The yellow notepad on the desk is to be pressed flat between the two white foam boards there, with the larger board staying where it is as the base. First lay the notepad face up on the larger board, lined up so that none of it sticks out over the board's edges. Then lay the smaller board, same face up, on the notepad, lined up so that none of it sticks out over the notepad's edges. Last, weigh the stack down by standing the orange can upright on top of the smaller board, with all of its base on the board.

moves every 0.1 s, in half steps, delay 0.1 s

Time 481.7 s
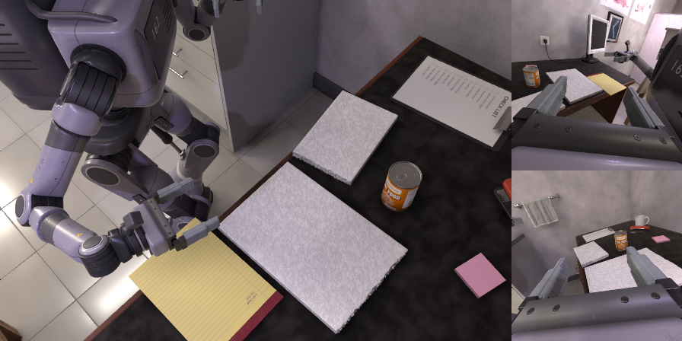C556 R465702365585507553553503415094e366725380 L480686489505508400400499495094e441743552

hold
R500494500 L500494500
R500482500e500482500 L500480500e500482500
R500464500e500464500 L500464500e500464500
R500452500e499454498 L500452500e503452501
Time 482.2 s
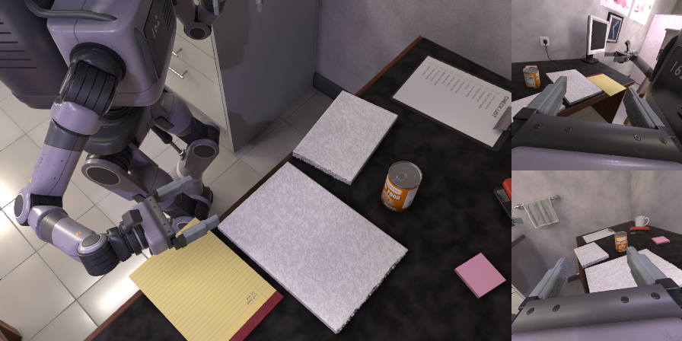C556 R465699365585507553553503415094e366724379 L480683489505508400400499495094e442742552

R500450500e501454497 L500450500e507454500
R500450500e501456497 L500450500e507454500
R500456500e500458500 L500456500e500458500
R500468500e499460506 L500468500e488462500
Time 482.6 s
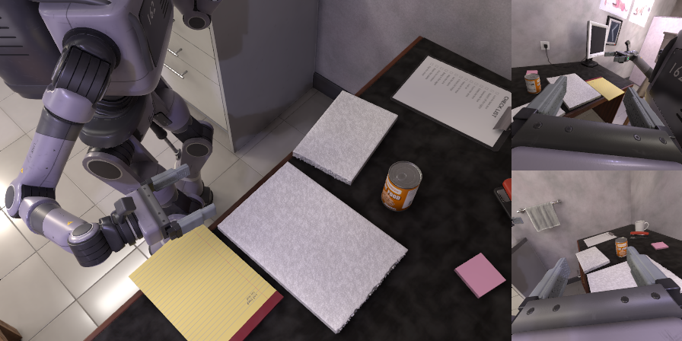C556 R465688365585507553553503415094e366714379 L480672489505508400400499495094e443732552

R500486500e499474506 L500486500e485478498
hold
hold
hold
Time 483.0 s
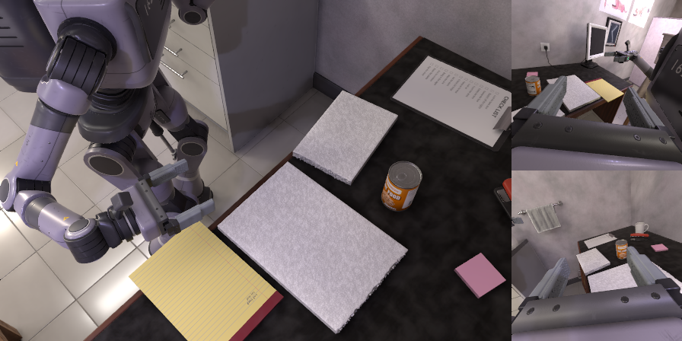C556 R465686365585507553553503415094e366708380 L480670489505508400400499495094e441727552

hold
R522504498509506504500
R546510494519514507495
R563516495525518510500
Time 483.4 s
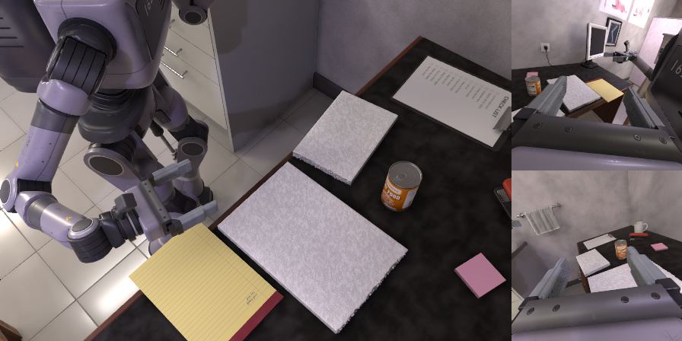C556 R468686365586507551550507414094e366709379 L479670489505507400400499495094e441727552

R571520495526522512491
R574526498527524513500
R574534501527526513487
R570544510527528513500
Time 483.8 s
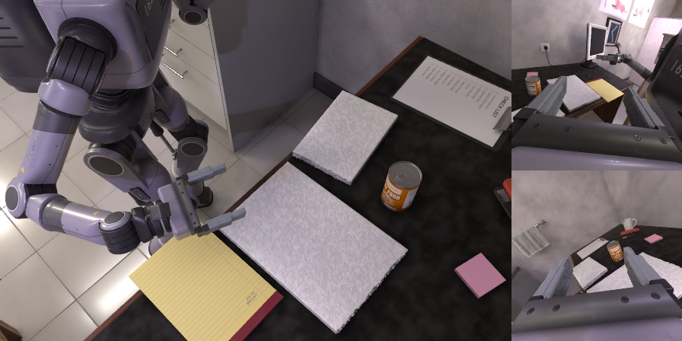C556 R482691364592506538535528410081e370709377 L479670489505508400400499495094e441727552

R564554519527528513495
R551568532525530513500
R532580543524532511495
R504582554520532506500e471500525
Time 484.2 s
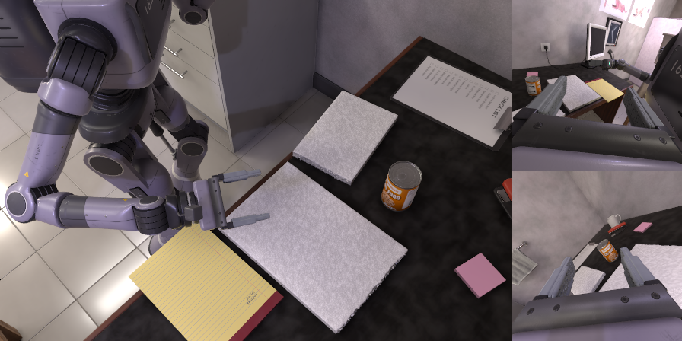C556 R494704369598510519513546412071e371708375 L480670488505508400400499495094e441727552

R478576559520530502495e466536585
R457566558521528499500
R439556553521528496495
R422548545525528494500
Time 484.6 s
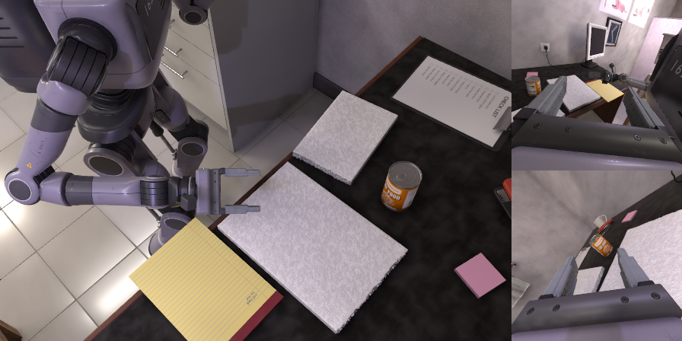C556 R489719381600509500495559419061e364713390 L480670489505508400400499495094e441727552

R411540535526530493497e427430511
R407530521527530490500e436426493
R408522511526528488496e448434497
R409518503526528488500e457442503
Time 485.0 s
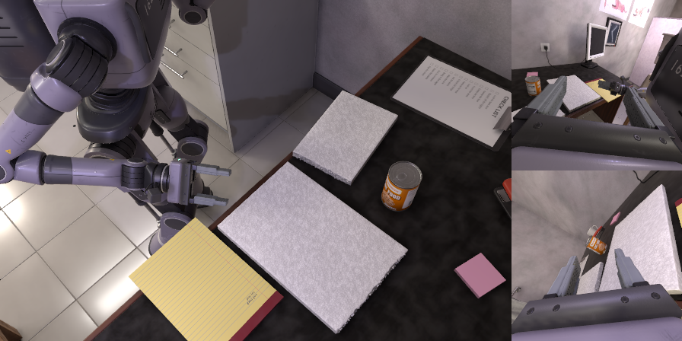C556 R470727388598505480483573434054e349702398 L479670489505507400400499495094e441727552

R413516498526528488496e465448508
R430514495521522489500e476464511
R452508495517514489500e495476477
R466508495514512491500e525482406
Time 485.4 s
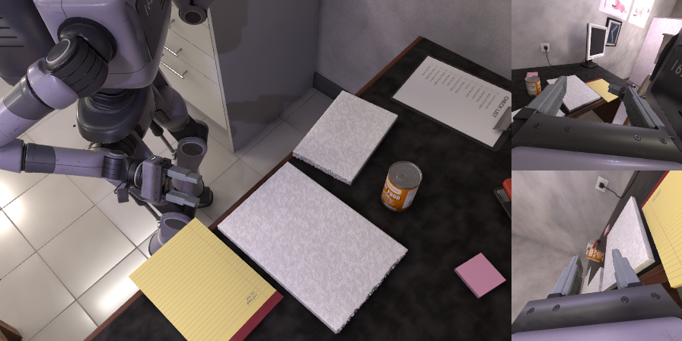C556 R453730389593502464479585451050e342692399 L479670489505507400400499495094e441727552

R464514492513512494500e533484403
R458520486513514494497e518490453
R445524485519520488500e502496489
R438532480524524485496e500502500
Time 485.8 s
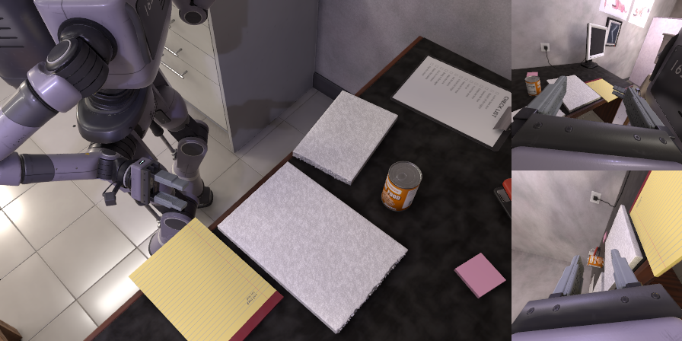C556 R444733387589501455480590461047e346688385 L479670489505507400400500495094e441727552

R439542475527524483500
R446548471526522481497
R454554468526522481500
R461562465526522481500
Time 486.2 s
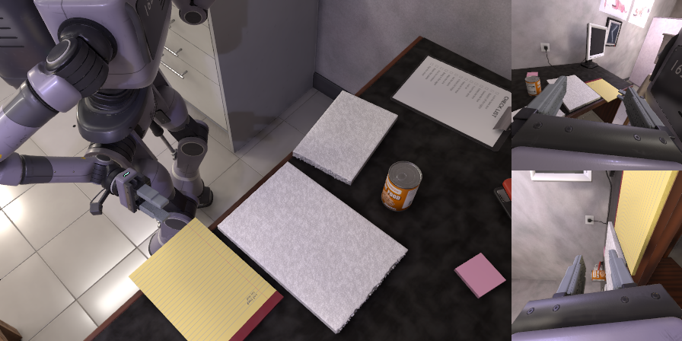C556 R432741381581499441487597481040e345690387 L479670489505507400400499495094e441727552

R468572464526520481500
R477570467520516483497
R490560473512512490500
R499544484507506496500
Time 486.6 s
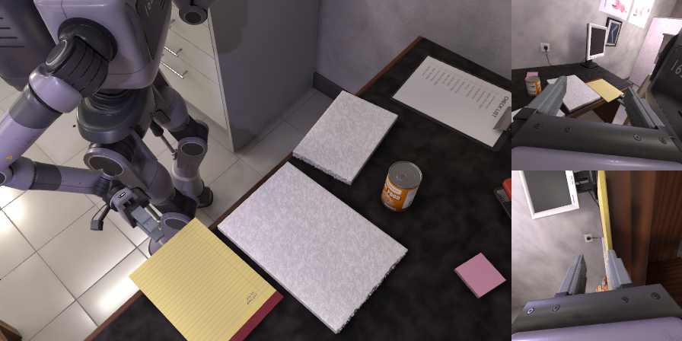C556 R426755374572499431499600498037e348697391 L479670489505508400400499495094e441727552

R503522493
hold
R500500500
hold
R504500495500500500497
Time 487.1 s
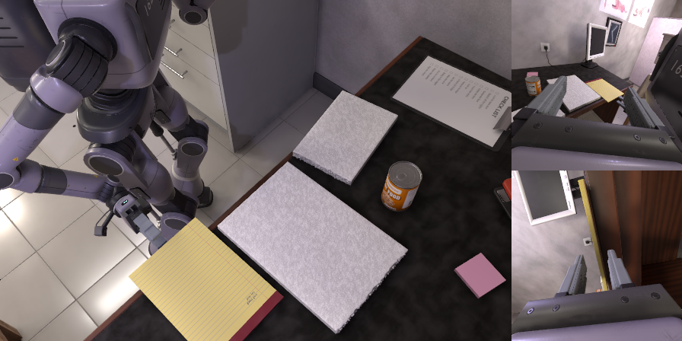C556 R426759373571500430500600500037e350701392 L479670489505508400400499495094e441727552

R515500486
R527500476
R533500467500500500493
R535500466501500502490
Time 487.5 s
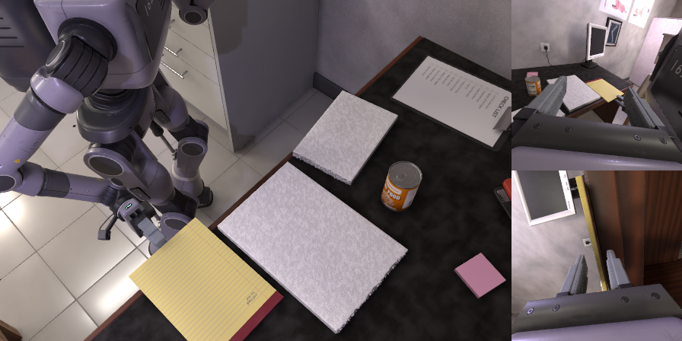C556 R430759369571500430500600500029e351702391 L479670489505508400400499495094e441727552

R531500471
R522500479
hold
R502500496
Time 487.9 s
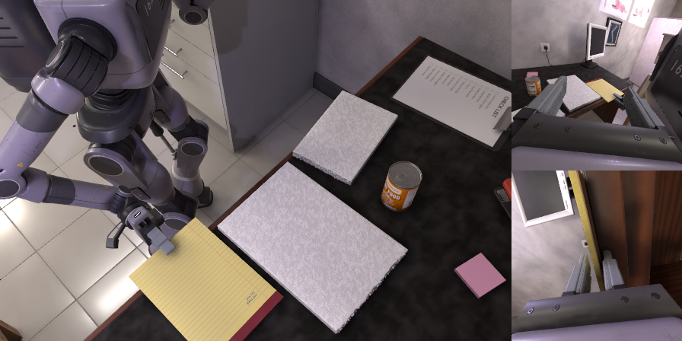C556 R436760363571500430499600500024e354703388 L479670489505508400400499495094e441727552

R500500500500500500476
hold
hold
hold
R500476500
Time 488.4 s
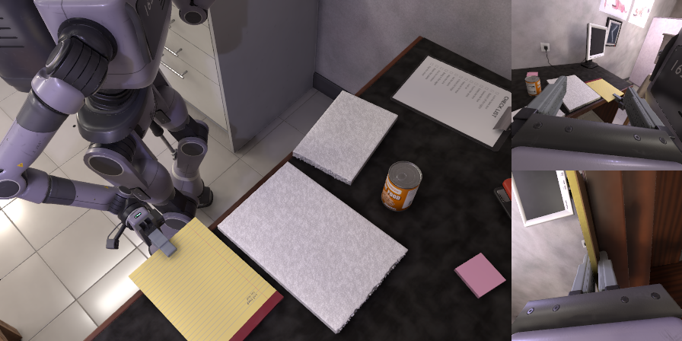C556 R436760363571500430499600500012e354703388 L479670489505508400400499495094e441727552

R500450500
R499420498
R501406497
R503414498
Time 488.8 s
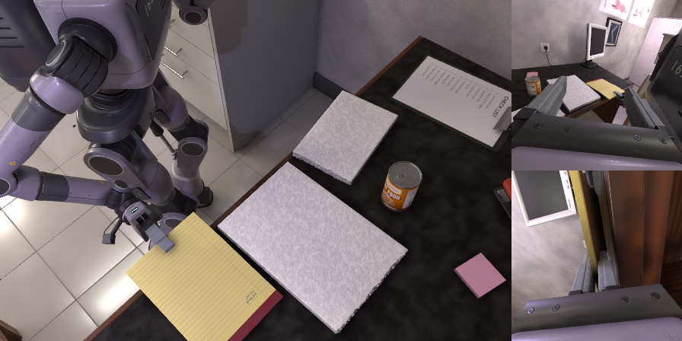C556 R435751363571502430498600501012e351697386 L479670488505508400400499495094e441727552

R506430498
R509440499497500495500e502470470
R509444499e541466419
R509450499e571464391
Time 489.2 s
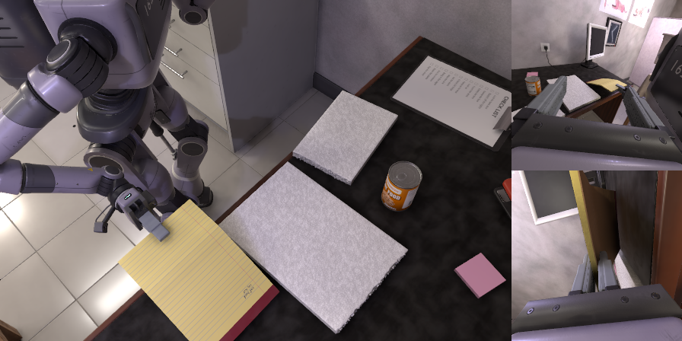C556 R437736363571503430498600502012e348687381 L479670489505507400400499495094e441727552

R511458498e571470407
R506474498e544484450
hold
hold
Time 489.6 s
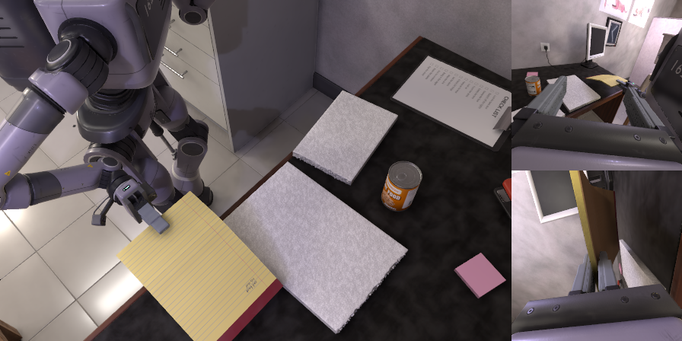C556 R438728363571502429499600501012e360681363 L480670488505508400400499495094e441727552

hold
R520498509
R541498516495500496500
R567498526
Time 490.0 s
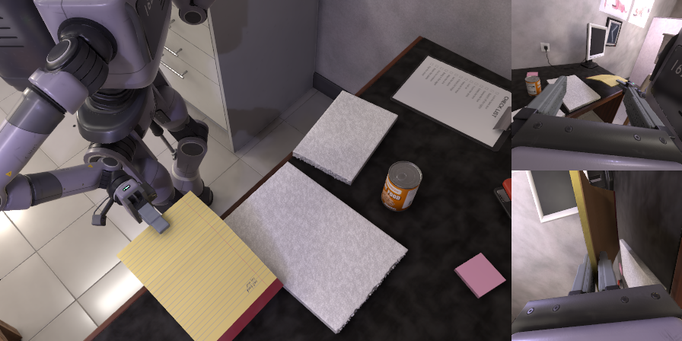C556 R439728363571502429499600501012e360682363 L479670488505508400400499495094e441727552

R581498534498498497500
R591498539
R597498540498498497500
R598500542
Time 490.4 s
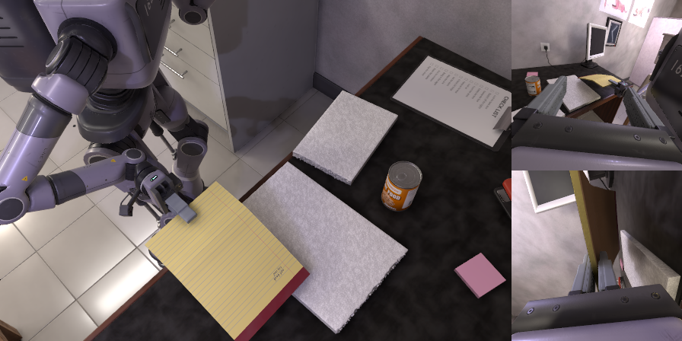C556 R455728370571501429500600500012e364697370 L479670488505508400400499495094e441727552

R598498542495498496500
R598498542
R597498540498498497500e578564541
R598500542
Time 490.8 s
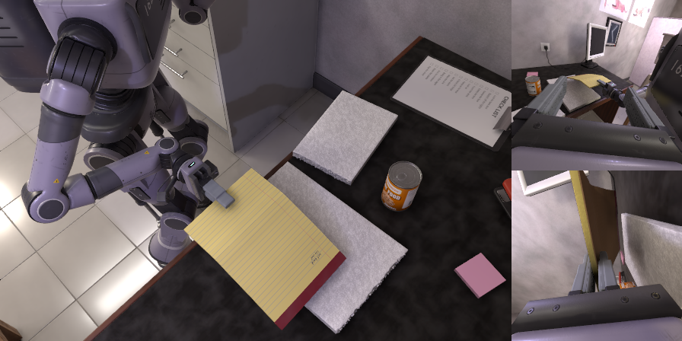C556 R476729378571499429500600499012e377715380 L480670488505508400400499495094e441727552

R593502543
R580514539500498500500
R561530532503498505500
R533548522508498509500
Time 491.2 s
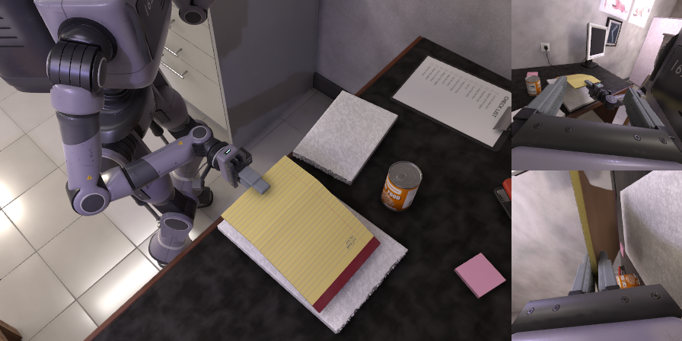C556 R496731387571501430500600501012e396727392 L480670489505508400400499495094e441727552

R508554512513498513500
R493548507516498514500
R492538505513500513500
R496520505508500509500
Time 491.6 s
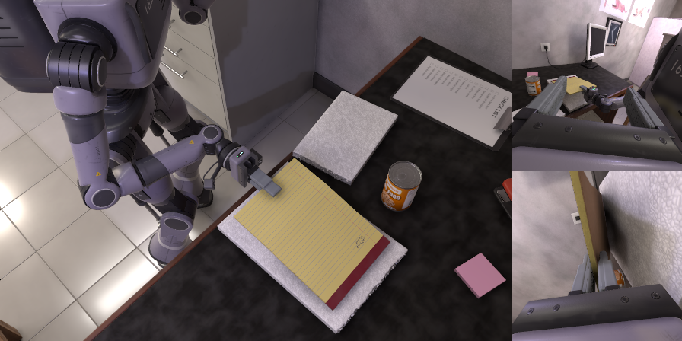C556 R498741389571513431490599509012e396728394 L479670489505508400400499495094e441727552

hold
hold
R500500500502500499510
hold
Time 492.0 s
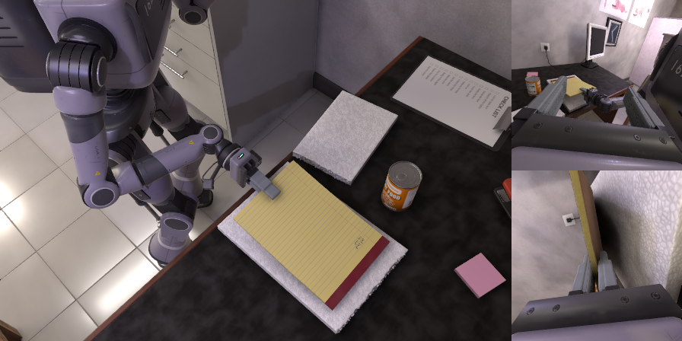C556 R498743390570519431486598513012e396728394 L480670488505508400400499495094e441727552

hold
hold
hold
hold
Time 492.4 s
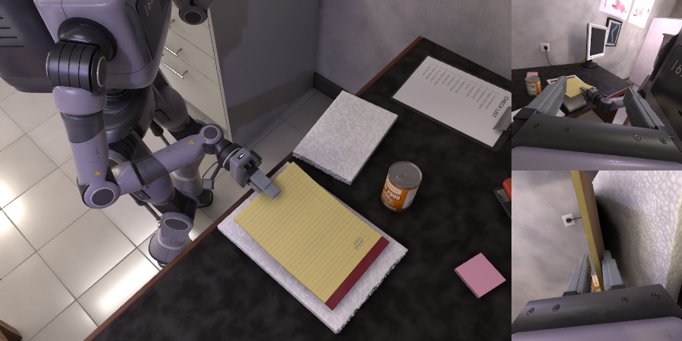C556 R498744390570520431486598514022e396728395 L479670489505508400400499495094e441727552

R500500500501500502504
R501502497508500509500
R501506497515500516505
R501508497523500521500
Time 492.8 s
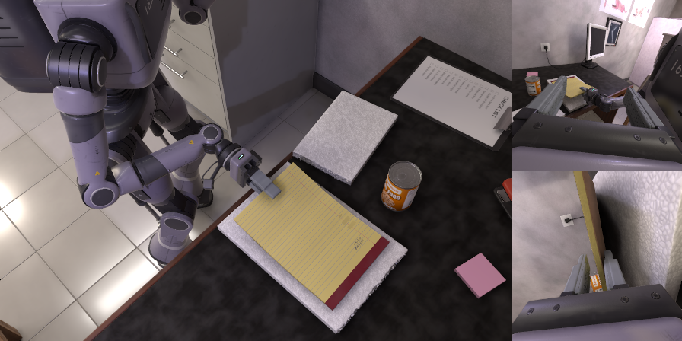C556 R498744389570523432483597516026e396728395 L479670489505508400400499495094e441727552

R502510499525500524505
R502510499526500526500
R502510499526500526505
R500510500526498526500
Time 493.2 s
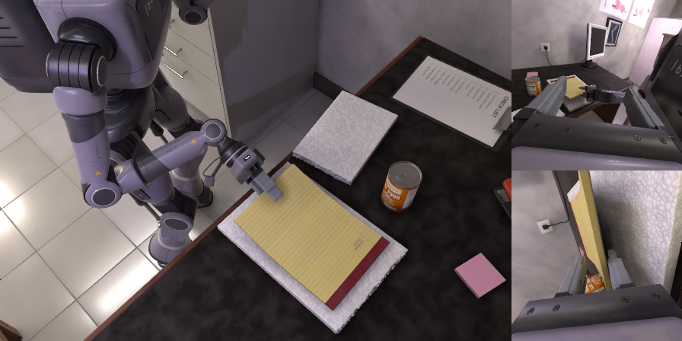C556 R498746389563546437468589532037e398728395 L479670489505508400400499495094e441727552

R501510502526498526504
R496510505525500524500
R490506511523500521500
R480504520513500513500
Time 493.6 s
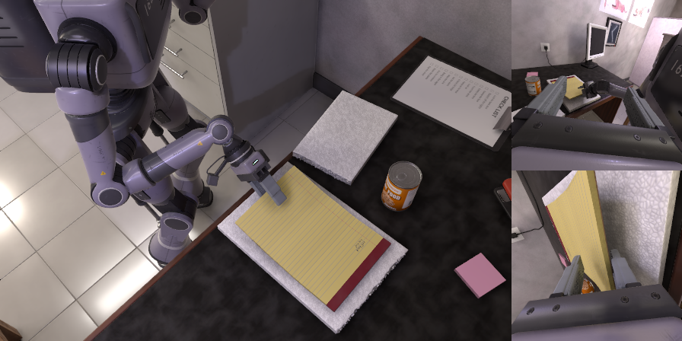C556 R498748389553567448452574548046e403729395 L479670489505508400400499495094e441727552

R472500527505500504500
R469502529
R475500523
R485500514
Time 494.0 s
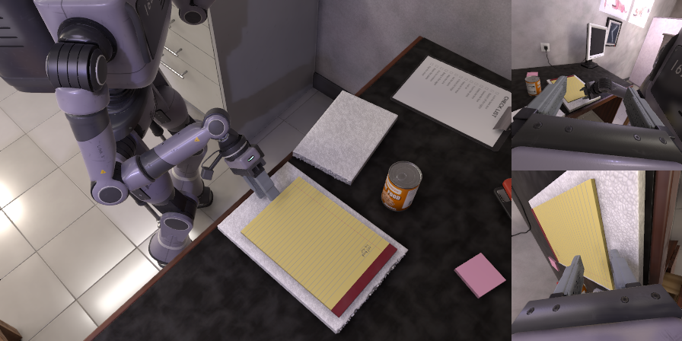C556 R493749394549573453448568552046e401729397 L479670489505507400400499495094e441727552

R494500506
hold
hold
R521494508503492501507
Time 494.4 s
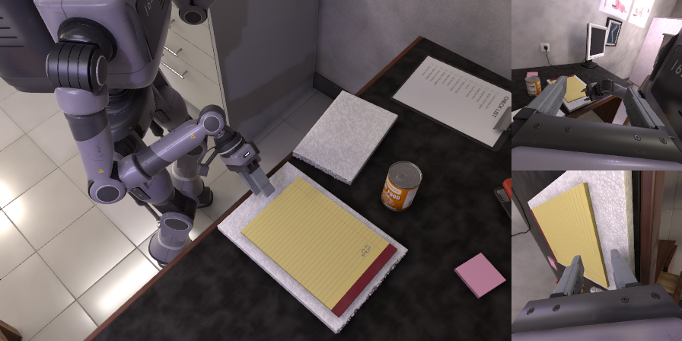C556 R491749396549573453448568552046e400729398 L479670489505508400400499495094e441727552

R545486519508484502518
R569472530512478504500
R581462541515476505524
R584450553517480504500
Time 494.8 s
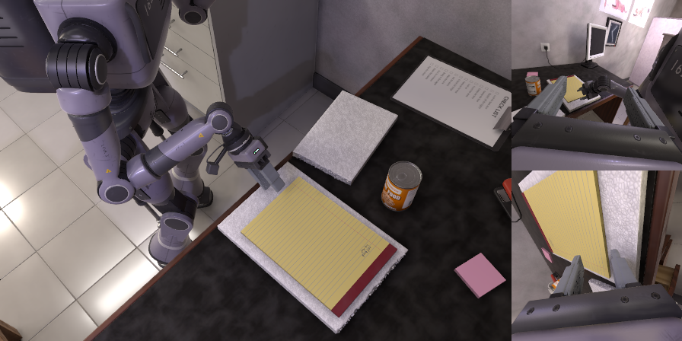C556 R499746400551576461442564550046e408730398 L479670489505508400400499495094e441727552

R575444562518490505507
R564442571520500506500
R558446577523506509504
R559464578526504512500
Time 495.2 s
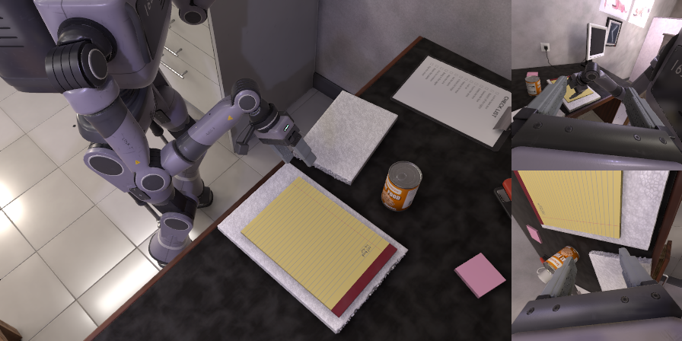C556 R515735412551583475436555554071e429727405 L479670489505508400400499495094e441727552

R564486578532498513505
R565506572535494511500
R563516566537492510506
R561526563537488510500
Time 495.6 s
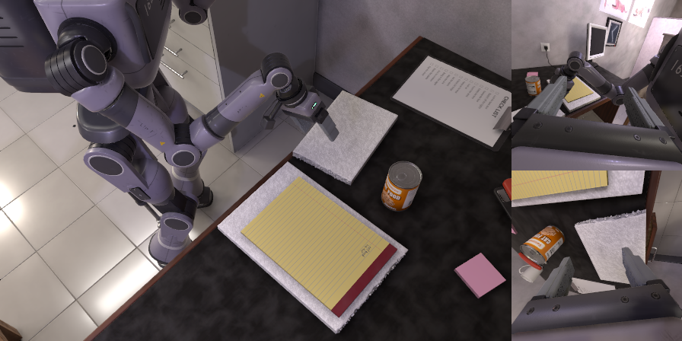C556 R528731428543590494432537564080e446720417 L479670489505508400400499495094e441727552

R561532558534486509505
R560538557534486509500
R559542555533488507503
R550550549530490507500
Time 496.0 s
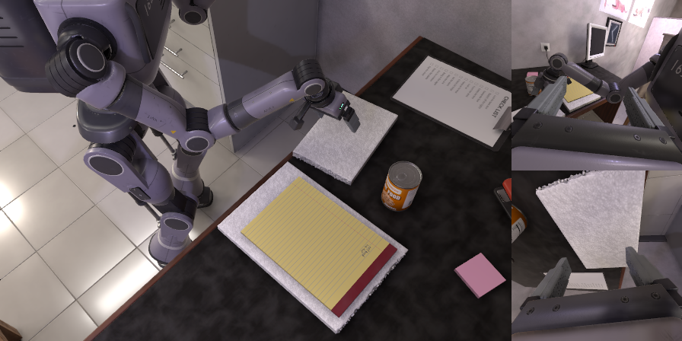C556 R541737440535591520425514564091e455713422 L479670489505508400400499495094e441727552

R539556539522492505500
R527554523514496503500
R515546512
R506530501502500499500
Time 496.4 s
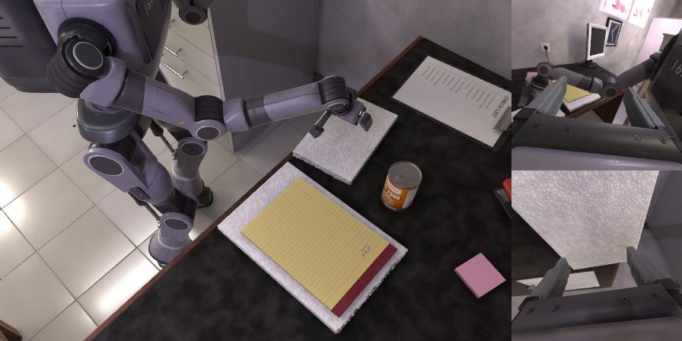C556 R549748449529588538421500561094e462706424 L479670489505508400400499495094e441727552

hold
hold
hold
hold
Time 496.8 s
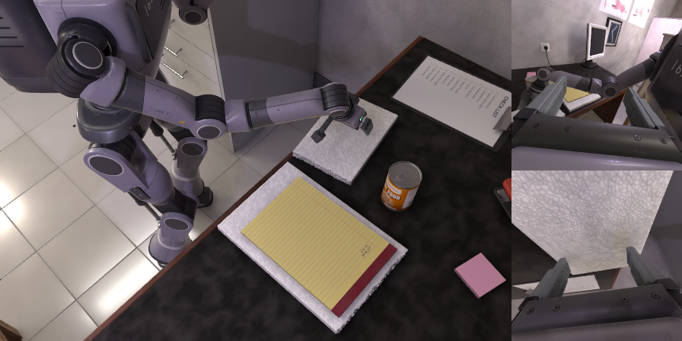C556 R550751449529587539421500561094e462706424 L479670489505508400400499495094e441727552

hold
R500508500
R500522500
R500536500
R502540499
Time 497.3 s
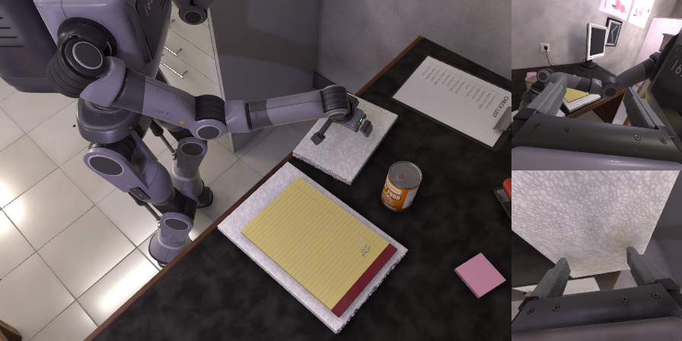C556 R550754449529588538421500561094e462706424 L479670489505508400400499495094e441727552

R502532499
R499532498
R497530499
R497528499
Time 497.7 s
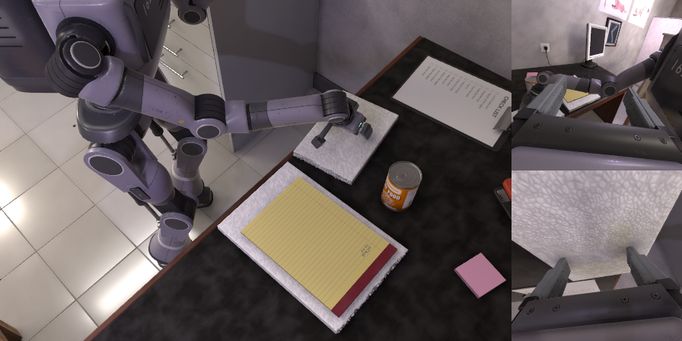C556 R550756449530587540421500561094e462705424 L479669489505507400400500495094e441727552

R499526498497506502500
R499526498498514501500
R498526497498524501500
R498526497499530503500
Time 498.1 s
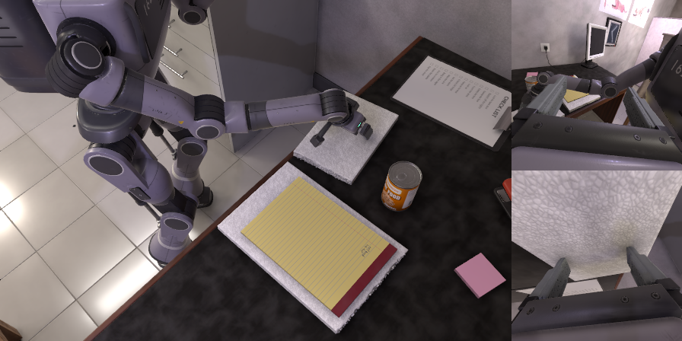C556 R550756449532587538424500565094e461706424 L479669489505507400400500495094e441727552

R496526498498532504500
R495526496498532504500
R495526496499532503500
R495526496500532504500
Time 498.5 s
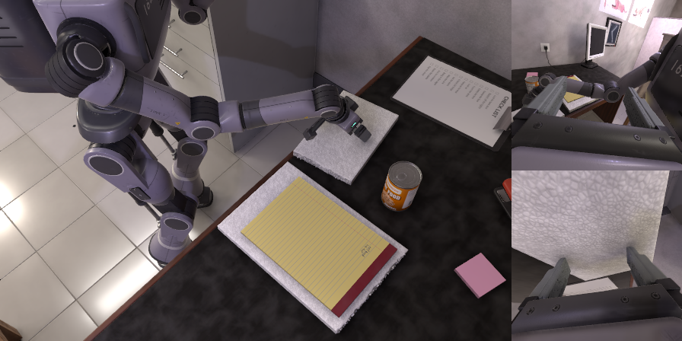C556 R551756449540587530439500579094e458710427 L479669489505507400400500495094e441727552

R493526497499534506500
R493526497499534506500
R493528497502532506500
R493528497502532506500
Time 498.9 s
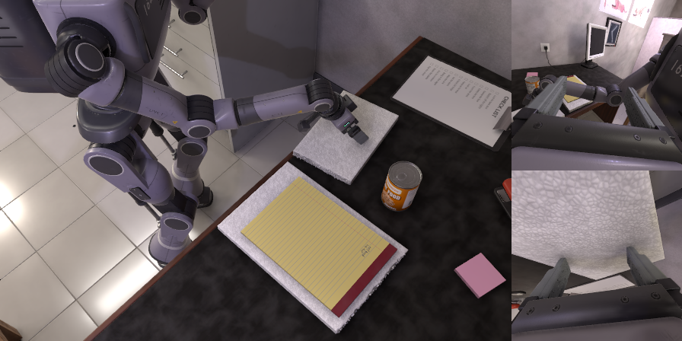C556 R551756449546586521457501590094e455712430 L479669489505507400400500495094e441727552

R492528495502534506500e490508506
R491528496502534506500
R492530495504532507500e496504500
R502502499500500500500e500500500
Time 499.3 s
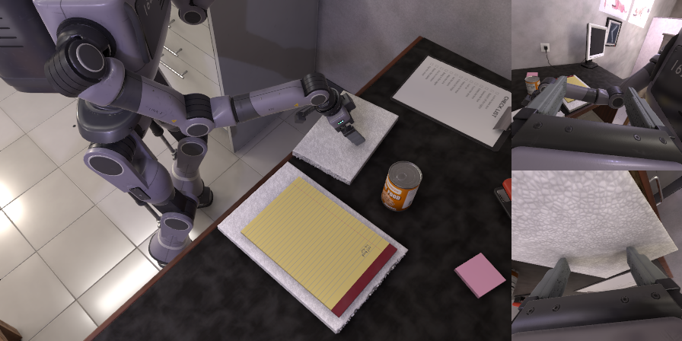C556 R551756448550586510477502597094e453713432 L479669489505507400400500495094e441727552

hold
hold
hold
hold
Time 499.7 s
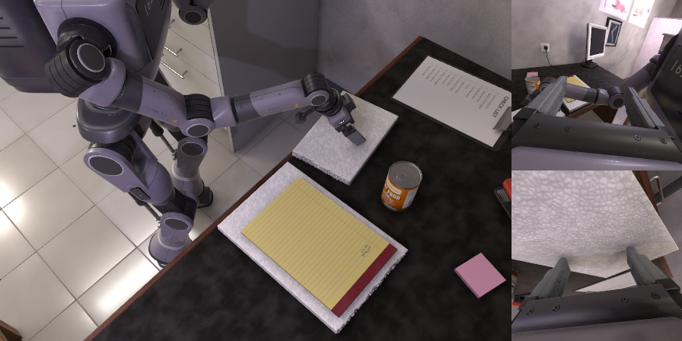C556 R551756448550586512474502597094e453713432 L479669489505507400400499495094e441727552

hold
R500506500
R500510500
R493514504
R500502500500500500500
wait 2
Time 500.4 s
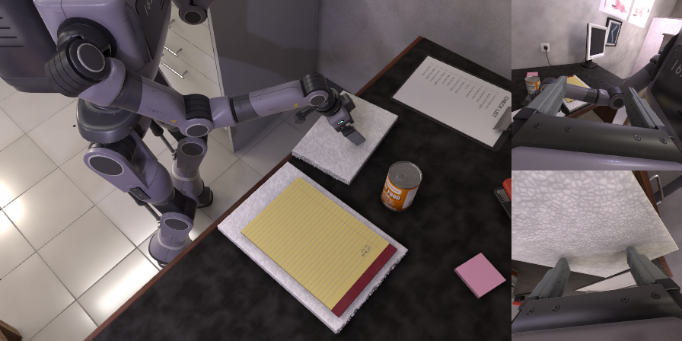C556 R551756448550586512475502597094e453713432 L479669489505508400400500495094e441727552

R502502499
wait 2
R500504500
R500506500
R494508502e495506489
R483508506e489514486
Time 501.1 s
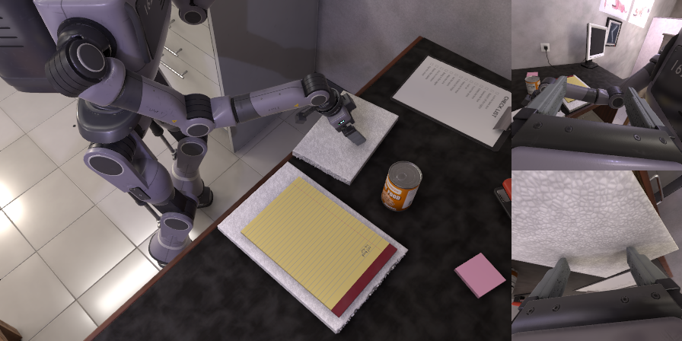C556 R552756448550586512475502597094e453713432 L479669489505508400400500495094e441727552

R473508510e480518491
R469508510
R470508509
R475508509
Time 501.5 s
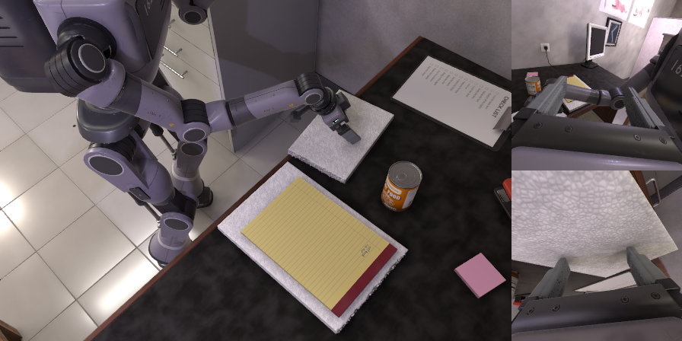C556 R548756450551585512475502597094e450716430 L479669489505507400400500495094e441727552

R481508507e490510495
hold
hold
R496504500499500503494
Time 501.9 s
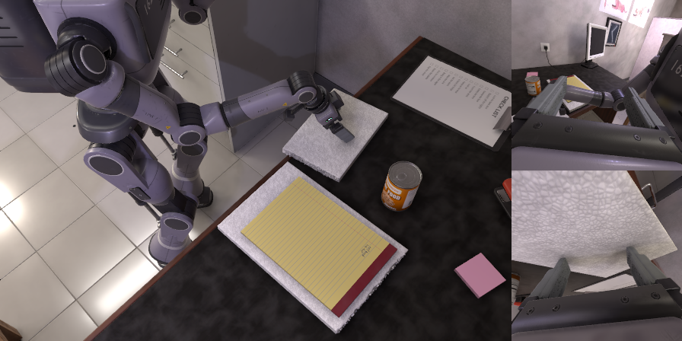C556 R544756451551585512475502597094e447718430 L479670489505507400400499495094e441727552

R497484499494498499500
R500462500489496493488
R500452500480492487500
R496460500473488487496
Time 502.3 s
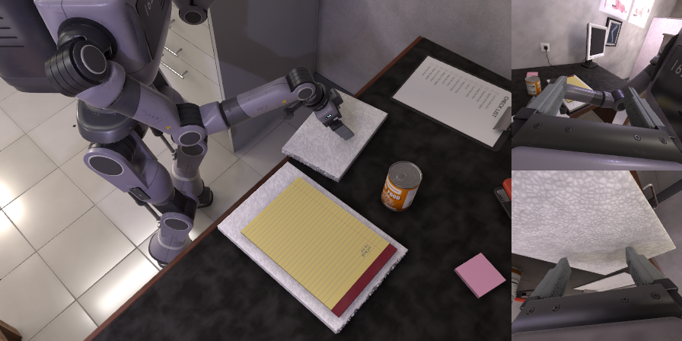C556 R544753451552585509473506596082e447718430 L480670489505508400400499495094e441727552

R491476501470486486500
R489488502469486484497
R488496503469486484500
R490496504469486484497
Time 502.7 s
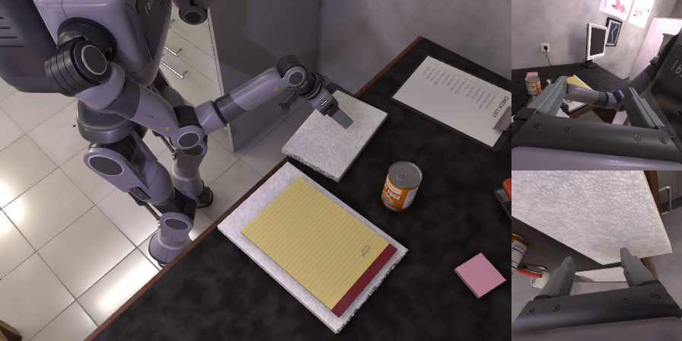C556 R542747451561579496465532588075e443721428 L479669489505507400400499495094e441727552

R489494505469486484500
R488490508470488483497
R483490511470488483500
R481488512470490483496
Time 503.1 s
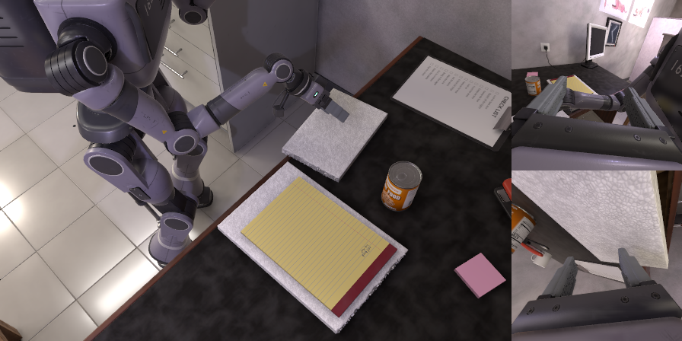C556 R540746452570571487462552577069e441723426 L479670489505508400400499495094e441727552

R480486513469490482500
R481482515471490480500
R477480517471490480500
R477480519471490480494
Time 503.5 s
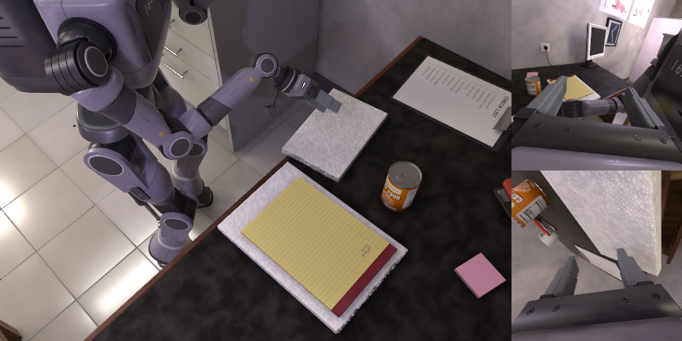C556 R536742455579557479464572560065e437725425 L479670489505508400400499495094e441727552

R475480521471492480500
R475478521470492479500
R473476522472492478500
R472474523472492478495
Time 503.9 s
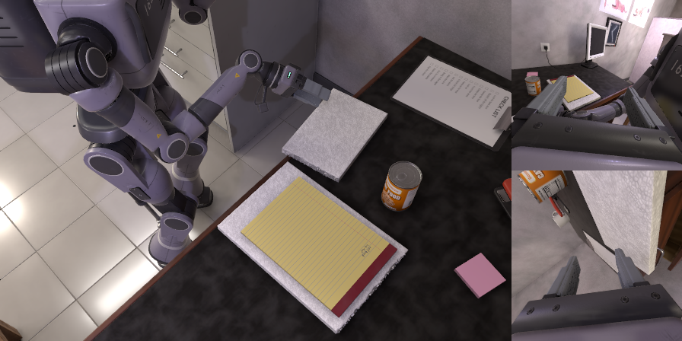C556 R531738459588540474472587540059e433726423 L479670489505508400400499495094e441727552

R471474525472492478500
R471474525472492478497
R469474527472492478500
R469474527473492479500
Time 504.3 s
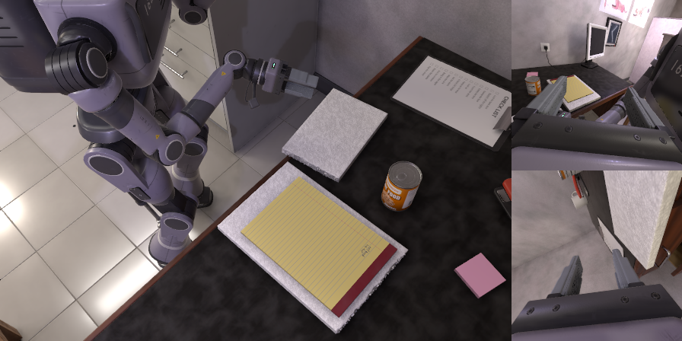C556 R525732465595517475487598517051e431728421 L479670489505508400400499495094e441727552

R475476523477494482500
R479480518480494484500
R488488510489496490500
R495496503495500496497
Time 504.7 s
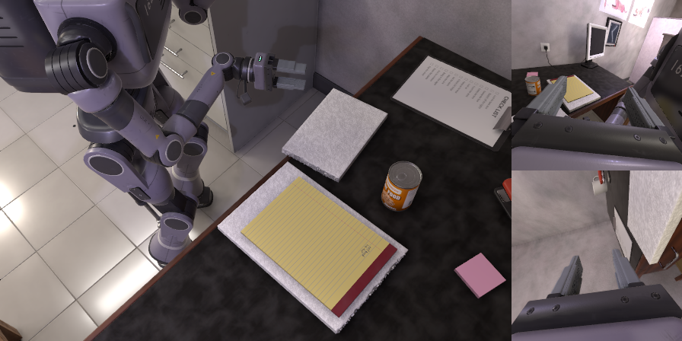C556 R520727470597502478498600502051e430728420 L479670489505507400400499495094e441727552

R500500500500500500497
R501500502500500500497
R502500499500500500497
R500500500500500500497
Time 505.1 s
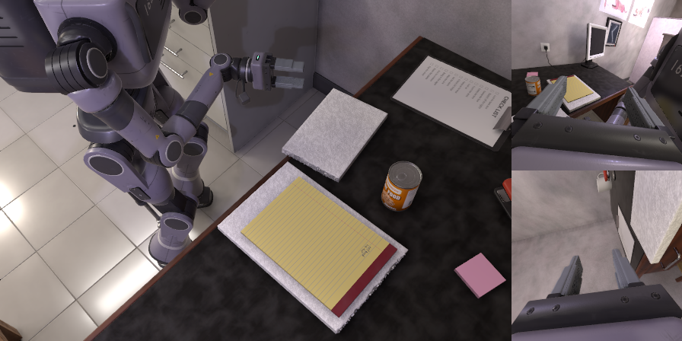C556 R519727470598500478500600500051e430728420 L479670489505508400400499495094e441727552

hold
R500500500
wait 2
R500504500 L500502500
R500514500e506512498 L500512500e500512500
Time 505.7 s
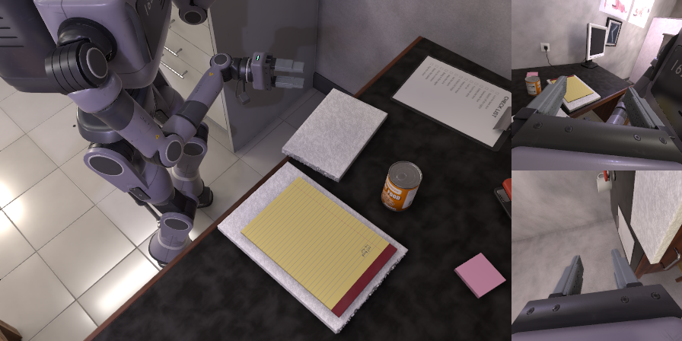C556 R519727470598500478500600500048e430728420 L479670489505508400400499495094e441727552

R500528500e506526498 L500528500e502528499
R500540500e503540498 L500542500e500542500
R500550500e500544500 L500552500e493546500
R500554500e498544501 L500554500e489548502
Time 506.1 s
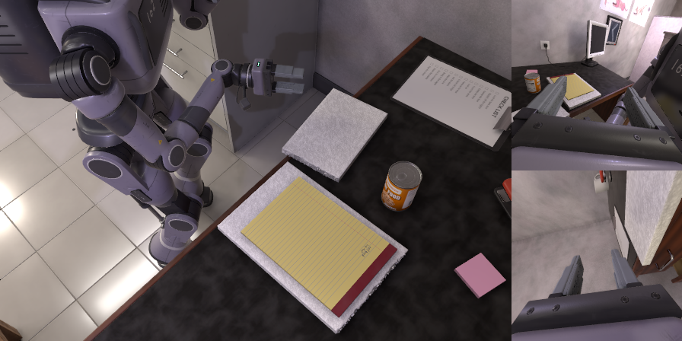C556 R519733470598500478500600500048e431732420 L479676489505508400400499495094e441732552

R500550500e498544501 L500548500e494544502
R500544500e500542500 L500542500e500542500
R500540500e500542500 L500540500e502542499
R500540500e501542502 L500540500e502542499
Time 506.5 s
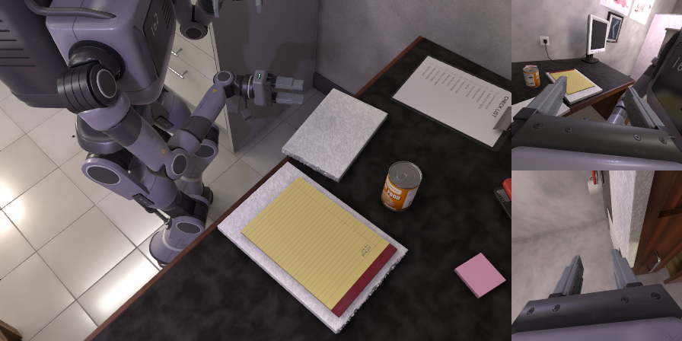C556 R519744470598500478500600500048e431742420 L479686489505507400400499495094e439742552

R500540500e501542502 L500540500e503542501
R500540500e501542502 L500540500e503542501
R500542500e500542500 L500542500e501542502
R500542500e500542500 L500542500e500542500
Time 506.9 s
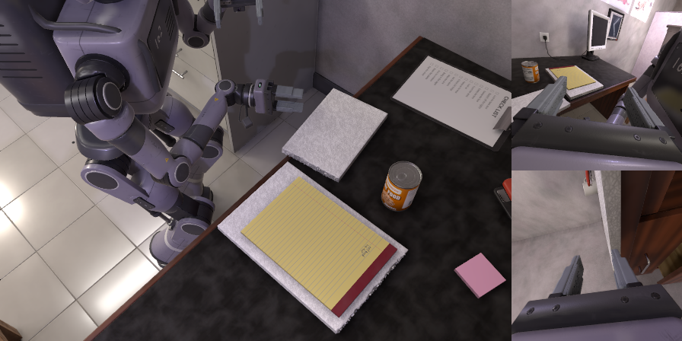C556 R519752470598500478500600500048e431751420 L479695489505507400400499495094e439750552

R500538500e500542500 L500538500e504540500
R500526500e503540501 L500528500e513536499
R500512500
hold
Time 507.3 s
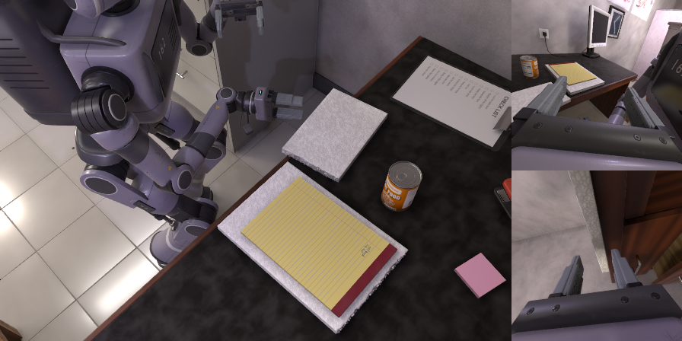C556 R519759470598500478500600500048e431759420 L479702489505507400400499495094e440759552

R500500500
hold
hold
R518502495500500500497
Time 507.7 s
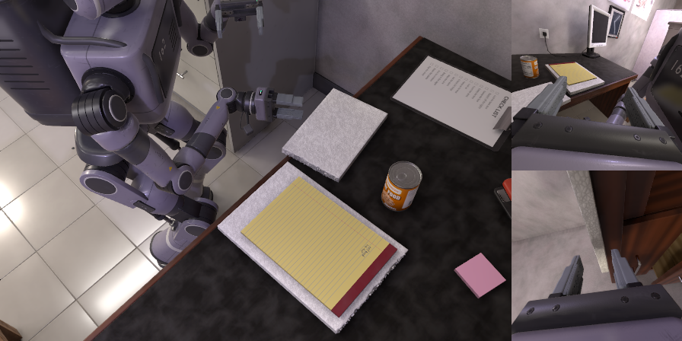C556 R519759470598500478500600500048e431760420 L479702489505508400400499495094e441759552

R538504493
R554504487
R556504488500500500497
R552502488
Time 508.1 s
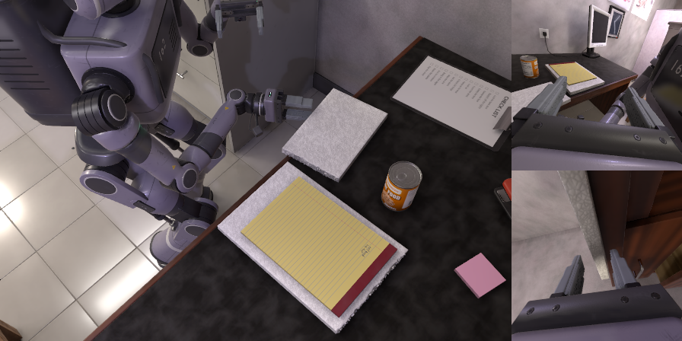C556 R527760468598500478500600500042e434759420 L479702489505508400400499495094e441759552

R541498493500500500497
R523496495
R506500498500500500497
R500500500
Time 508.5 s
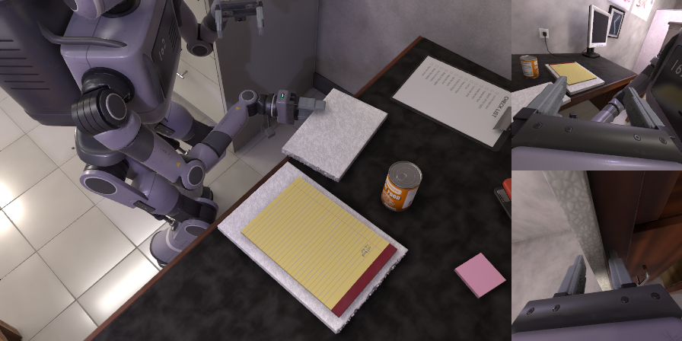C556 R535760466597500478500600500036e439756421 L479702489505508400400499495094e441759552

R500500500500500500497
R500500500
R500500500500500500497
hold
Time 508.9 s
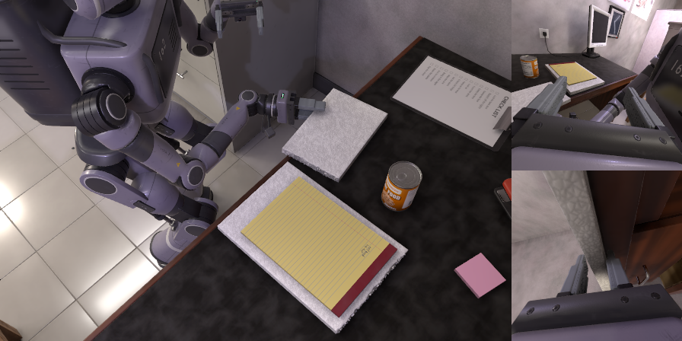C556 R535759466597500478500600500030e439756421 L479702489505508400400499495094e441759552

R500500500500500500497
hold
R500500500500500500497
hold
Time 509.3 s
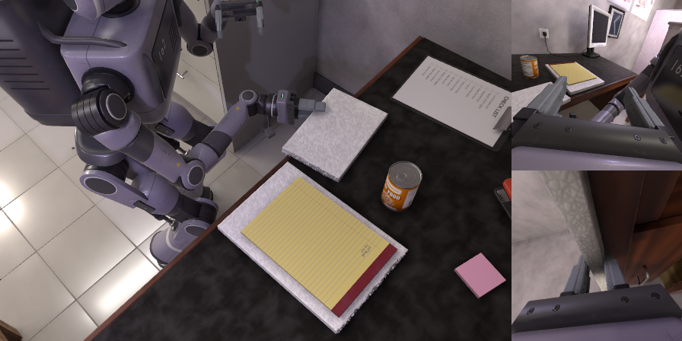C556 R535759466597500478500600500024e439756421 L479702489505508400400499495094e441759552

R500500500500500500497
hold
R500500500500500500497
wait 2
R498478501500496500500
R497452499500492500500
R492426488500486500500
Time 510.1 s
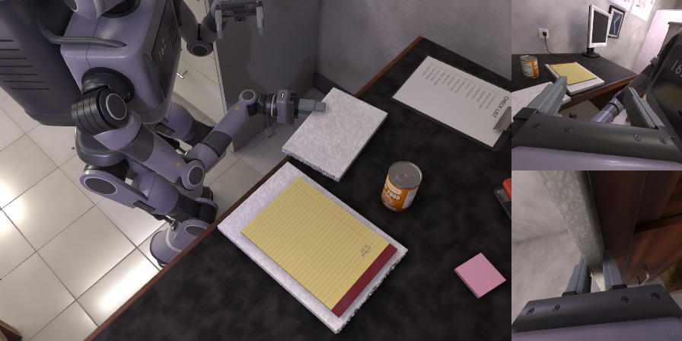C556 R535758467598500479500600500023e439756420 L479702489505507400400499495094e441759552

R486416474500478500500
R473424458499468498500e491496397
R466446446499462498500e483486373
R461462439499460498500e473474361
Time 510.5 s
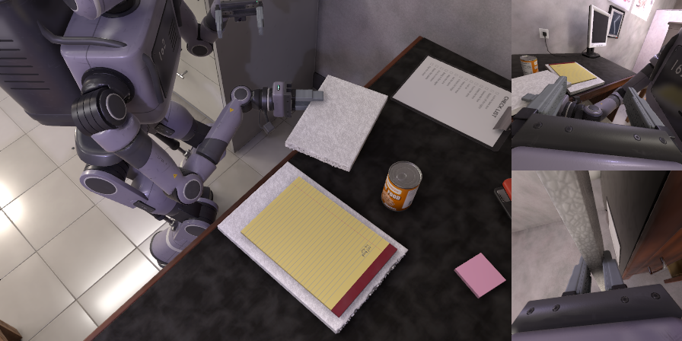C556 R532743462600501494499600500023e438756407 L479702489505507400400499495094e441759552

R458472437499462498500e463458360
R457478432499462498500
R458482427500462500500
R462486418500462500500
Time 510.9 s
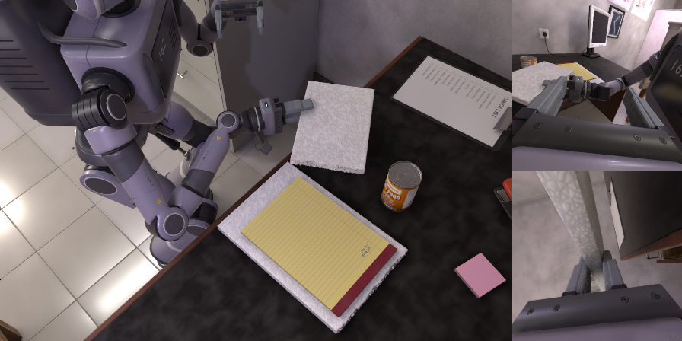C556 R523736449598501522499600500023e431748378 L479702489505507400400499495094e441759552

R467488407498464501500
R476494399498468501500
R484498396497474499500
R494506397497478499500
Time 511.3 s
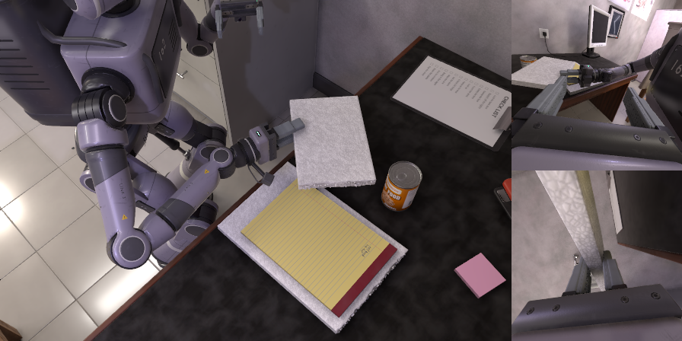C556 R516733429589502546498600500023e416730355 L479702489505507400400499495094e441759552

R499510398497482502500
R505512395497486502500e455524515
R507510391498486501500e475524516
R501514390498482501500
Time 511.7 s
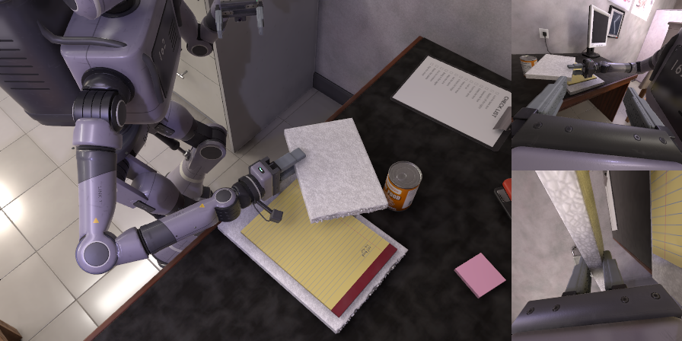C556 R516734408581504558496600498023e403729354 L479702489505507400400499495094e441759552

R496510393496476500500
R487508402496470500500
R480506413497466502500
R471506428497464502500
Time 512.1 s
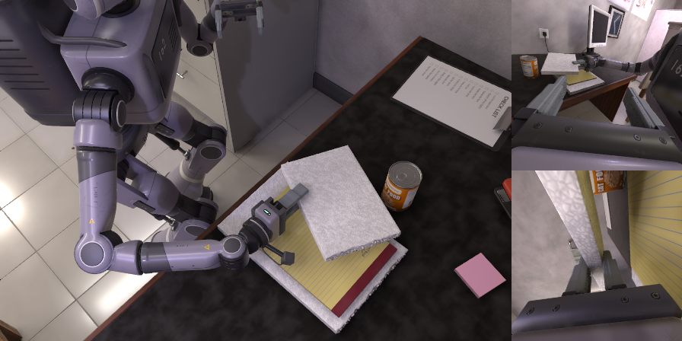C556 R515737386571507570495600495023e404730354 L479702489505508400400499495094e441759552

R467506440494462502500
R463508445494460502500
R463510450493460504500
R471520462492468505500
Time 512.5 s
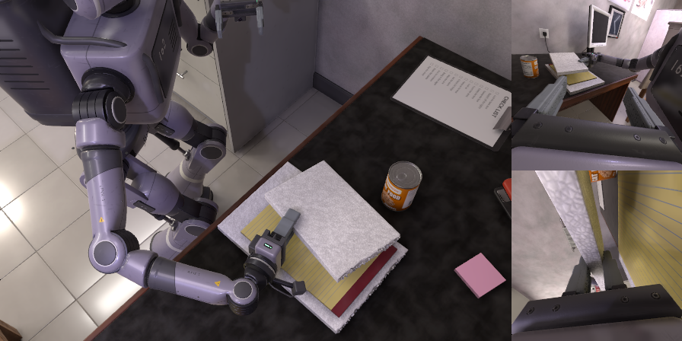C556 R508738372550510586496600491023e414726352 L479702489505508400400499495094e441759552

R479530475489478505500
R488528489
R495512496497496502500
hold
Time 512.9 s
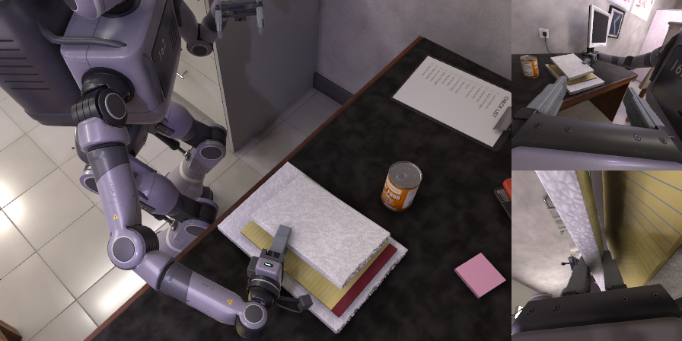C556 R503742365535516592494599485023e424724353 L479702489505508400400499495094e441759552

hold
R501506494500502504500
R500512488504502510500
R499514487506502513500
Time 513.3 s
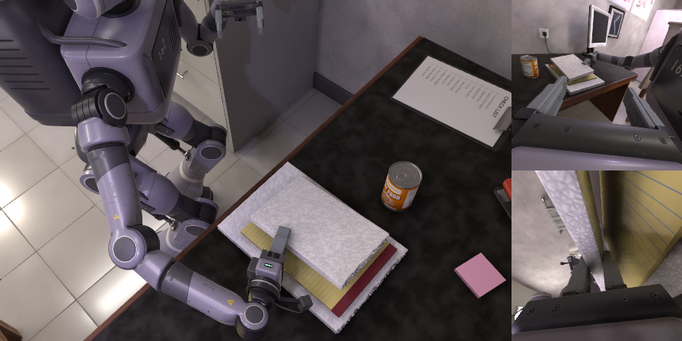C556 R503743365534517592493599485023e424724353 L479702489505508400400499495094e441759552

R497512488505502511516
hold
hold
hold
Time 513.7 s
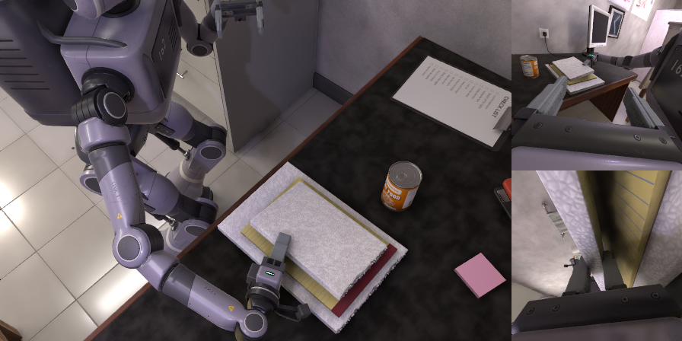C556 R502745363535516592486598488023e426724354 L479702489505508400400499495094e441759552

hold
hold
R500500500498500501504
R500502500489500502500
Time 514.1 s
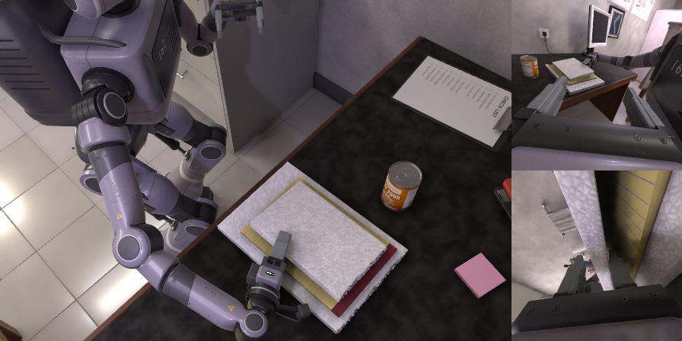C556 R502745363534516592486598488039e426724354 L479702489505508400400499495094e441759552

R501502502481498503503
R499502503474498504500
R499504503472498504500
R499504503470498505500
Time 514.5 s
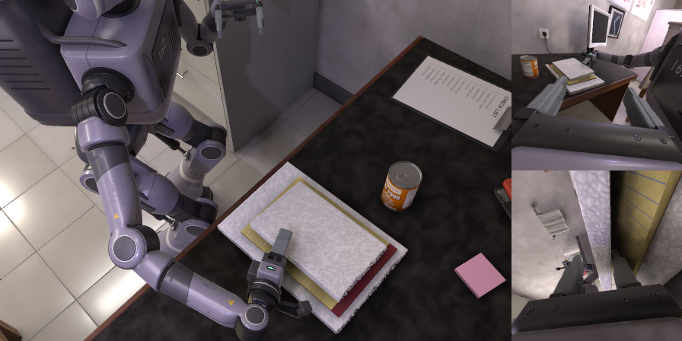C556 R502745363533528590484596476046e424722352 L479702489505508400400499495094e441759552

R499502503470498505504
R499502503470498505500
R497502502472498504500
R491502494476498503500
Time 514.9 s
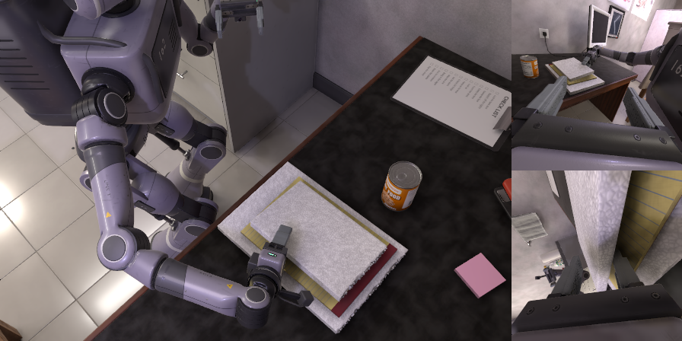C556 R502746363530548582481588456051e421717349 L479702489505507400400499495094e441759552

R483502485482500502500
R476502477491500501500
R472500475
R472500475
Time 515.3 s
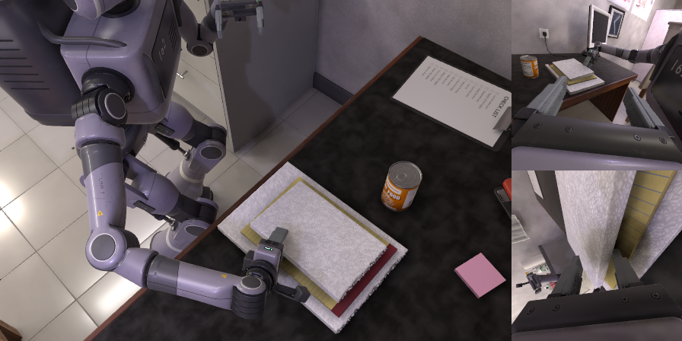C556 R499746361529559575480581445051e417712347 L479702489505507400400499495094e441759552

R477500479
R487500487
hold
hold
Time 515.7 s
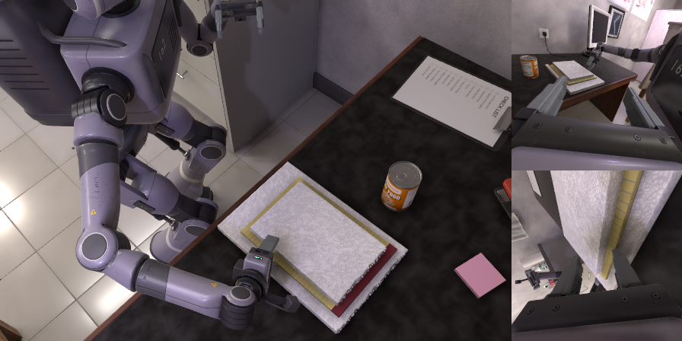C556 R494746357528559576480581445050e414710346 L479702489505508400400499495094e441759552

hold
R500478496497500499500
R501454494491500496503
R511428498481502493500
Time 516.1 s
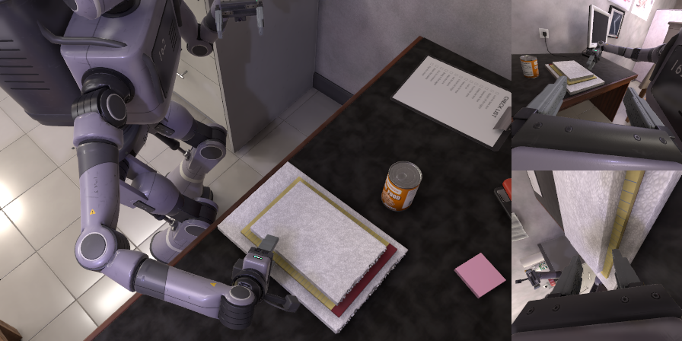C556 R494743356529560575480580444050e413709345 L479702488505508400400499495094e441759552

R524418508475504490507
R544426522469504489500
R563446536465504486506
R578472548464504485500
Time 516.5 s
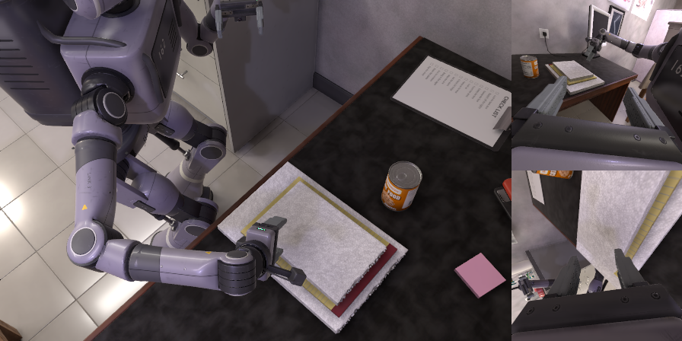C556 R501728359535571561484569429064e413703344 L479702489505507400400500495094e441759552

R585486555464504485506
R591496561466504484500
R592500563466504484507
R592502563465506486500
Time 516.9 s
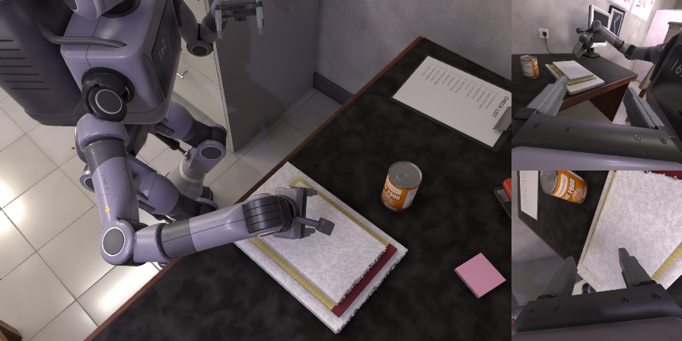C556 R521726372545581538489548413076e430708349 L479702489505508400400499495094e441759552

R592502563464506485506
R592500563464504485500
R591500561464504485506
R592500563464504485500
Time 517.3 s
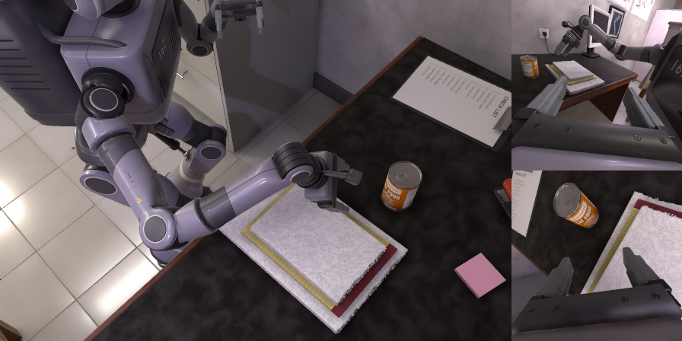C556 R538726383553583519490528405089e444710356 L479702488505508400400499495094e441759552

R588504560467504485505
R586510554470504486500
R580516544474504488500
R562524527483504492500
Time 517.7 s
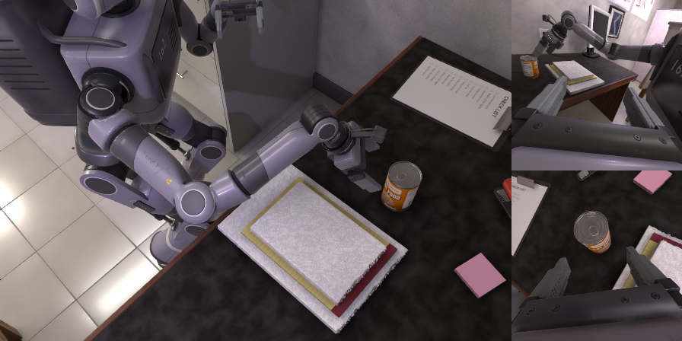C556 R557727395561579498489506401093e460708369 L479702489505508400400499495094e441759552

R541528512491502496500
R522522500
hold
hold
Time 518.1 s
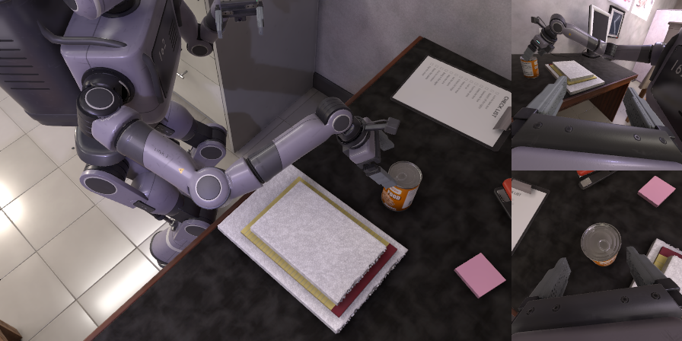C556 R565730398563578492488499401093e466708378 L479702489505508400400499495094e441759552

hold
hold
R499502498
R499504498
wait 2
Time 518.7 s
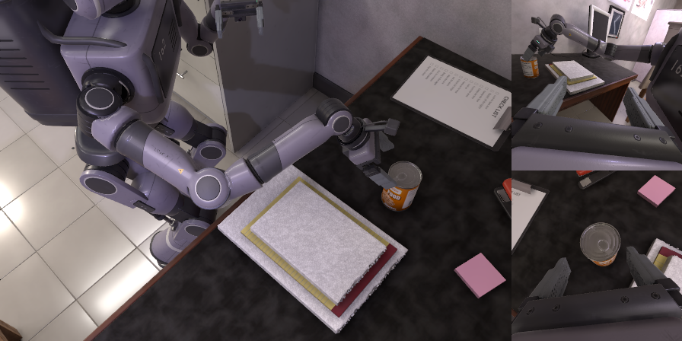C556 R564731398563578492488500401093e466708377 L479702489505508400400499495094e441759552

hold
R509512492
R521526484
R531540485
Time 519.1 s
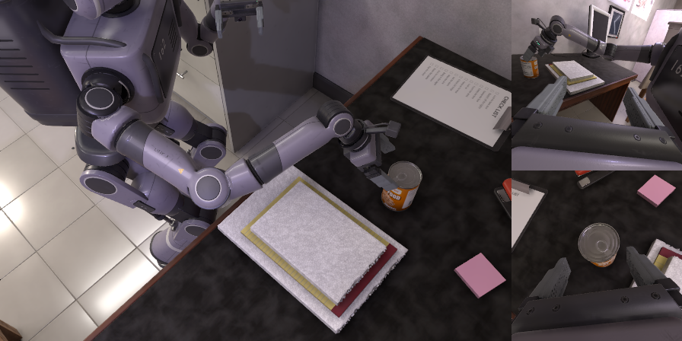C556 R566733396563578492488500401093e466709378 L479702489505507400400499495094e441759552

R537546491
R540550496
R538548497
R534540497
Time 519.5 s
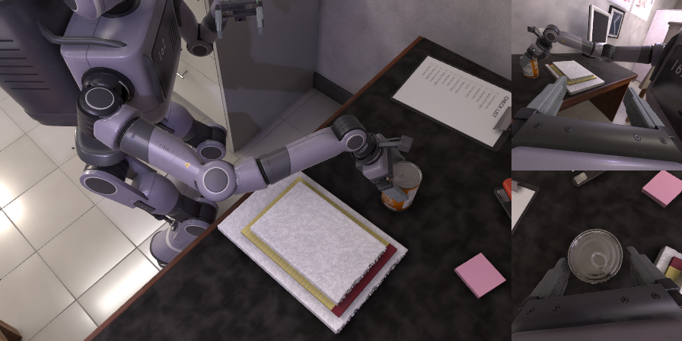C556 R573742394562578492488500401093e469710383 L479702489505508400400499495094e441759552

R527530497
R514516500
hold
hold
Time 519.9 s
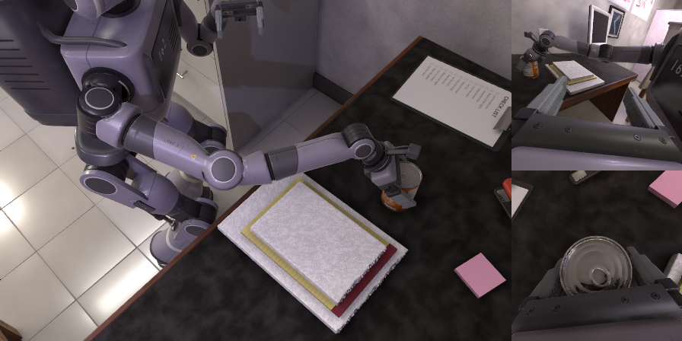C556 R578748394563577492488499401093e472709390 L479702489505508400400499495094e441759552

R499500498500500500460
R499500498500500500460
R500500500500500500460
R500500500
hold
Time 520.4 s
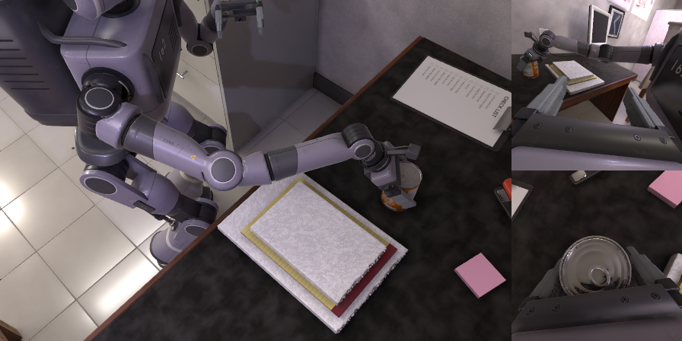C556 R577748394563577492488499401080e472709389 L479702489505508400400499495094e441759552

R500500500500500500490
R500500500500500500490
R500500500500500500490
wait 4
R501498502
hold
hold
hold
R500476500
R500450500
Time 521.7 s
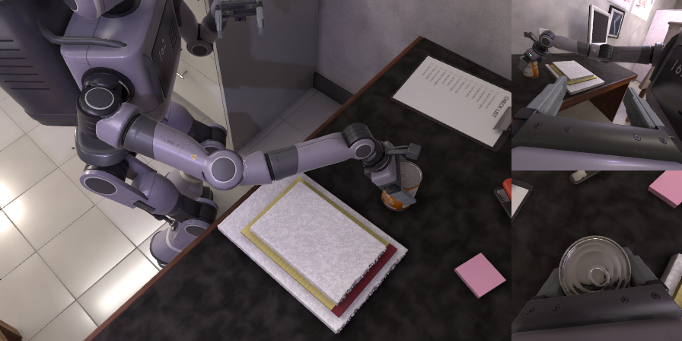C556 R578748394563578492488499401079e472709390 L479702489505508400400499495094e441759552

R499416498
R490402495
R464412478500504500500
R436438463500508500500e464506433
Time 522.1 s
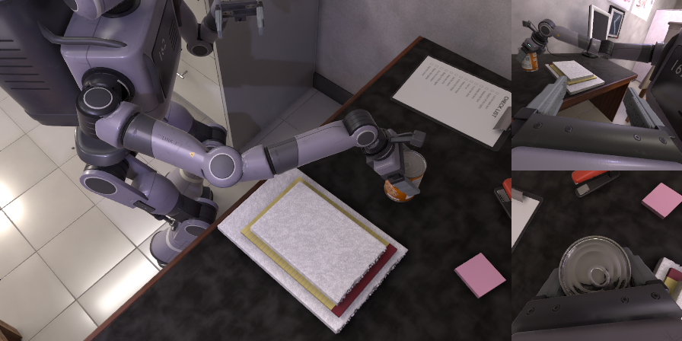C556 R577734393563578492488499401079e473704388 L480702489505508400400499495094e441759552

R415470448500512500500
R407492443500512500500
R403502441500512500500
R403504441501512502500
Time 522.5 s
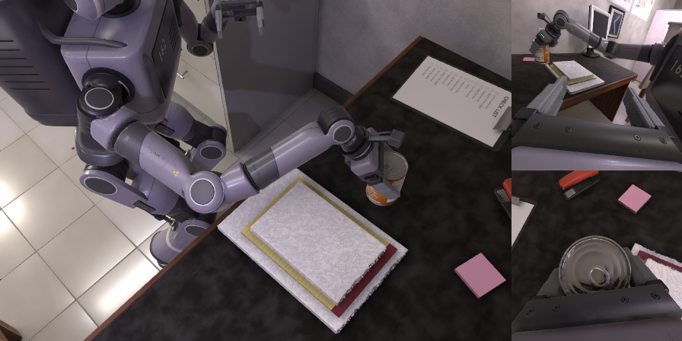C556 R561726384562577488481499402079e463707372 L480702489505507400400499495094e441759552

R401502442501512502500
R401504442500512500500
R404506442500512500500
R413510449501510502500
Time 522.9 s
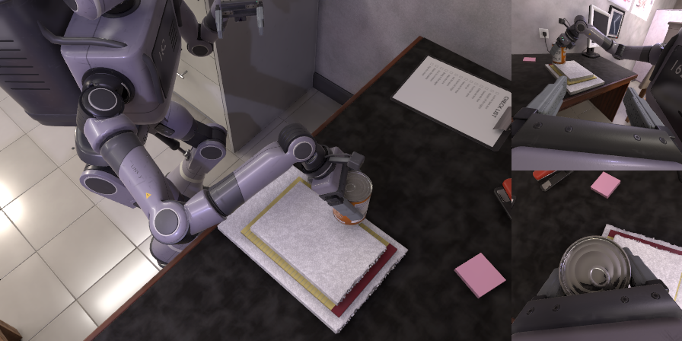C556 R541726373561577483473500404079e446709357 L480702488505508400400499495094e441759552

R432524460501508502500
R454536472500506500500
R475542487
R490534495500502500500
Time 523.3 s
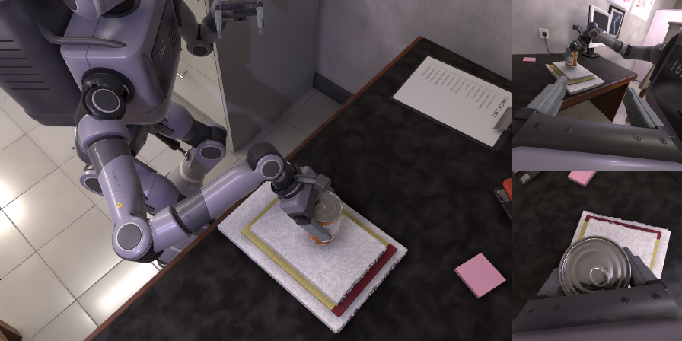C556 R527731364560578479467500405079e431707349 L479702488505508400400499495094e441759552

R497520499
hold
R498502501
hold
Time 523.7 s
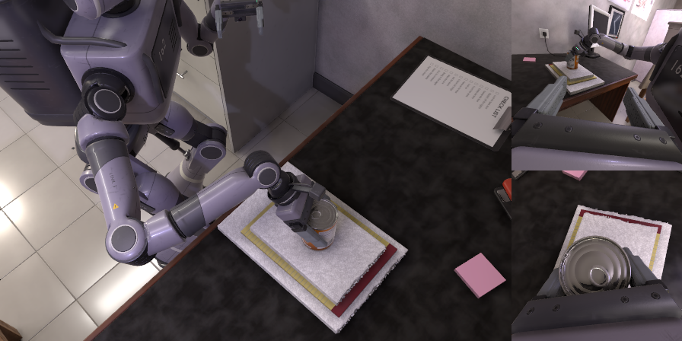C556 R525735364560577479467500406079e428708348 L479702489505508400400499495094e441759552

R500498500500500500500
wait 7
R498498501500500500515
R500500500
hold
hold
hold
hold
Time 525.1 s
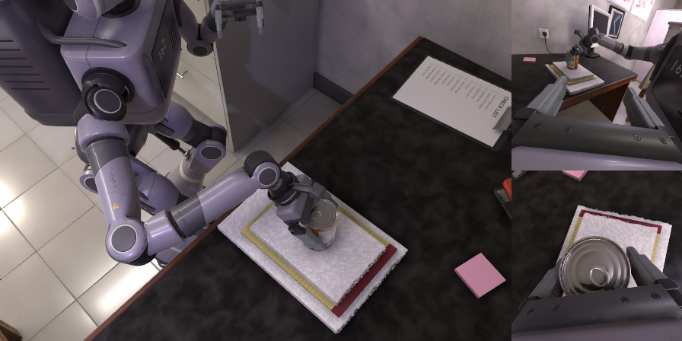C556 R525735364560577479467500406094e428708348 L479702489505508400400499495094e441759552

hold
R492492503
R478480507
R467462511
R461450513
R455438515
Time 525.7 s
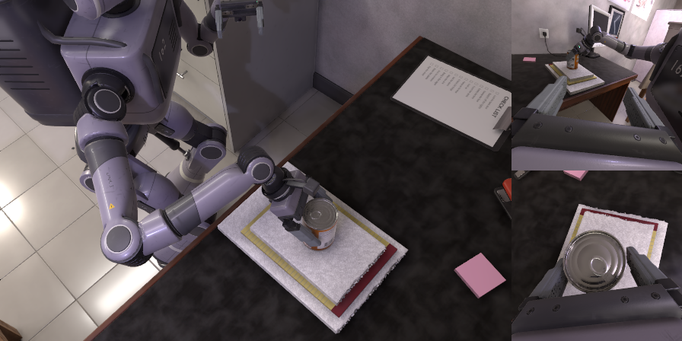C556 R522731365560577479466500406094e426706347 L479702489505508400400499495094e441759552

R450432515
R449426516
R449424516
R456436513499500503500
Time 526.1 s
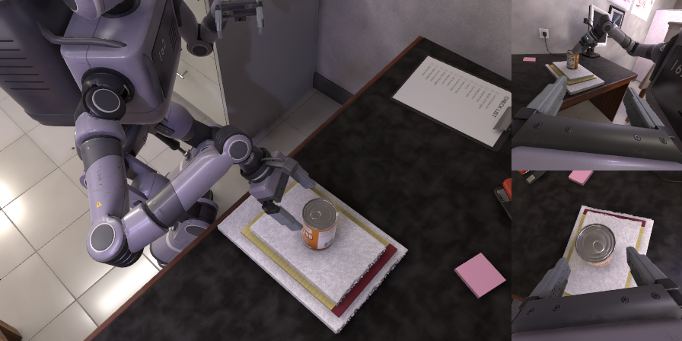C556 R512717369560577479466500406094e422700345 L479702489505507400400499495094e441759552

R469452510
R483472506
R492490503
hold
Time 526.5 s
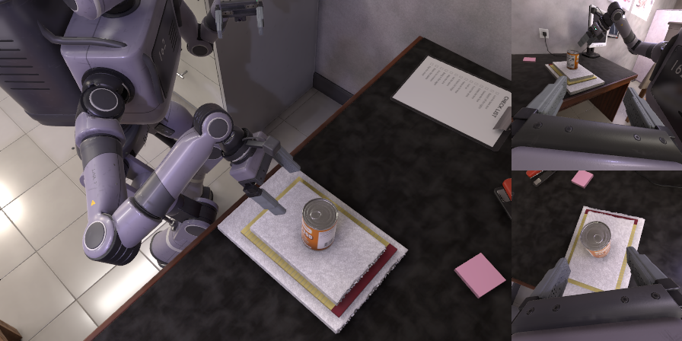C556 R505706371559578479466500406094e422697345 L479702489505507400400499495094e441759552

hold
R500500500
hold
hold
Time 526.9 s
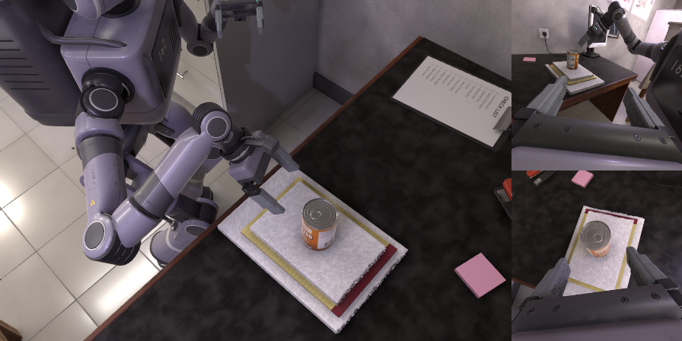C556 R505706371559578479466500406094e422697345 L479702489505507400400499495094e441759552

hold
hold
hold
hold
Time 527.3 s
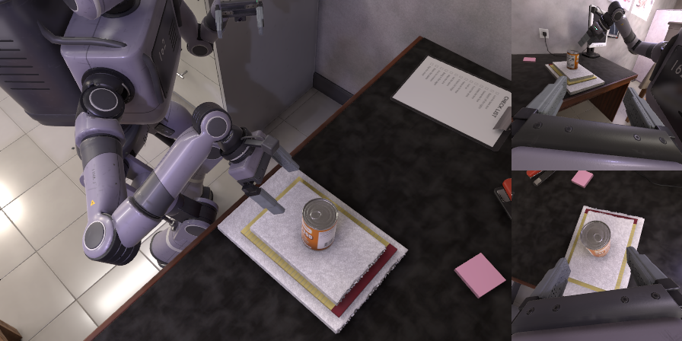C556 R505706371559578479466500406094e422697345 L479702489505508400400499495094e441759552

done
